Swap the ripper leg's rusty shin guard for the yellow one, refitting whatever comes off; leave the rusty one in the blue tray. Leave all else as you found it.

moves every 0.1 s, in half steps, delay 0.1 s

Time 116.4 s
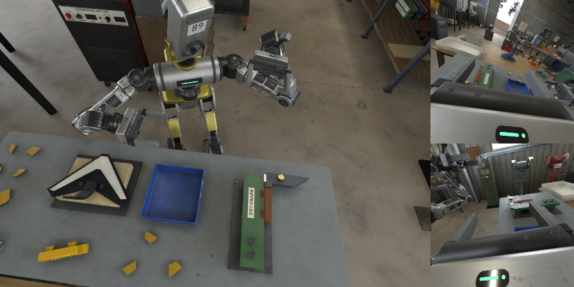C559 R458645355599507490490492401110e361690393 L542617376485507401402485514110e585676426

hold
R500496500 L500494500
R500482500e500482500 L500482500e500482500
R500464500e500464500 L500466500e500466500
R500452500e500454498 L500452500e500454500
R500452500e502456496 L500452500e500452498
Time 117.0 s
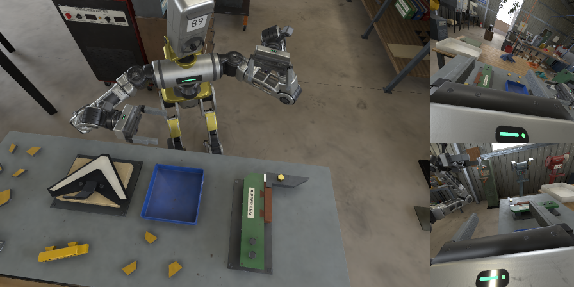C559 R458639355599507490490492401110e361686393 L542611376485507401402485514110e585672426

R500456500e502460498 L500456500e500456498
R500458500e500458500 L500458500e500458500
R500460500e500460502 L500460500e500460500
R500462500e498460502 L500464500e500464502
R500474500e496466506 L500472500e502472504
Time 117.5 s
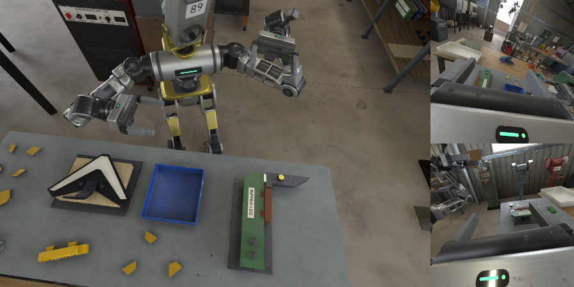C559 R458627355599507490490492401110e362674392 L542600376485507401402485514110e585660426

R500490500
hold
hold
hold
hold
B500500501
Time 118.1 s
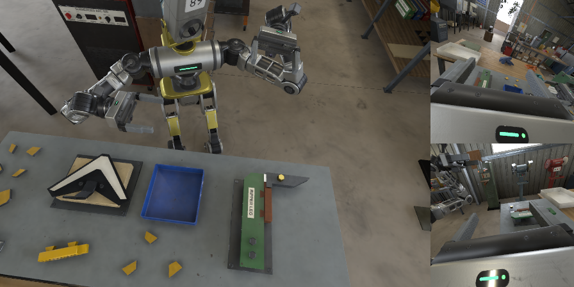C559 R458625355599507490490492401110e361670393 L542597376485507401402485514110e585656426

B500500507
B500500518
B500500530
R502498500 L502500502 B500500541
L502500502 B500500551
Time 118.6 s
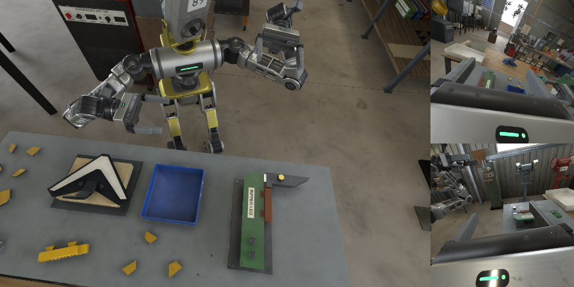C559 R466625355600507496497492400110e365670388 L547597381492507401401485507110e587656432

R502500500 L502500502 B500500560
B500500567
R502500502 B500500573
B500500576
B500500578
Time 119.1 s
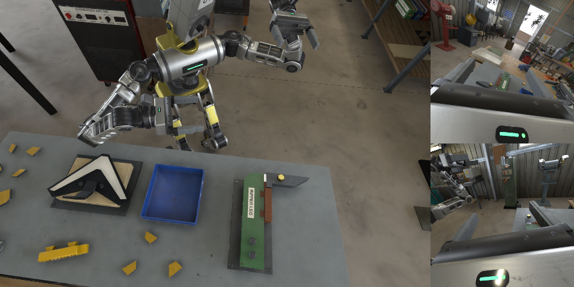C559 R493625358598507520521493402110e386670367 L566597404516507402403485483110e591656461

L500500502 B500500578
B500500575
L500500500 B500500571
B500500565
B500500558
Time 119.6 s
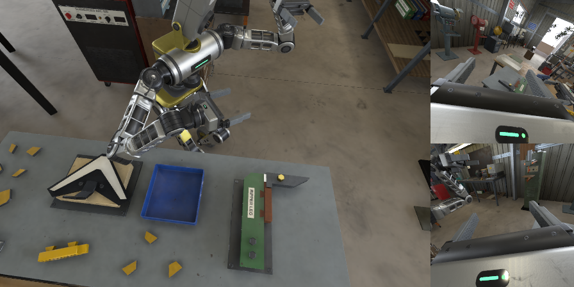C559 R522625370588507547547492412110e417670348 L579597434543507410411485457110e588656497

B500500548
L500500498 B500500538
R498500498 B500500527
B500500515
R498500498 L500500498 B503500504
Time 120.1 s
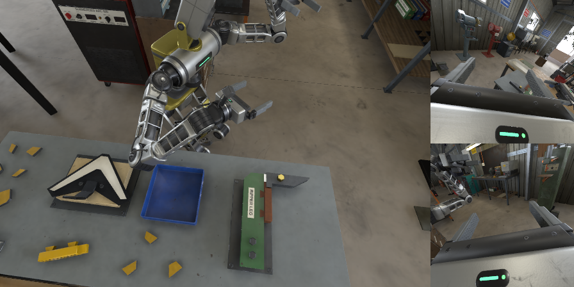C559 R536625379580507559560492420110e438670342 L583597451556507417419485444110e581656517

B511500500
B524500499
R504502498 B537500500
B549500500
B557500501
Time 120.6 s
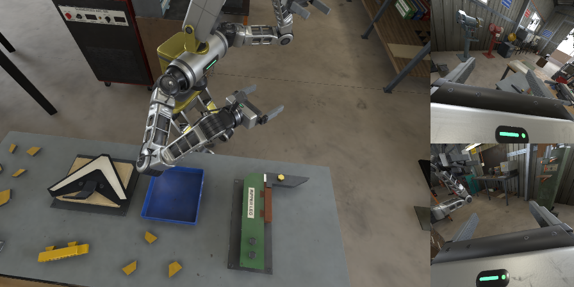C559 R546625373580507559560492420110e446670336 L593597445556507417419485444110e588656512

L502500498 B561500501
B562500501
B561500500
B556500500
B548500500
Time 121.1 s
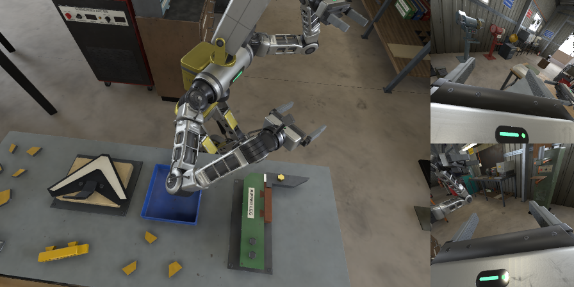C559 R574625355580507560560493420110e474670318 L620597427556507417419485444110e615656495

B538500500
B526500500
B512500500
B502500496
B499500487
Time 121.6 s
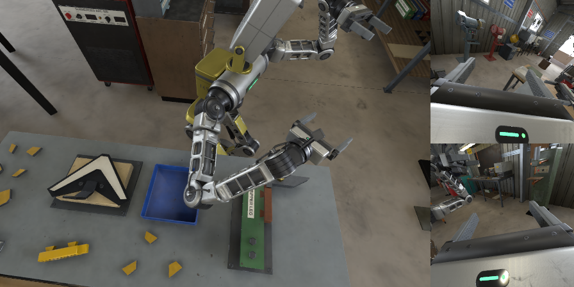C559 R586625346580507560560493420110e489670308 L633597418556507417419485444110e630656485

B500500476
R500502496 L500502496 B502500464
B503500453
B503500444
L500500498 B503500436
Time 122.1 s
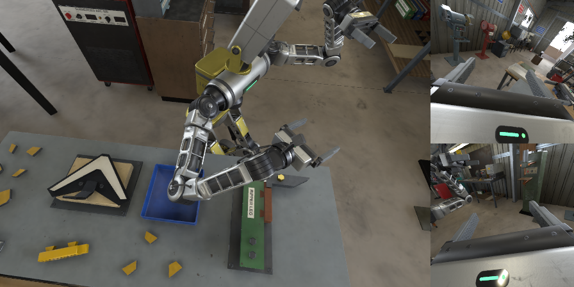C559 R575625338587507549549492413110e476670312 L630597403545507411412485454110e635656472

R498500500 B504500430
B504500425
B504500422
B503499421
B503499423
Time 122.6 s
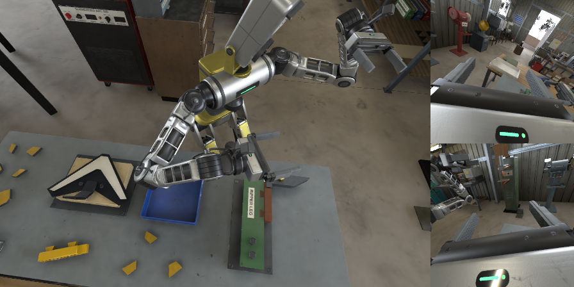C559 R548625324597507524524492403110e446670326 L619597372519507402403485480110e643656438

B503500425
B504500429
B503500436
B503500444
B502500452
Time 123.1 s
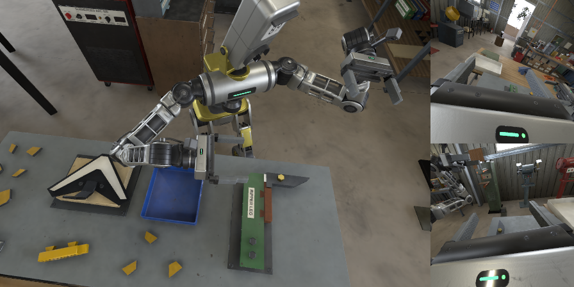C559 R519625318600507497498493400110e421670347 L600597346493507401401485506110e640656402

B502500462
R502500500 L502500500 B501500474
B500500486
R504500500 L504500502
hold
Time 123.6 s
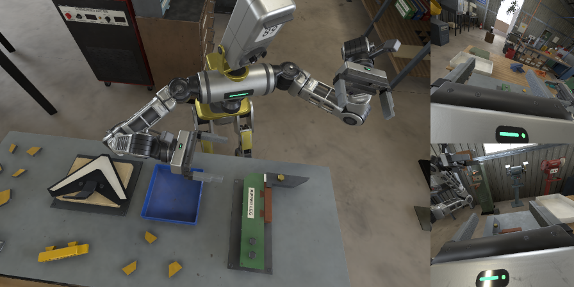C559 R507625318599507487487492401110e411670359 L591597337482507402403485516110e636656386

hold
hold
hold
R504506504500500504464 L496510498504500498460
R510514508502500508500 L492524496508500498460
R516526514504500514500 L484544494512500496460
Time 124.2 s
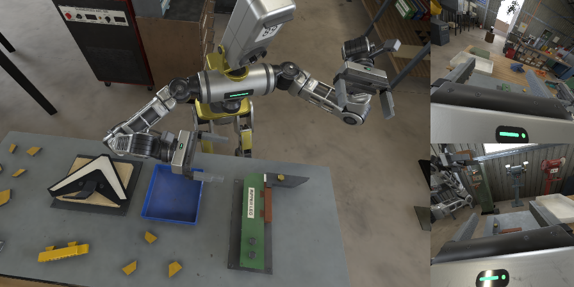C559 R508626319599508487488492401101e412670359 L591598337483508402402485516108e636656387

R524538520504502520500 L474566492518500494475
R532552526506502528500 L466588490526502492500
R538562528508500534500 L460602488532502490500e506508510
R540566526508500536500 L458608486532500488500
R538566524508502536500 L460608488532500488500e500502502
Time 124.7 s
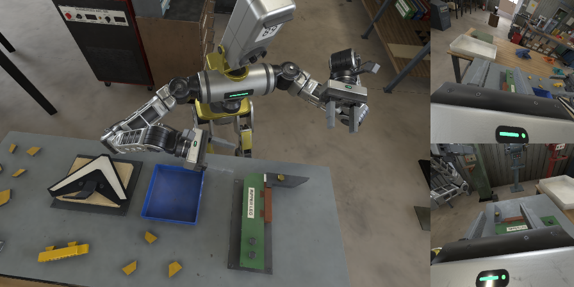C559 R515637324595529487488495401074e412665357 L584617335483528406402488514052e637659388

R536566520508502536500 L458610488534502490500e498502498
R534564516508502536500 L460608488534502490500e492504490
R534564512506500536500 L460610490532502488500e490500488
R532562508506500534500 L462610490532500490500e488508484
R526554506506502530500 L464608492530500490500
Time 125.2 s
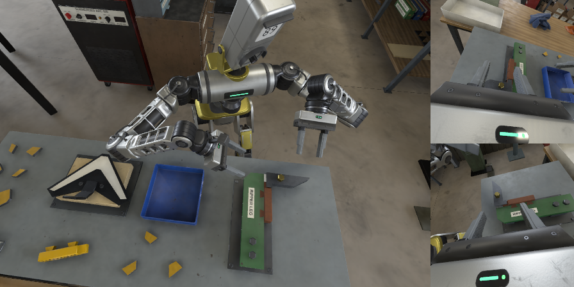C559 R525655329579560489488498401074e422661347 L573647331487557419401495512052e635661386

R520544504506502526500 L466604492526502492500
R514530502504500518500 L474592494520502494500
R510516500502500510500 L482576496514500496500
R504508500 L490552498508500496500
L496530500504500498500
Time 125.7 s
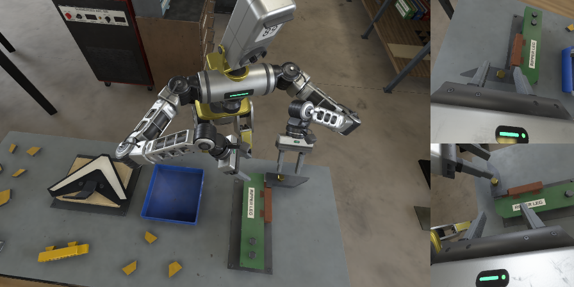C559 R531665330565575492488500401074e432659340 L565673329492573433401499512052e631668382

R500500500500500500500 L500514500
L500504500
L500502500
hold
hold
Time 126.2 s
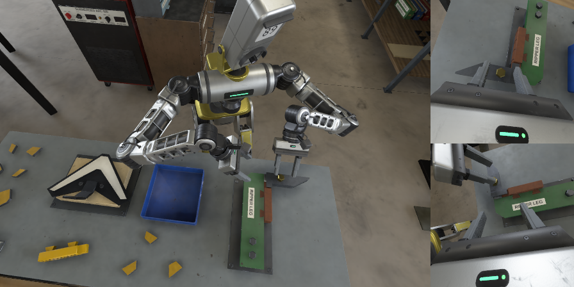C559 R531666330565575492488500401074e432659340 L564677329492575434401500512052e630670383

hold
Re494488502
Re482470506
Re480456508
Re478450510 Le500502500
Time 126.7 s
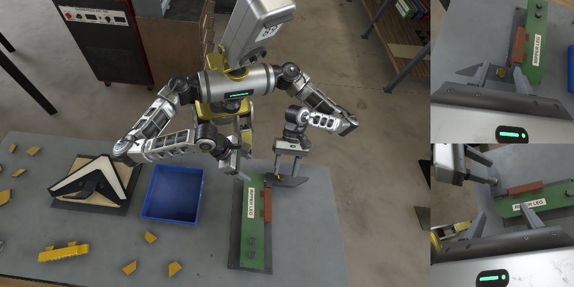C559 R531666330565575492488500401074e431656341 L565677329492575434401500512052e631670383

R500500500e482448512
Re486450512
Re484454514
Re490460512
hold
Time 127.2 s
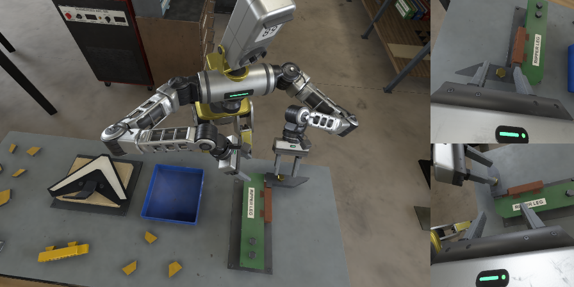C559 R531666330565575492488500401074e426643344 L564678329492575434401500512052e630670383

hold
hold
L500508500
L498518500
L496532500
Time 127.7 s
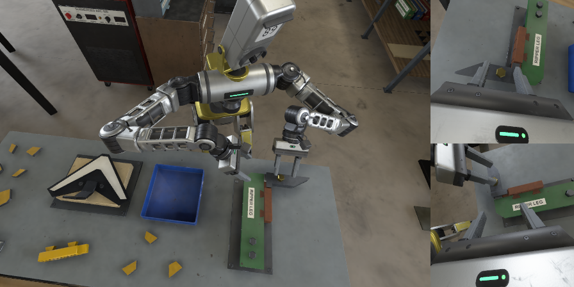C559 R531666330565575492488500401074e425641345 L564679329492575434401500512052e630670383

L496542500
L498536500
L500524500
L500512500
hold
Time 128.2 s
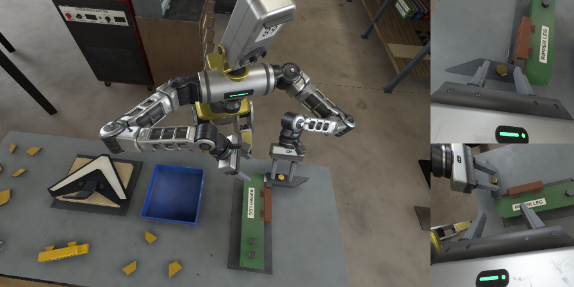C559 R531666330565575492488500401074e425641345 L564687329492575434401500512052e631674386

hold
L500500502500498500460
L500500502500498500460
L500500500500500500460
hold
hold
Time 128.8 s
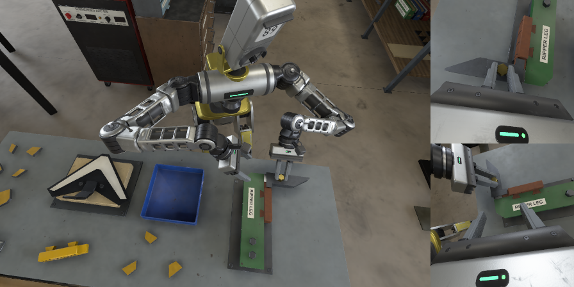C559 R531666330565575492488500401074e425641345 L564687329493575434401500511021e631675386

hold
L500490500
L500480500
L500462500
L500444500
L502436496
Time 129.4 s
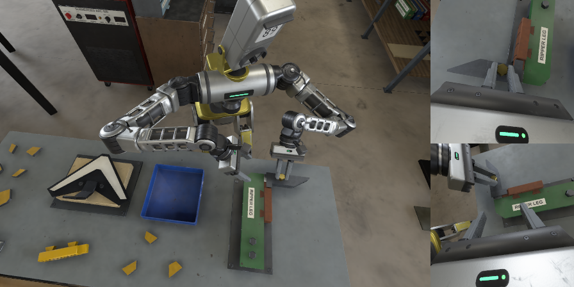C559 R531666330565575492488500401074e425641345 L564683329492576435401500511021e631673384

L506430492
R506504500 L518440466
R518504500 L530450440
R536508500500500502500 L540456420
R552512500 L544454410
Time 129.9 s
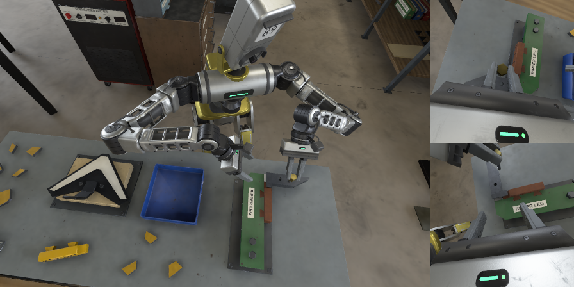C559 R533666330565575492488500401074e427640344 L569667320493575434401500511021e630664380

R568516500500500502500e564486470 L546454408
R582520500e578486468 L546454408
R592522500500500502500e590492468 L546454408
R592526500500500504500e596500472 L546456410
R590530500e592502480 L540462420
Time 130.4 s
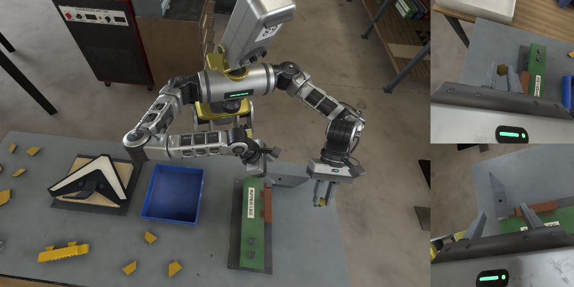C559 R554671330563577492488500401074e445638335 L581654295492575434401500511021e626656375

R584534500500500502500e584506486 L532470434498502500500
R566536500e566510492 L522480454
R548536500500500500500e546512496 L514488472
R526528500 L506494488
R512518500
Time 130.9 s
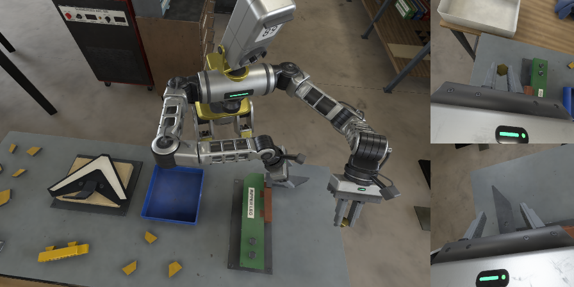C559 R572681330561579493488500401074e466640332 L588648282492575434401500512021e620650370

R502510500
R500504500
hold
hold
R500510500
R500522500
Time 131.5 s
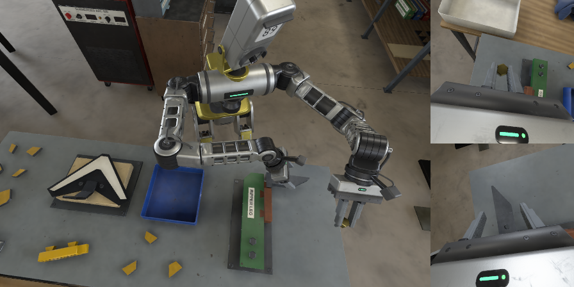C559 R573683330562578492488500401074e467641332 L587648282492575434401500512021e620650369

R500536500
R500546500
R498540500500498500500
R498528500
R500512498500500500500
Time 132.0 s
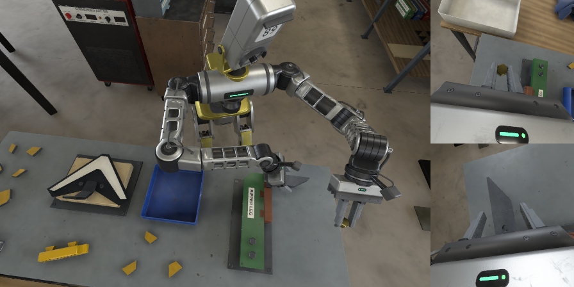C559 R573692330562578493489500401074e467646331 L588648282492575434401500512021e620650369

R500504500
hold
R500500500500500500460
R500500500500500500460
R500500500500500500460
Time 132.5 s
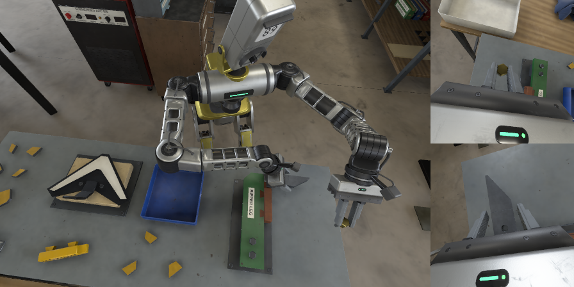C559 R573694330562578493489500401047e467647331 L587648282492575434401500512021e620650369

R500500502500500500490
R500500500500500500490
R500500500500500500490
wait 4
R508498500500500498500
R520494498500500496500
R540494496
R554494494
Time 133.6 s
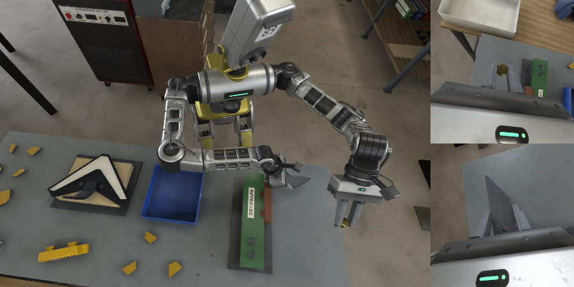C559 R575694329562578493489500401043e468647331 L587648282492575434401500512021e620650369

R566492494
R570490492
R570490492
R562494492
R544506496
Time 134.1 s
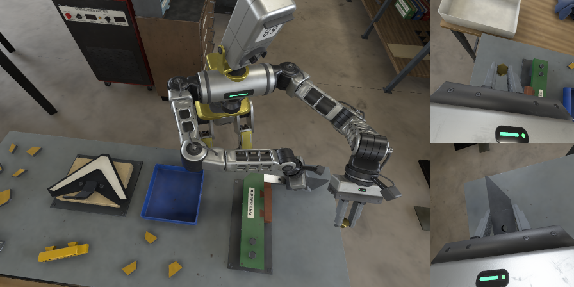C559 R593694327562578493489500401043e485649333 L588648282492575434401500512021e620650369

R526518496
R512530498
R502534500
R498528502
R498516500
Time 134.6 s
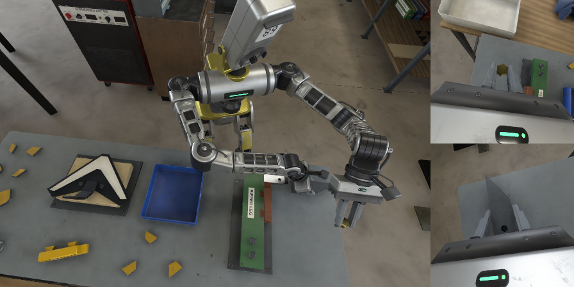C559 R598702327562578493488500401043e492653336 L588648282492575434401500512021e620650369

R498506500
hold
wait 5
R496502500
hold
hold
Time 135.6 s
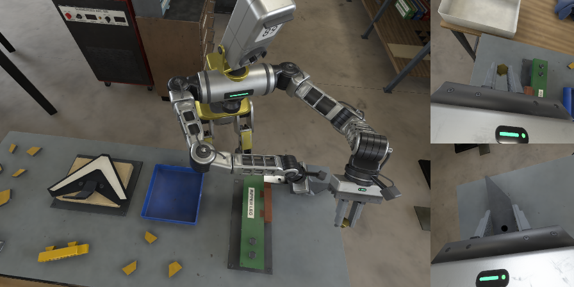C559 R598703327564576493489500401043e491655335 L588648282492575434401500512021e620650369

R498502500
R498502500500500502523
hold
hold
hold
R500494500
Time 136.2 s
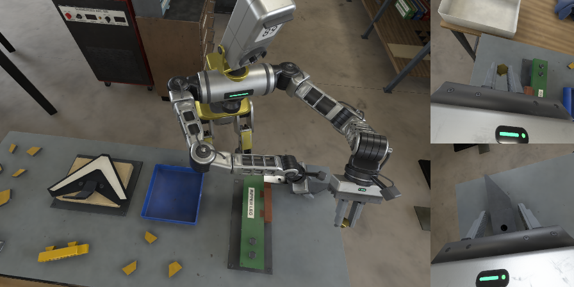C559 R598704327563577493488500401066e491655335 L587648282492575434401500512021e620650369

R500484500
R500464500
R498444500
R492432496500508500500
R482432490500520500500e488442498
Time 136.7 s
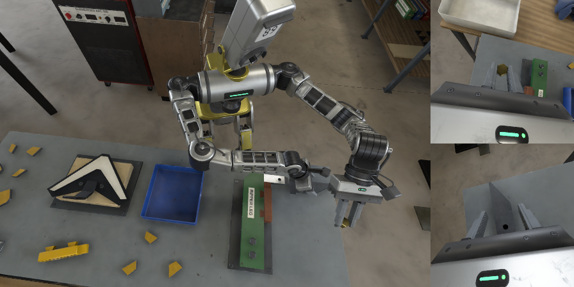C559 R598694327563577492488500401066e491651335 L587648282492575434401500512021e620650369

R472442484500530500484e480444498
R466456482502534502500
R462468480502536502500
R462476480500538500500
R460482480500540500500
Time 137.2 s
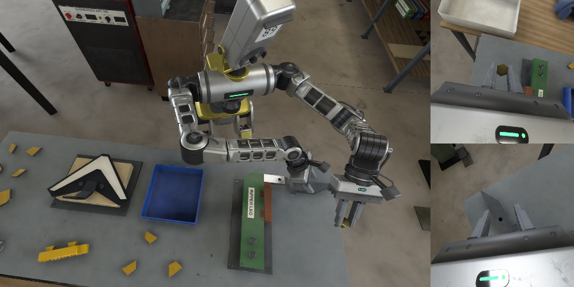C559 R589682322558578475460501409050e486639335 L587648282492575434401500512021e620650369

R460486482502540502500
R460490480502538502500
R460494482500538500500
R458496482500538500500
R458496482500538502500
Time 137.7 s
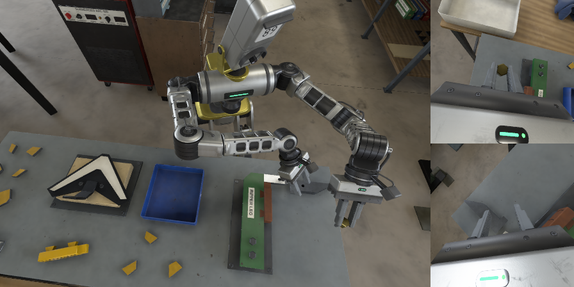C559 R578679317545578457430501429050e482632335 L587648282492575434401500512021e620650369

R458496482502538502500
R460498482502540500500
R458500482500540500500
R458500484500538502500
R458502486500538502500
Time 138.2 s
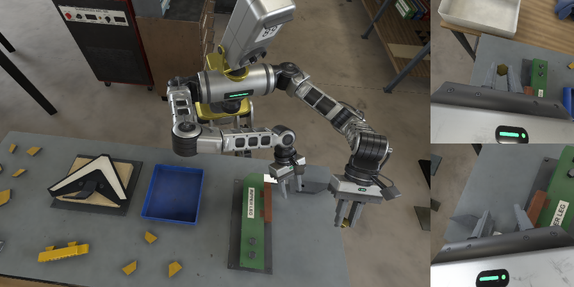C559 R567678312526579444409501459050e481629336 L587648282492575434401500512021e620650369

R458504486502538502500
R458506486502538502500e504490504
R456508484500538500500
R460510486500536500500
R462518488502534502500
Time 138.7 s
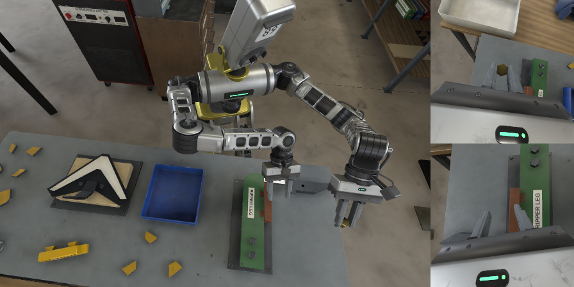C559 R555679308505579439400501493050e481626337 L587648282492575434401500512021e620650369

R470526490500526502500
R480534494500518500500
R490536498500510500500
R496532500
R500522500
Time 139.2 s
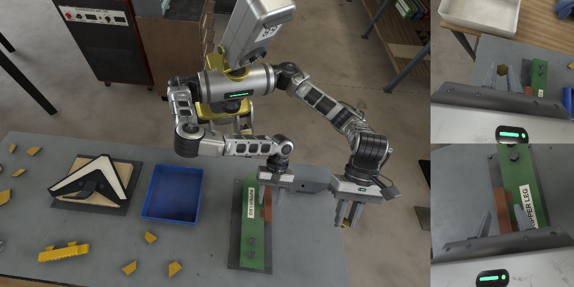C559 R549687307493580440401500512050e482630336 L587648282492575434401500512021e620650369

hold
hold
R500500500500500500460
R500500500500500500460
R500500500500500500465
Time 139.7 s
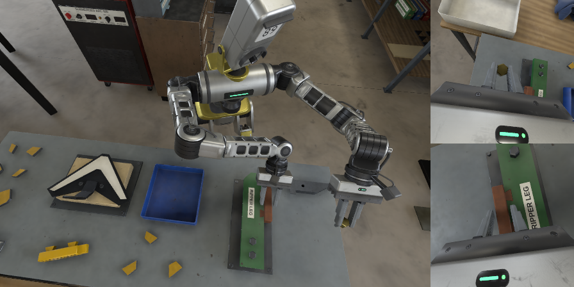C559 R549689307493579440401500511026e483631336 L588648282492575434401500512021e620650369

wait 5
R500490500
R498476500
R498456500
R494442502498498500500
R476432504498494500500
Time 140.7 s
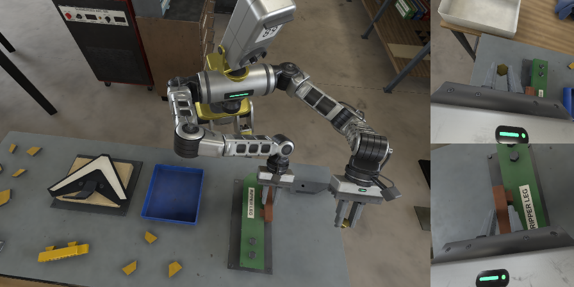C559 R549685306493580440401500511026e482630336 L588648282492575434401500512021e620650369

R450438506498488502500
R420450506498482504500
R412482510500478502500
R444496506500486500500
R480500504
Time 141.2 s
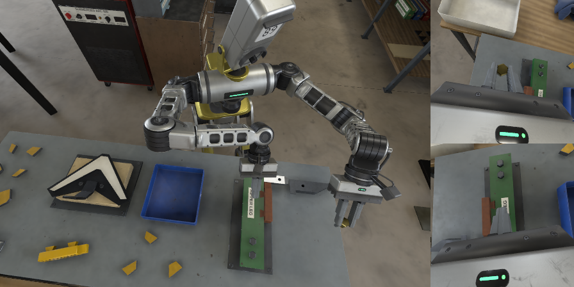C559 R533673308501579439400500497000e463623337 L587648282492575434401500512021e620650369

hold
hold
hold
R508502500500502500540
R518504498500504500540
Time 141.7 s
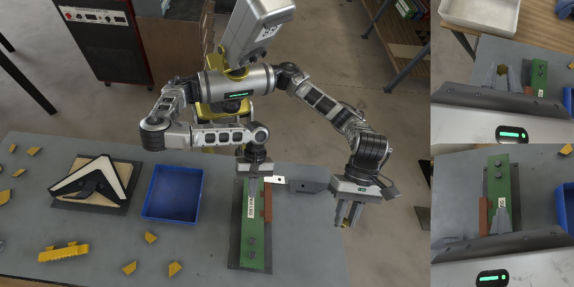C559 R533673309502579439400500497000e460623337 L587648282492575434401500512021e620650369

R534510496500508500540
R548514494500512500519
R558520494500516500500
R560526492500516500500
R546528494500510498500
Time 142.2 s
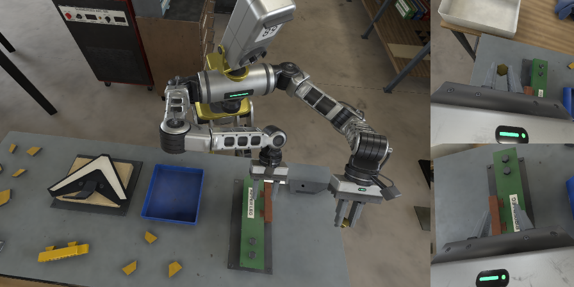C559 R544677307495580440400500508050e473625336 L588648282492575434401500512021e620650369

R528530496500506498500
R512538498
R504544500
R500536502
R500524500
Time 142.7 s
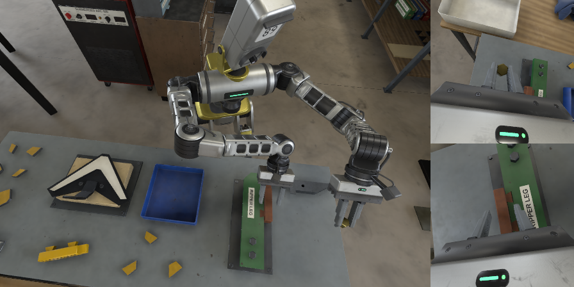C559 R550687306493580440401500512050e482631336 L587648282492575434401500512021e620650369

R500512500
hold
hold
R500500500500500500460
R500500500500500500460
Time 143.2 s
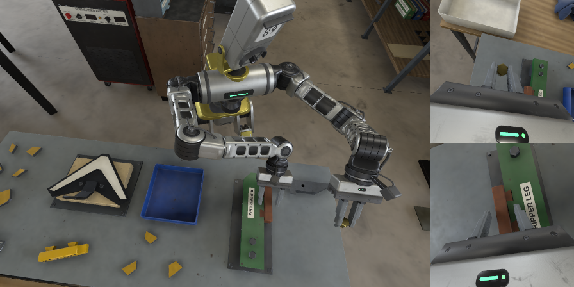C559 R550689306493580440401500512049e483632335 L587648282492575434401500512021e620650369

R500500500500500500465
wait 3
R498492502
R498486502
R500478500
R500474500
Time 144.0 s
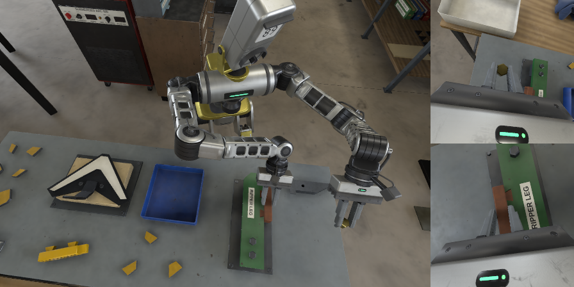C559 R549689307493580441401500512026e482632335 L588648282492575434401500512021e620650369

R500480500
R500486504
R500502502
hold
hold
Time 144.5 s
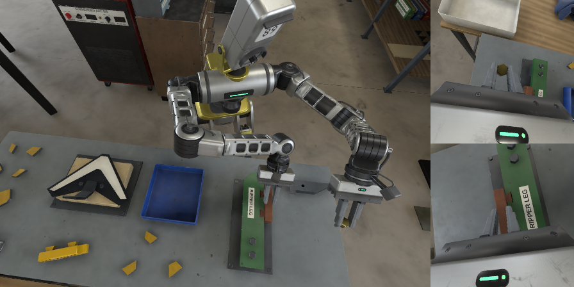C559 R549685307493580440401500512003e482630336 L587648282492575434401500512021e620650369

hold
R500500500
hold
R500500500500500500540
R500500500502500500540
R500502500508500500527
R500502500514500498500
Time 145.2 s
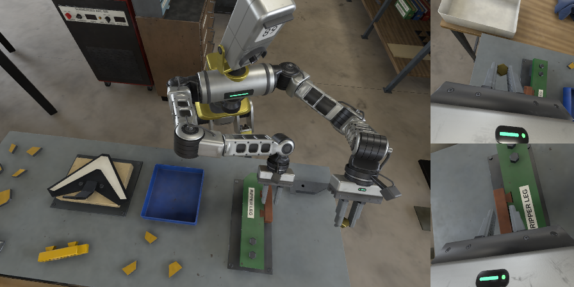C559 R550685307493580440401500512040e482630336 L587648282492575434401500512021e620650369

R500502502518500498500
R500502502524500498500
R500502502528500496500
R500502502528500496500
R500504502528500496500
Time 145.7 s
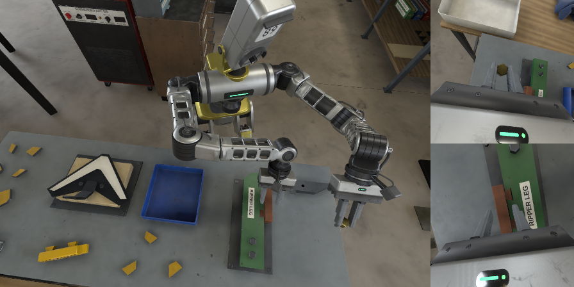C559 R550686307495590457401500512043e480633335 L588648282492575434401500512021e620650369

R500504504528500498500
R500502504526500498500
R502504502524500498500
R502506502520500498500
R500512502512500498500
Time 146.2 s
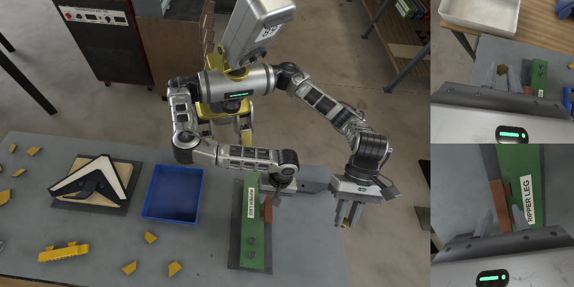C559 R550687308498598480401500512043e481636334 L587648282492575434401500512021e620650369

R500516500506500498500
R500518500
R500516500
hold
R498504500500500500460
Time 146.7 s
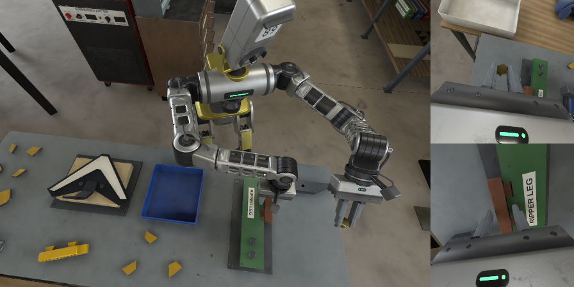C559 R550691308499599487401500512043e481639333 L587648282492575434401500512021e620650369

R500504500500500500460
R502504500500500500471
R500504500
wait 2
R500498500
R500494500
R500490500
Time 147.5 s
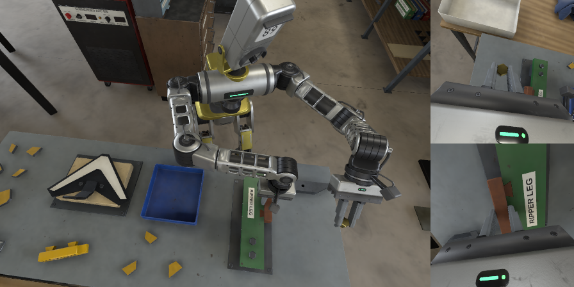C559 R550691308498599486401500512026e481639333 L588648282492575434401500512021e620650369

R500486500
R500484500
hold
hold
hold
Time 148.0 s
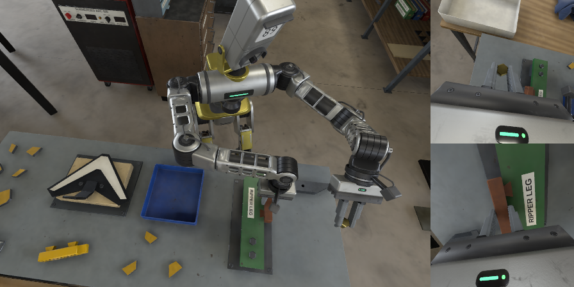C559 R550690308499599487401500512026e481639333 L588648282492575434401500512021e620650369

R500482500
R500470500
R498454502
R494438502
R472438504500504500500
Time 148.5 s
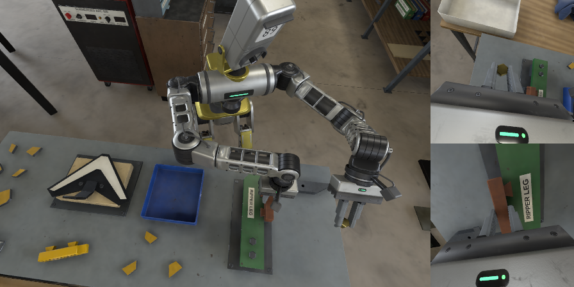C559 R549683308499599487401500512026e481636334 L588648282492575434401500512021e620650369

R446446506500510500500
R416462508500514500500
R398472510500516500500
R392482512500516500500
R390488514500516500500
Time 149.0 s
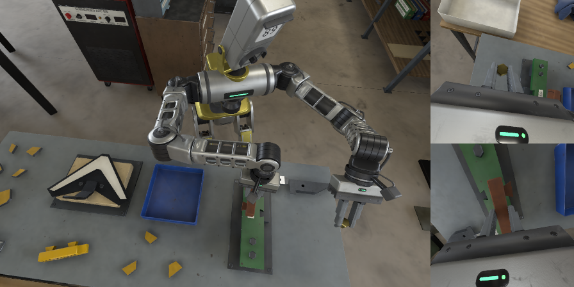C559 R530673310498599487403501522026e465631334 L587648282492575434401500512021e620650369

R390494514500516502500
R390496512500518502500
R390496512500518500500
R390494514500518500500
R390494514500516500500
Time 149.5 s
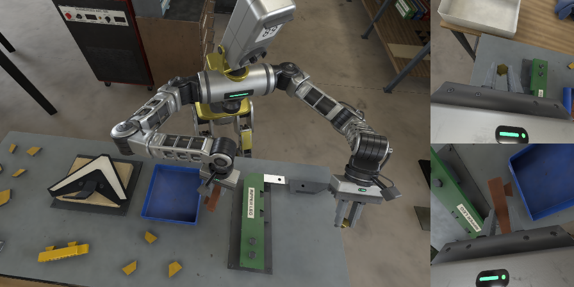C559 R500673313495599487407501538026e438633339 L587648282492575434401500512021e620650369

R390496512500516502500e414512552
R392502512500518502500e418512558
R396508512502516500500
R412516510502514500500
R432522508500512500500
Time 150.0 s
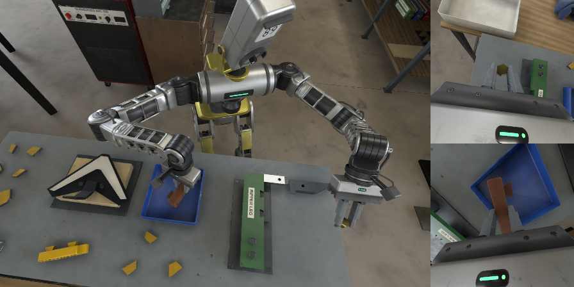C559 R472675316494599489414500551026e415638354 L587648282492575434401500512021e620650369

R462520506
R484514502
R498506500500500502500
hold
hold
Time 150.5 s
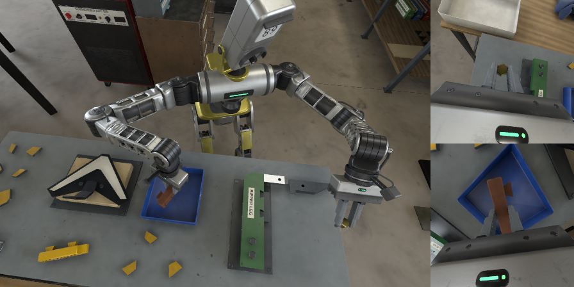C559 R464681317493599489416500555026e408642360 L587648282492575434401500512021e620650369

hold
hold
hold
R502492502
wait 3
R502502502
R502514502
R502534502
R502548502
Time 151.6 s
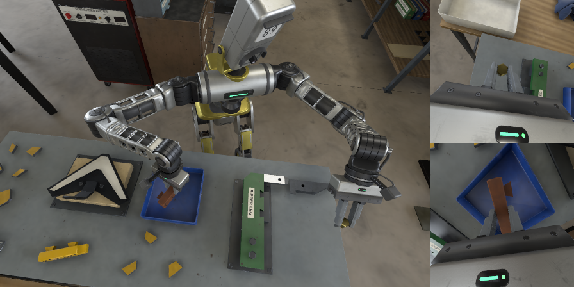C559 R465683317492599489416500555026e408642360 L587648282492575434401500512021e620650369

R502556502
R502552502
R500538504
R500520502
hold
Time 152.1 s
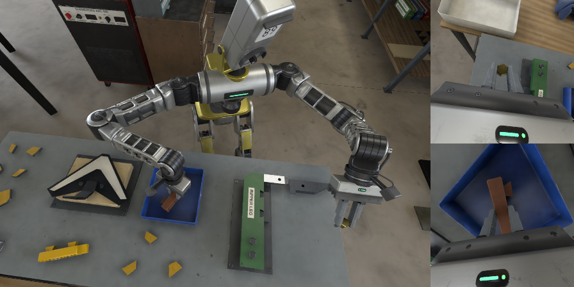C559 R465697317492599489416500555026e407647361 L587648282492575434401500512021e620650369

R502496502
hold
R500494502
R500500500500500500524
hold
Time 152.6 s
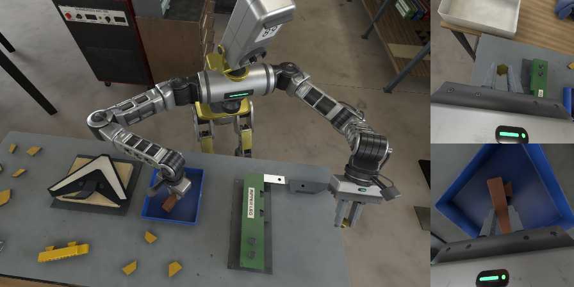C559 R465699317492599489416500555026e407647361 L587648282492575434401500512021e620650369

hold
hold
R500500502
R500492502
R498478500
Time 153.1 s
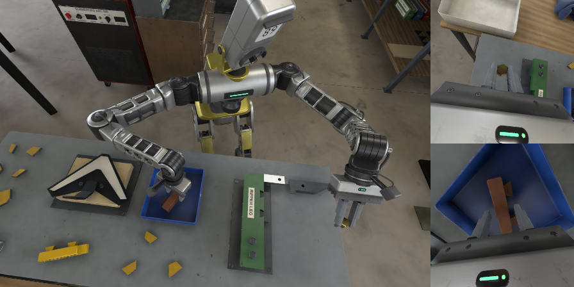C559 R465698317492599489416500555050e407647361 L587648282492575434401500512021e620650369

R498458498
R494440496500502500510e502478500
R476434486498506504500e500474504
R452440472494512508500
R430454458492518512500
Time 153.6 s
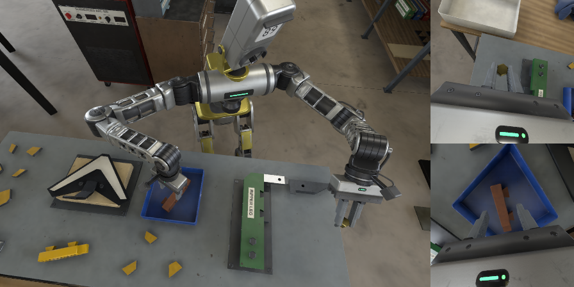C559 R461685315490599488418499557060e407643361 L588648282492575434401500512021e620650369

R412468448490522514500
R404484444490524516500
R402494444488526516500
R402498444488526518500
R402498442488524518500
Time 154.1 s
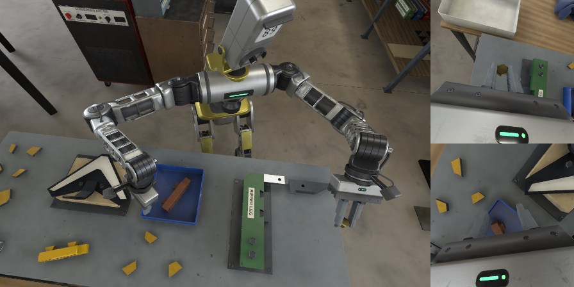C559 R437679301474595483433495574060e406643364 L587648282492575434401500512021e620650369

R402500442488524518500
R402500442488524518500e506496492
R404500444488524518500e510494486
R404498444488524516500e514494482
R404500442488524516500
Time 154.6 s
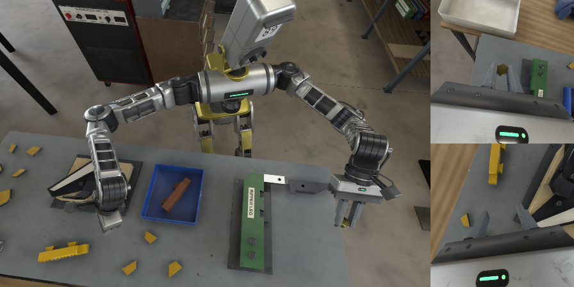C559 R411679286456588482452494588060e407643362 L587648282492575434401500512021e620649369

R402500442488524518500
R404504444488524518500
R408508446488524518500
R424514454490520516500
R442520464492514512500
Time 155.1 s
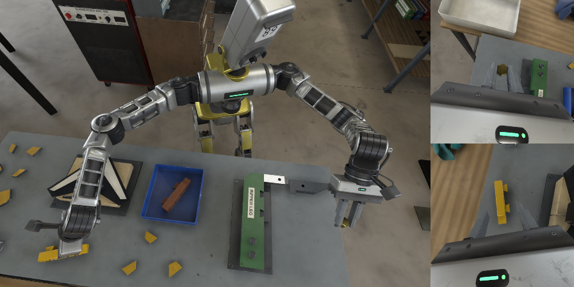C559 R385680272440578486474497597060e415643353 L587648282492575434401500512021e620650369

R464522476494508508500
R484522488
R496514494498500502500
hold
hold
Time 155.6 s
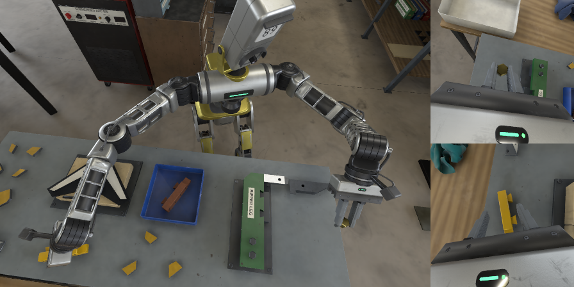C559 R378684268435575487480500598060e421645347 L587648282492575434401500512021e620650369

hold
hold
R492504500500500502500
R484512500498500504500
R478528498498502506500
R478542498498502506500
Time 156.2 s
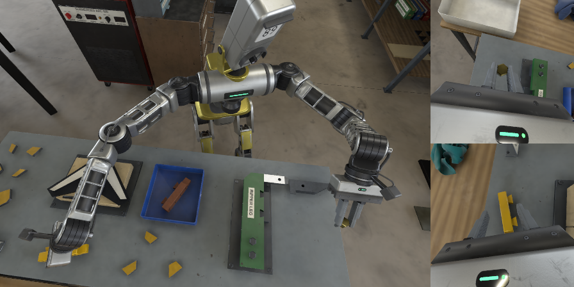C559 R377685268434574486480500598060e421646347 L588648282492575434401500512021e620650369

R486552498
R494554500
R500544500
R502528500
hold
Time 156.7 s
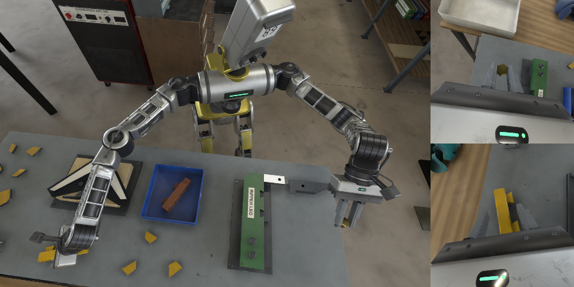C559 R374698268432572486481500598060e422652346 L587648282492575434401500512021e620650369

R500502500
hold
R500500500500500500460
R500500500500500500460
R500500500500500500460
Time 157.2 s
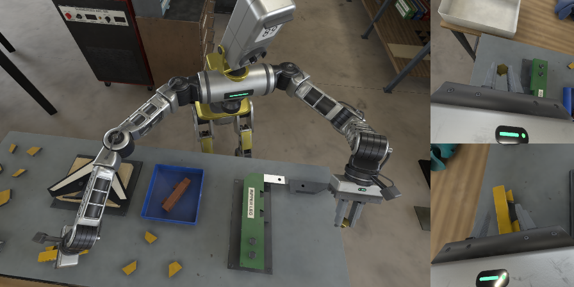C559 R374699268432572486481500598039e422652346 L587648282492575434401500512021e620650369

R500500498500500500474
hold
hold
R500500500
hold
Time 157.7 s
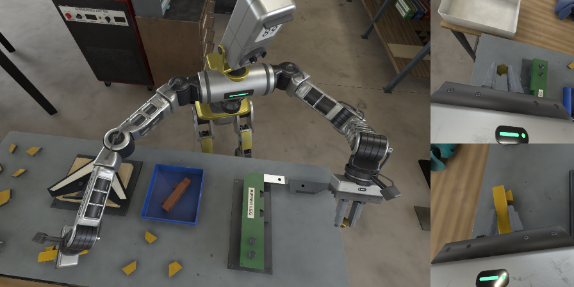C559 R374699268432572487481500598026e422652346 L587648282492575434401500512021e620650369

hold
R500490500
R500476500
R504450500
R510424502500498502500
R528404506498494502500
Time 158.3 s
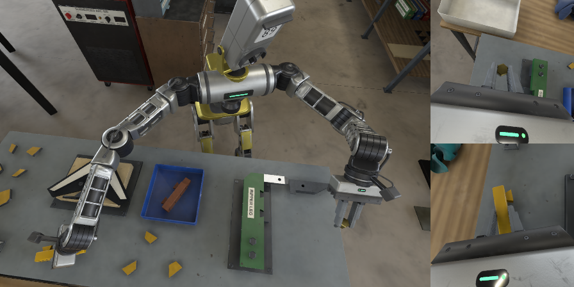C559 R374693268433573487481500598026e422651346 L587648282492575434401500512021e620650369

R546400510498490502500
R568414516500486502500
R588436520500482502500
R602460522498480500500e474482528
R608476524498478500500
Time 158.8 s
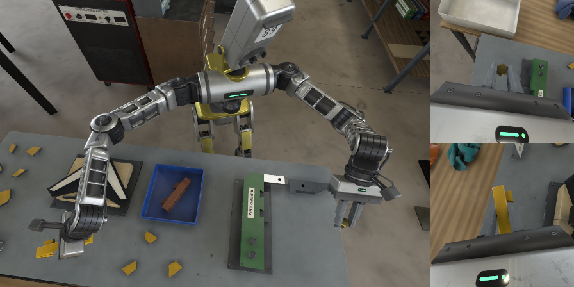C559 R390674271434572478468500595026e415642353 L587648282492575434401500512021e620650369

R612488524500478500500
R612492524500478500500
R612494524500478502500
R612494524500476502500
R614496524500476500500e514490488
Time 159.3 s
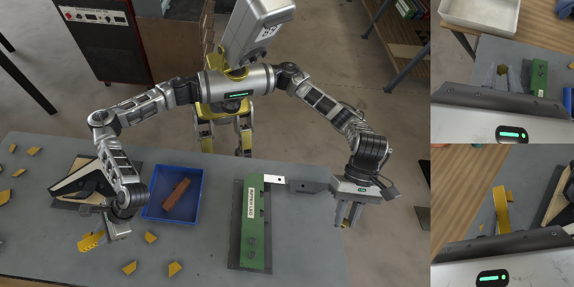C559 R419672277440572466450500587026e412641356 L587648282492575434401500512021e620649369

R616494526498478500500e518488484
R614494526498478500500e524490478
R614494524500476500500e530490474
R614496526500478500500e536490470
R614494526498478500500e542488468
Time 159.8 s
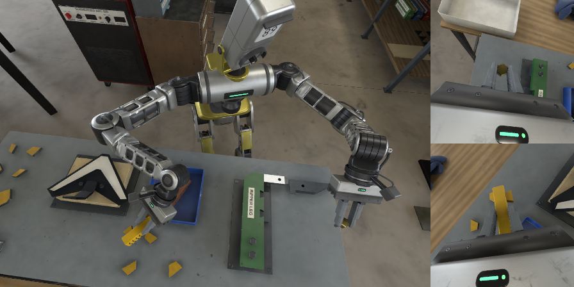C559 R449672284449572454433500574026e417639351 L587648282492575434401500512021e620650369

R614494526498476500500e548490466
R612496526500476500500e550478470
R612496526500478500500e558464472
R612494526498478500500e566454476
R612494526498478502500e570462476
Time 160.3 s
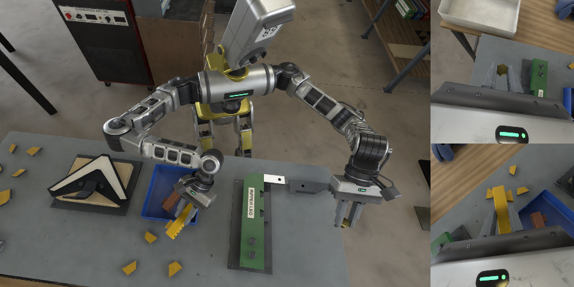C559 R479672290460572444419500558026e430634343 L587648282492575434401500512021e620650369

R610494528500478502500e572478476
R610494528500478500500e572486478
R610494526498478500500e576492480
R612494526498478500500e580492484
R610496528500476500500e580492490
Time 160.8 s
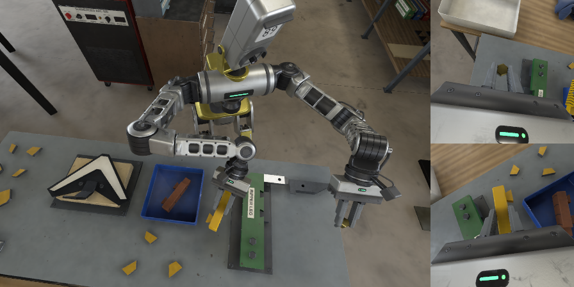C559 R509672297472572437408500540026e450628337 L587648282492575434401500512021e620649369

R610496528500476500500e580494494
R610498528498478500500e582498498
R610506528498478500500e584502502
R604512526498478500500e578508504
R584520522498482500500e564514504
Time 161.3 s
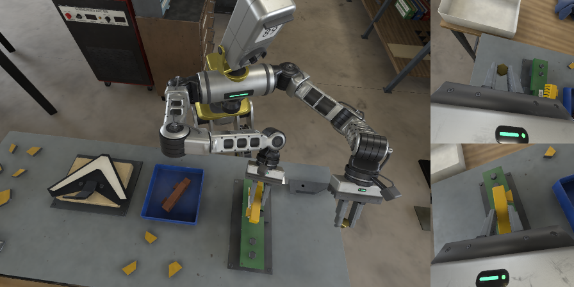C559 R539674304486572432402500520026e473628335 L588648282492575434401500512021e620650369

R564526518500486500500e548516504
R536526510e530510504
R514518504498498500500
R502508502
hold
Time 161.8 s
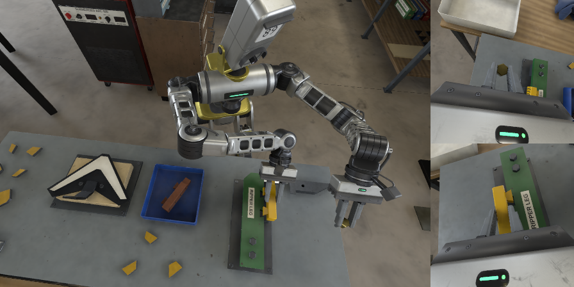C559 R551681307492572431401500512026e484632336 L588648282492575434401500512021e620650369

hold
R498494502
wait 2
R498500502
R496508502
R494512502
R494514504
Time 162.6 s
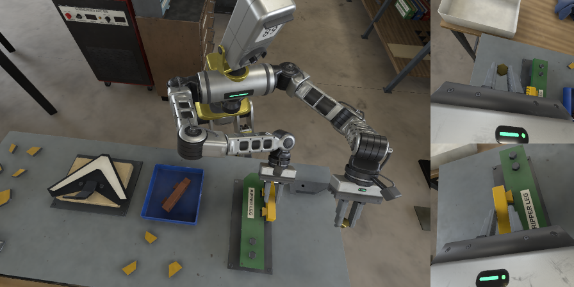C559 R551683307492572431401500512026e484633336 L588648282492575434401500512021e620650369

R496514504
R498514502
R500514502
R500518502
R500506502
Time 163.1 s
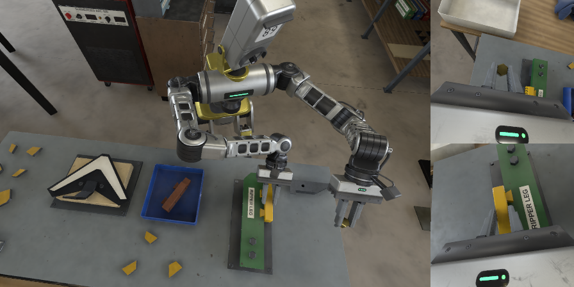C559 R550688307492572431401500512026e484635335 L587648282492575434401500512021e620650369

hold
hold
R500502502500500500522
hold
hold
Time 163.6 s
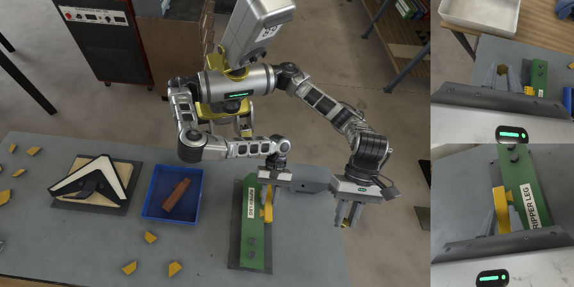C559 R550689307492572431401500512044e484636335 L587648282492575434401500512021e620650369

R500502500
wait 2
R500492500
R500482500500498500500
R504466500500496500500
R508458502500492500500
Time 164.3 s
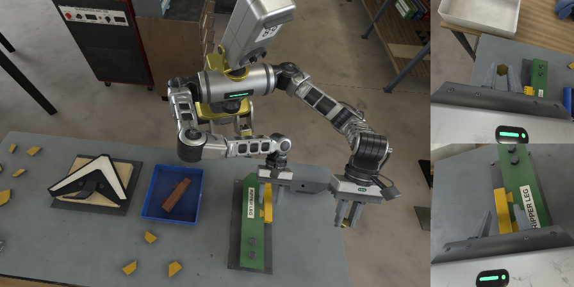C559 R550687307492572431401500511048e484635335 L588648282492575434401500512021e620650369

R516460506502486500500
R524470508502478500526
R534480510502470502500
R538486512502466502500
R542492514502464502500
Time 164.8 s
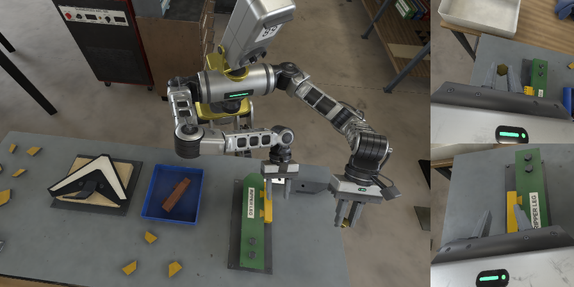C559 R556679309505573432400499492048e482631336 L587648282492575434401500512021e620650369

R542494514502464502500
R540498516502464502500
R540500516502464500500
R540502516502464500500
R540502514502464500500
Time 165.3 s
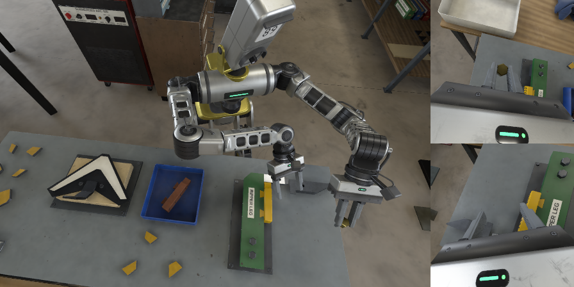C559 R567678313526574438409498459074e482631335 L587648282492575434401500512021e620650369

R540502516502464502500
R538504516502464502500
R540504518502462500500e502508498
R538502516502464500500e502508498
R538502518502464502500e506506500
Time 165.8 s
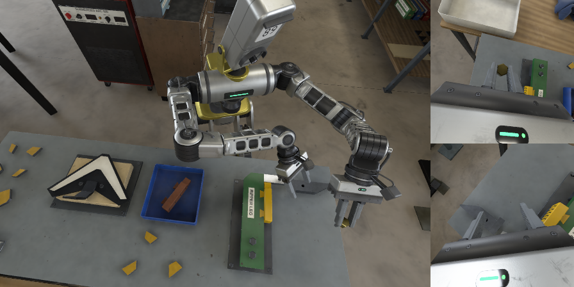C559 R578678317545576452428498431074e482634335 L587648282492575434401500512021e620650369

R538504518502464502500e508510500
R538506518502464502500
R538508518502464500500
R538510518502462500500
R536512518502464502500
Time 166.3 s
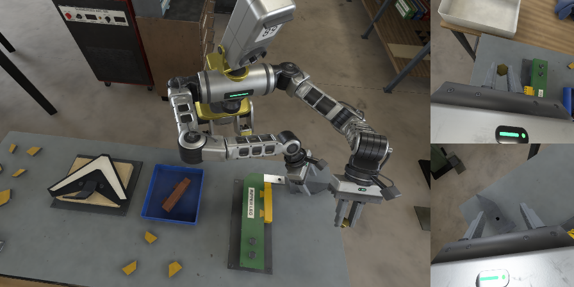C559 R588680322557577471455499411074e485637335 L588648282492575434401500512021e620650369

R536516518502464502500
R534524518500466502500
R528532516500472500500
R520534512502478500500
R512530506502486500500
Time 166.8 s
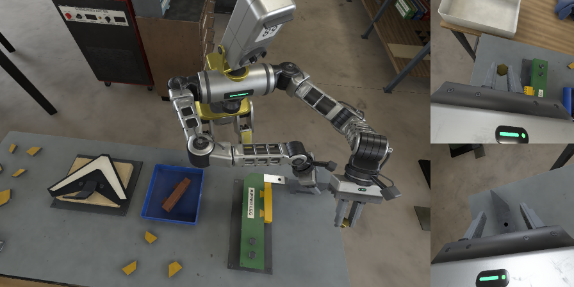C559 R597686326562578490484500401074e491645335 L587648282492575434401500512021e620650369

R506522502500494500500
R502514502
hold
hold
hold
R498506500
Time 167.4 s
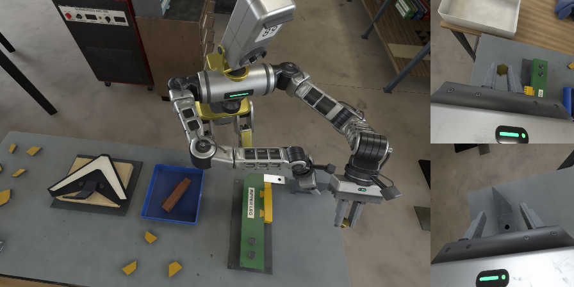C559 R598691327562578493488500401074e492649336 L587648282492575434401500512021e620650369

R500514500
R500528500
R500538500
R500542500
R500540500
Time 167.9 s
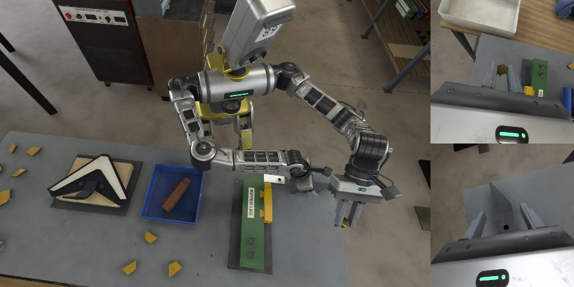C559 R598697327562578493488500401074e492651335 L587648282492575434401500512021e620650369

R500530500
R500520500
R500508500
hold
hold
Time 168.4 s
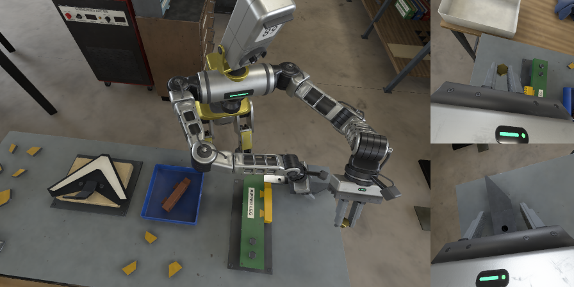C559 R598703327562578493488500401074e492655336 L587648282492575434401500512021e620650369

R500500500500500500460
R500500500500500500460
R500500500500500500460
R500500500500500500490
R500500500500500500490
R500500500500500500490
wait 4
R500492500
R500480500
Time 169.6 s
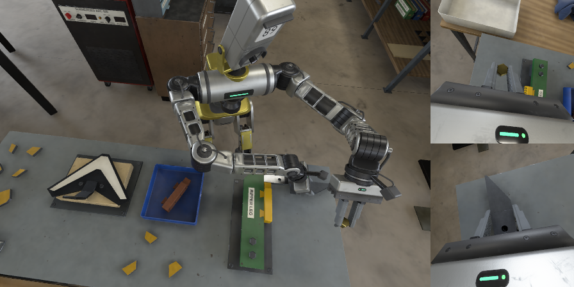C559 R598703327562578493488500401043e492655336 L587648282492575434401500512021e620650369

R500460500
R498444500
R484450502
R470466502
R464482502
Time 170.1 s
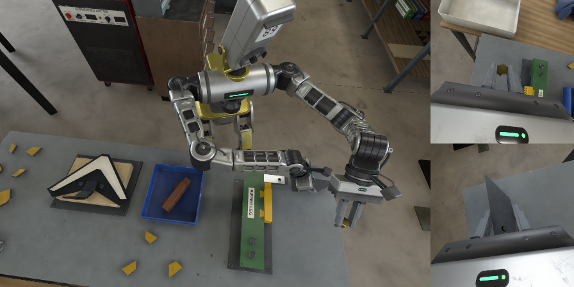C559 R597695327561579493488500401043e491651335 L588648282492575434401500512021e620650369

R464492504
R468496504
R472496504
R476496502
R482496502
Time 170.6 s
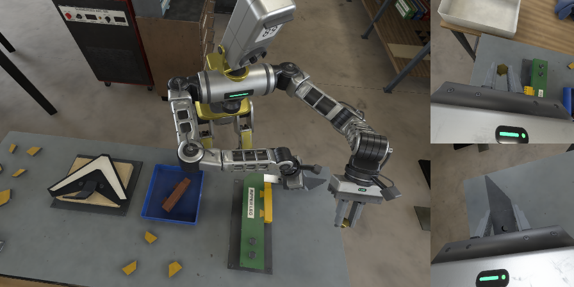C559 R588693328562578493488500401043e482650333 L588648282492575434401500512021e620650369

R490496502
R496494502
hold
hold
R490496502
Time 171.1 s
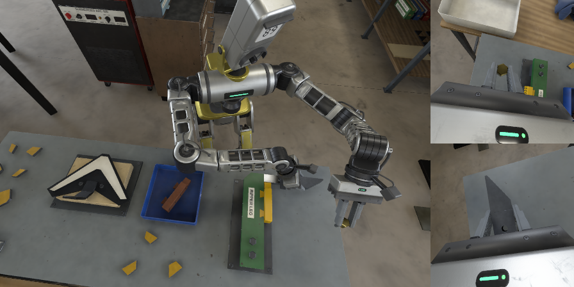C559 R586693328562578493488500401043e480649332 L588648282492575434401500512021e620650369

R478496502
R460496504
R450494506
R452494506
R462494506
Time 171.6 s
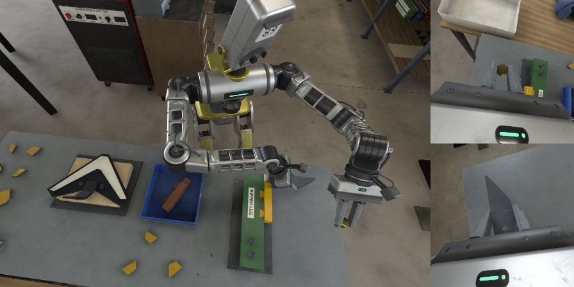C559 R577693329562578493488500401043e472649331 L588648282492575434401500512021e620650369

R472496504
R480496502
R488496502
Re494492500
hold
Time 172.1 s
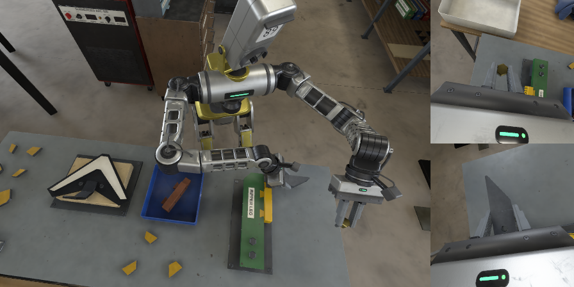C559 R573693330563578493488500401043e466650331 L588648282492575434401500512021e620650370

hold
R490500502500500502523
hold
hold
hold
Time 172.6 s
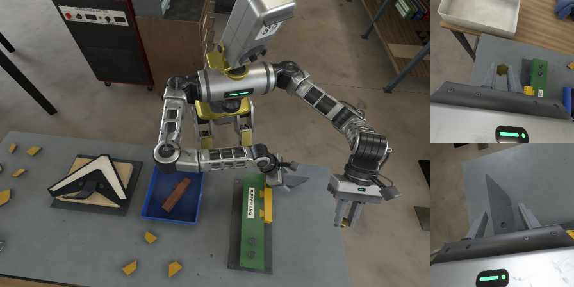C559 R571693330562578492488500401066e465649331 L587648282492575434401500512021e620649370

R502502500
R500492500
R500478500
R498454500
R492436500 L498500502
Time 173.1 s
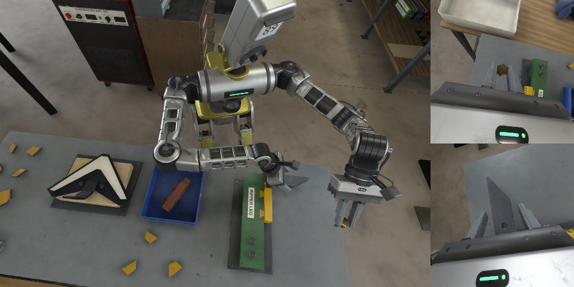C559 R571690330562578493488500401066e465648331 L587648282492575434401500512021e620649370

R470424500 L496504508
R444422502 L492508518
R420434500 L482516536
R404454500 L474526552
R394470500 L466536568
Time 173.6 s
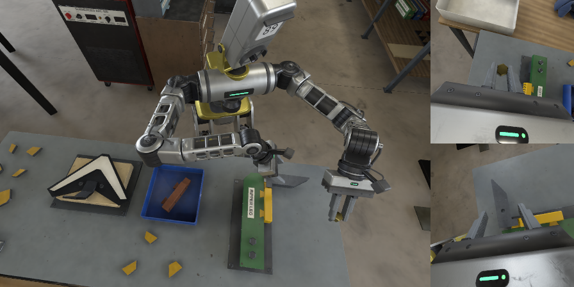C559 R558671330562578492488500401066e455639333 L585651287492574434401500512021e622651371

R394480500 L460540580
R404486502e412504536 L458544588
R420490500e428498536 L458546588
R446494500e454502526 L458546588
R468498500 L456546588
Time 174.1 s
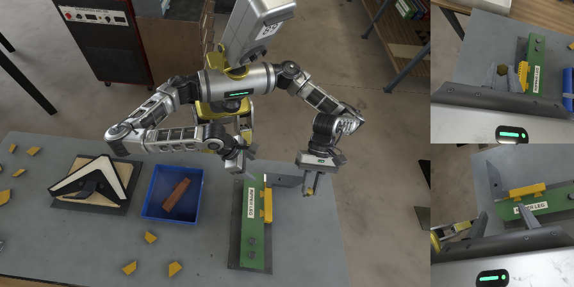C559 R533666330562578492488500401066e430640341 L574662310492574433401500512021e629660378

R486498500 L458548584
L462548574
L474548554
R500502500 L484544534
L492536516
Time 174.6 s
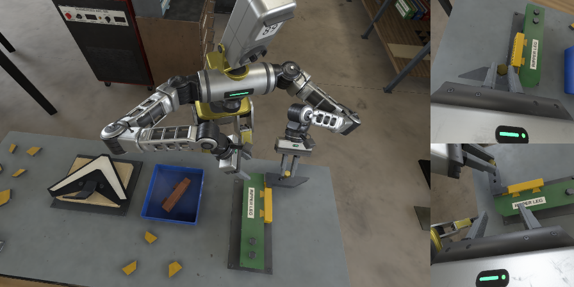C559 R530665330562578493488500401066e427640344 L565675328492574434401500512021e631667382

L496530504
L500526500
L500520500
L500510500
L500502500500498500500
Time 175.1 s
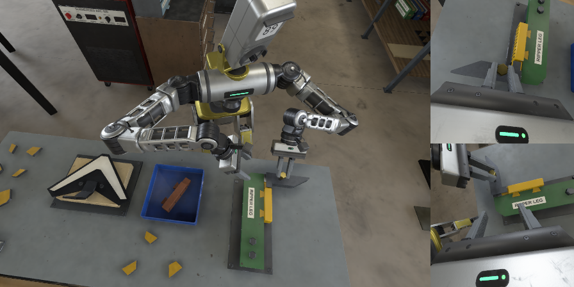C559 R530666330562578493488500401066e427640344 L564682329492574434401500512021e631671385

hold
hold
L500508500
L500516500
L500524500
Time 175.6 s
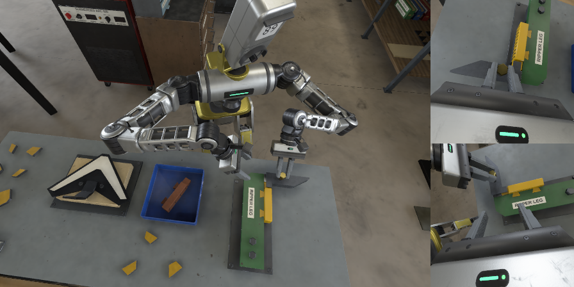C559 R530666330562578493488500401066e427640344 L564682330492574433401500511021e631671385

L500528500
L500532500
L500540498
L500540498
L500532498
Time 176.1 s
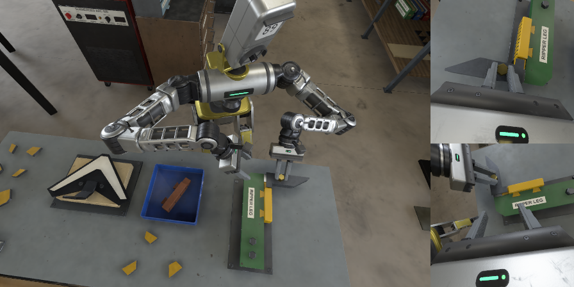C559 R530666331562578493488500401066e427640344 L564687330492573432401500511021e632674387

L500532498
L500530498
L500522500
L500514500
L500506500
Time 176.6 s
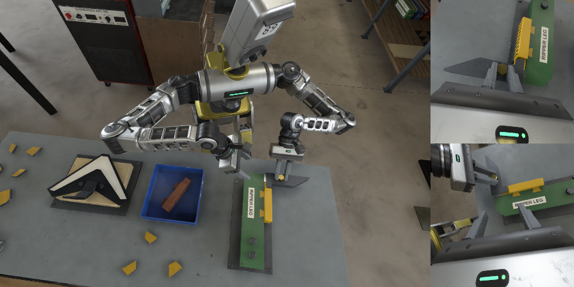C559 R530666330562578493488500401066e427640344 L564687329492573432401500511021e632674388

L500498500
hold
L500496500
hold
hold
L500496500500500500538
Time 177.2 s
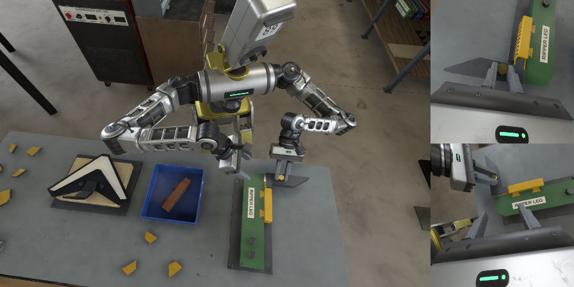C559 R530666330562578493488500401066e427640344 L564687329492574434401500511021e632673387

hold
hold
L500502502
L500498500
L500490500
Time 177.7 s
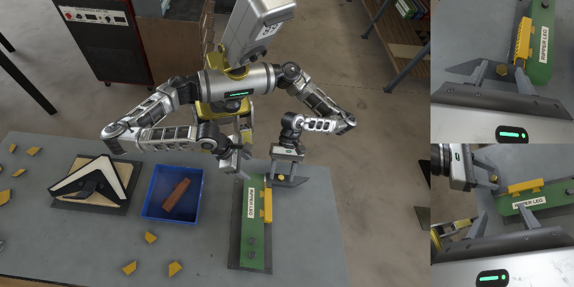C559 R530666330562578493488500401066e427640344 L564687329492574433401500511059e632673387

L500476502
L502460508
L502450520
L504444540
L506448550e512456500
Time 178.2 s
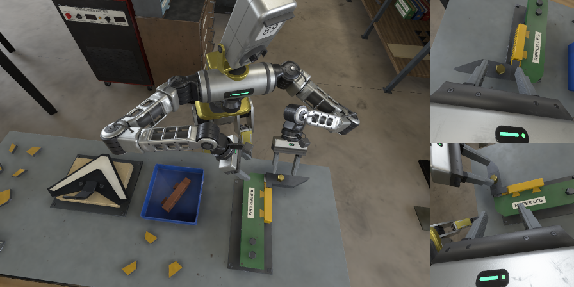C559 R530666330562578493488500401066e427640344 L564677333492574434401500511059e632669384

L508458548e518448508
L506472538e516456510
L504484526e512466510
L500492514e508478506
L500496504
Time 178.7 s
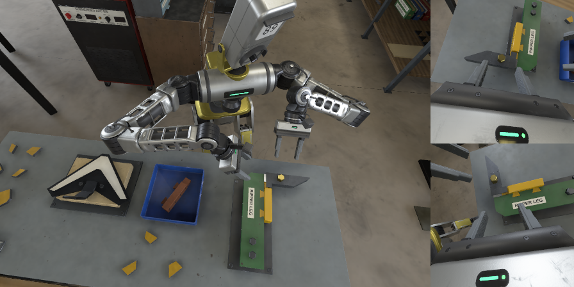C559 R530666330562578493488500401066e427640344 L566668343492574433401500511059e635658386

hold
hold
L500500500
hold
hold
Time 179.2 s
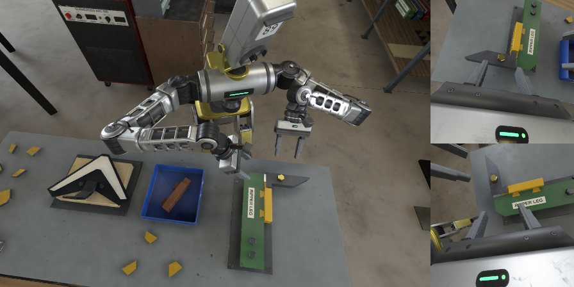C559 R530666330562578493488500401066e427640344 L566668343492574434401500511059e636656386

hold
hold
hold
hold
hold
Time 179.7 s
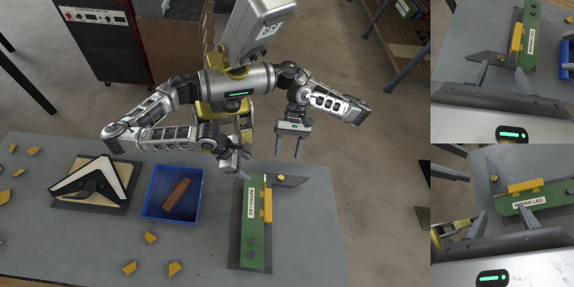C559 R530666330562578493488500401066e427640344 L566668343492574434401500511059e636656386

done
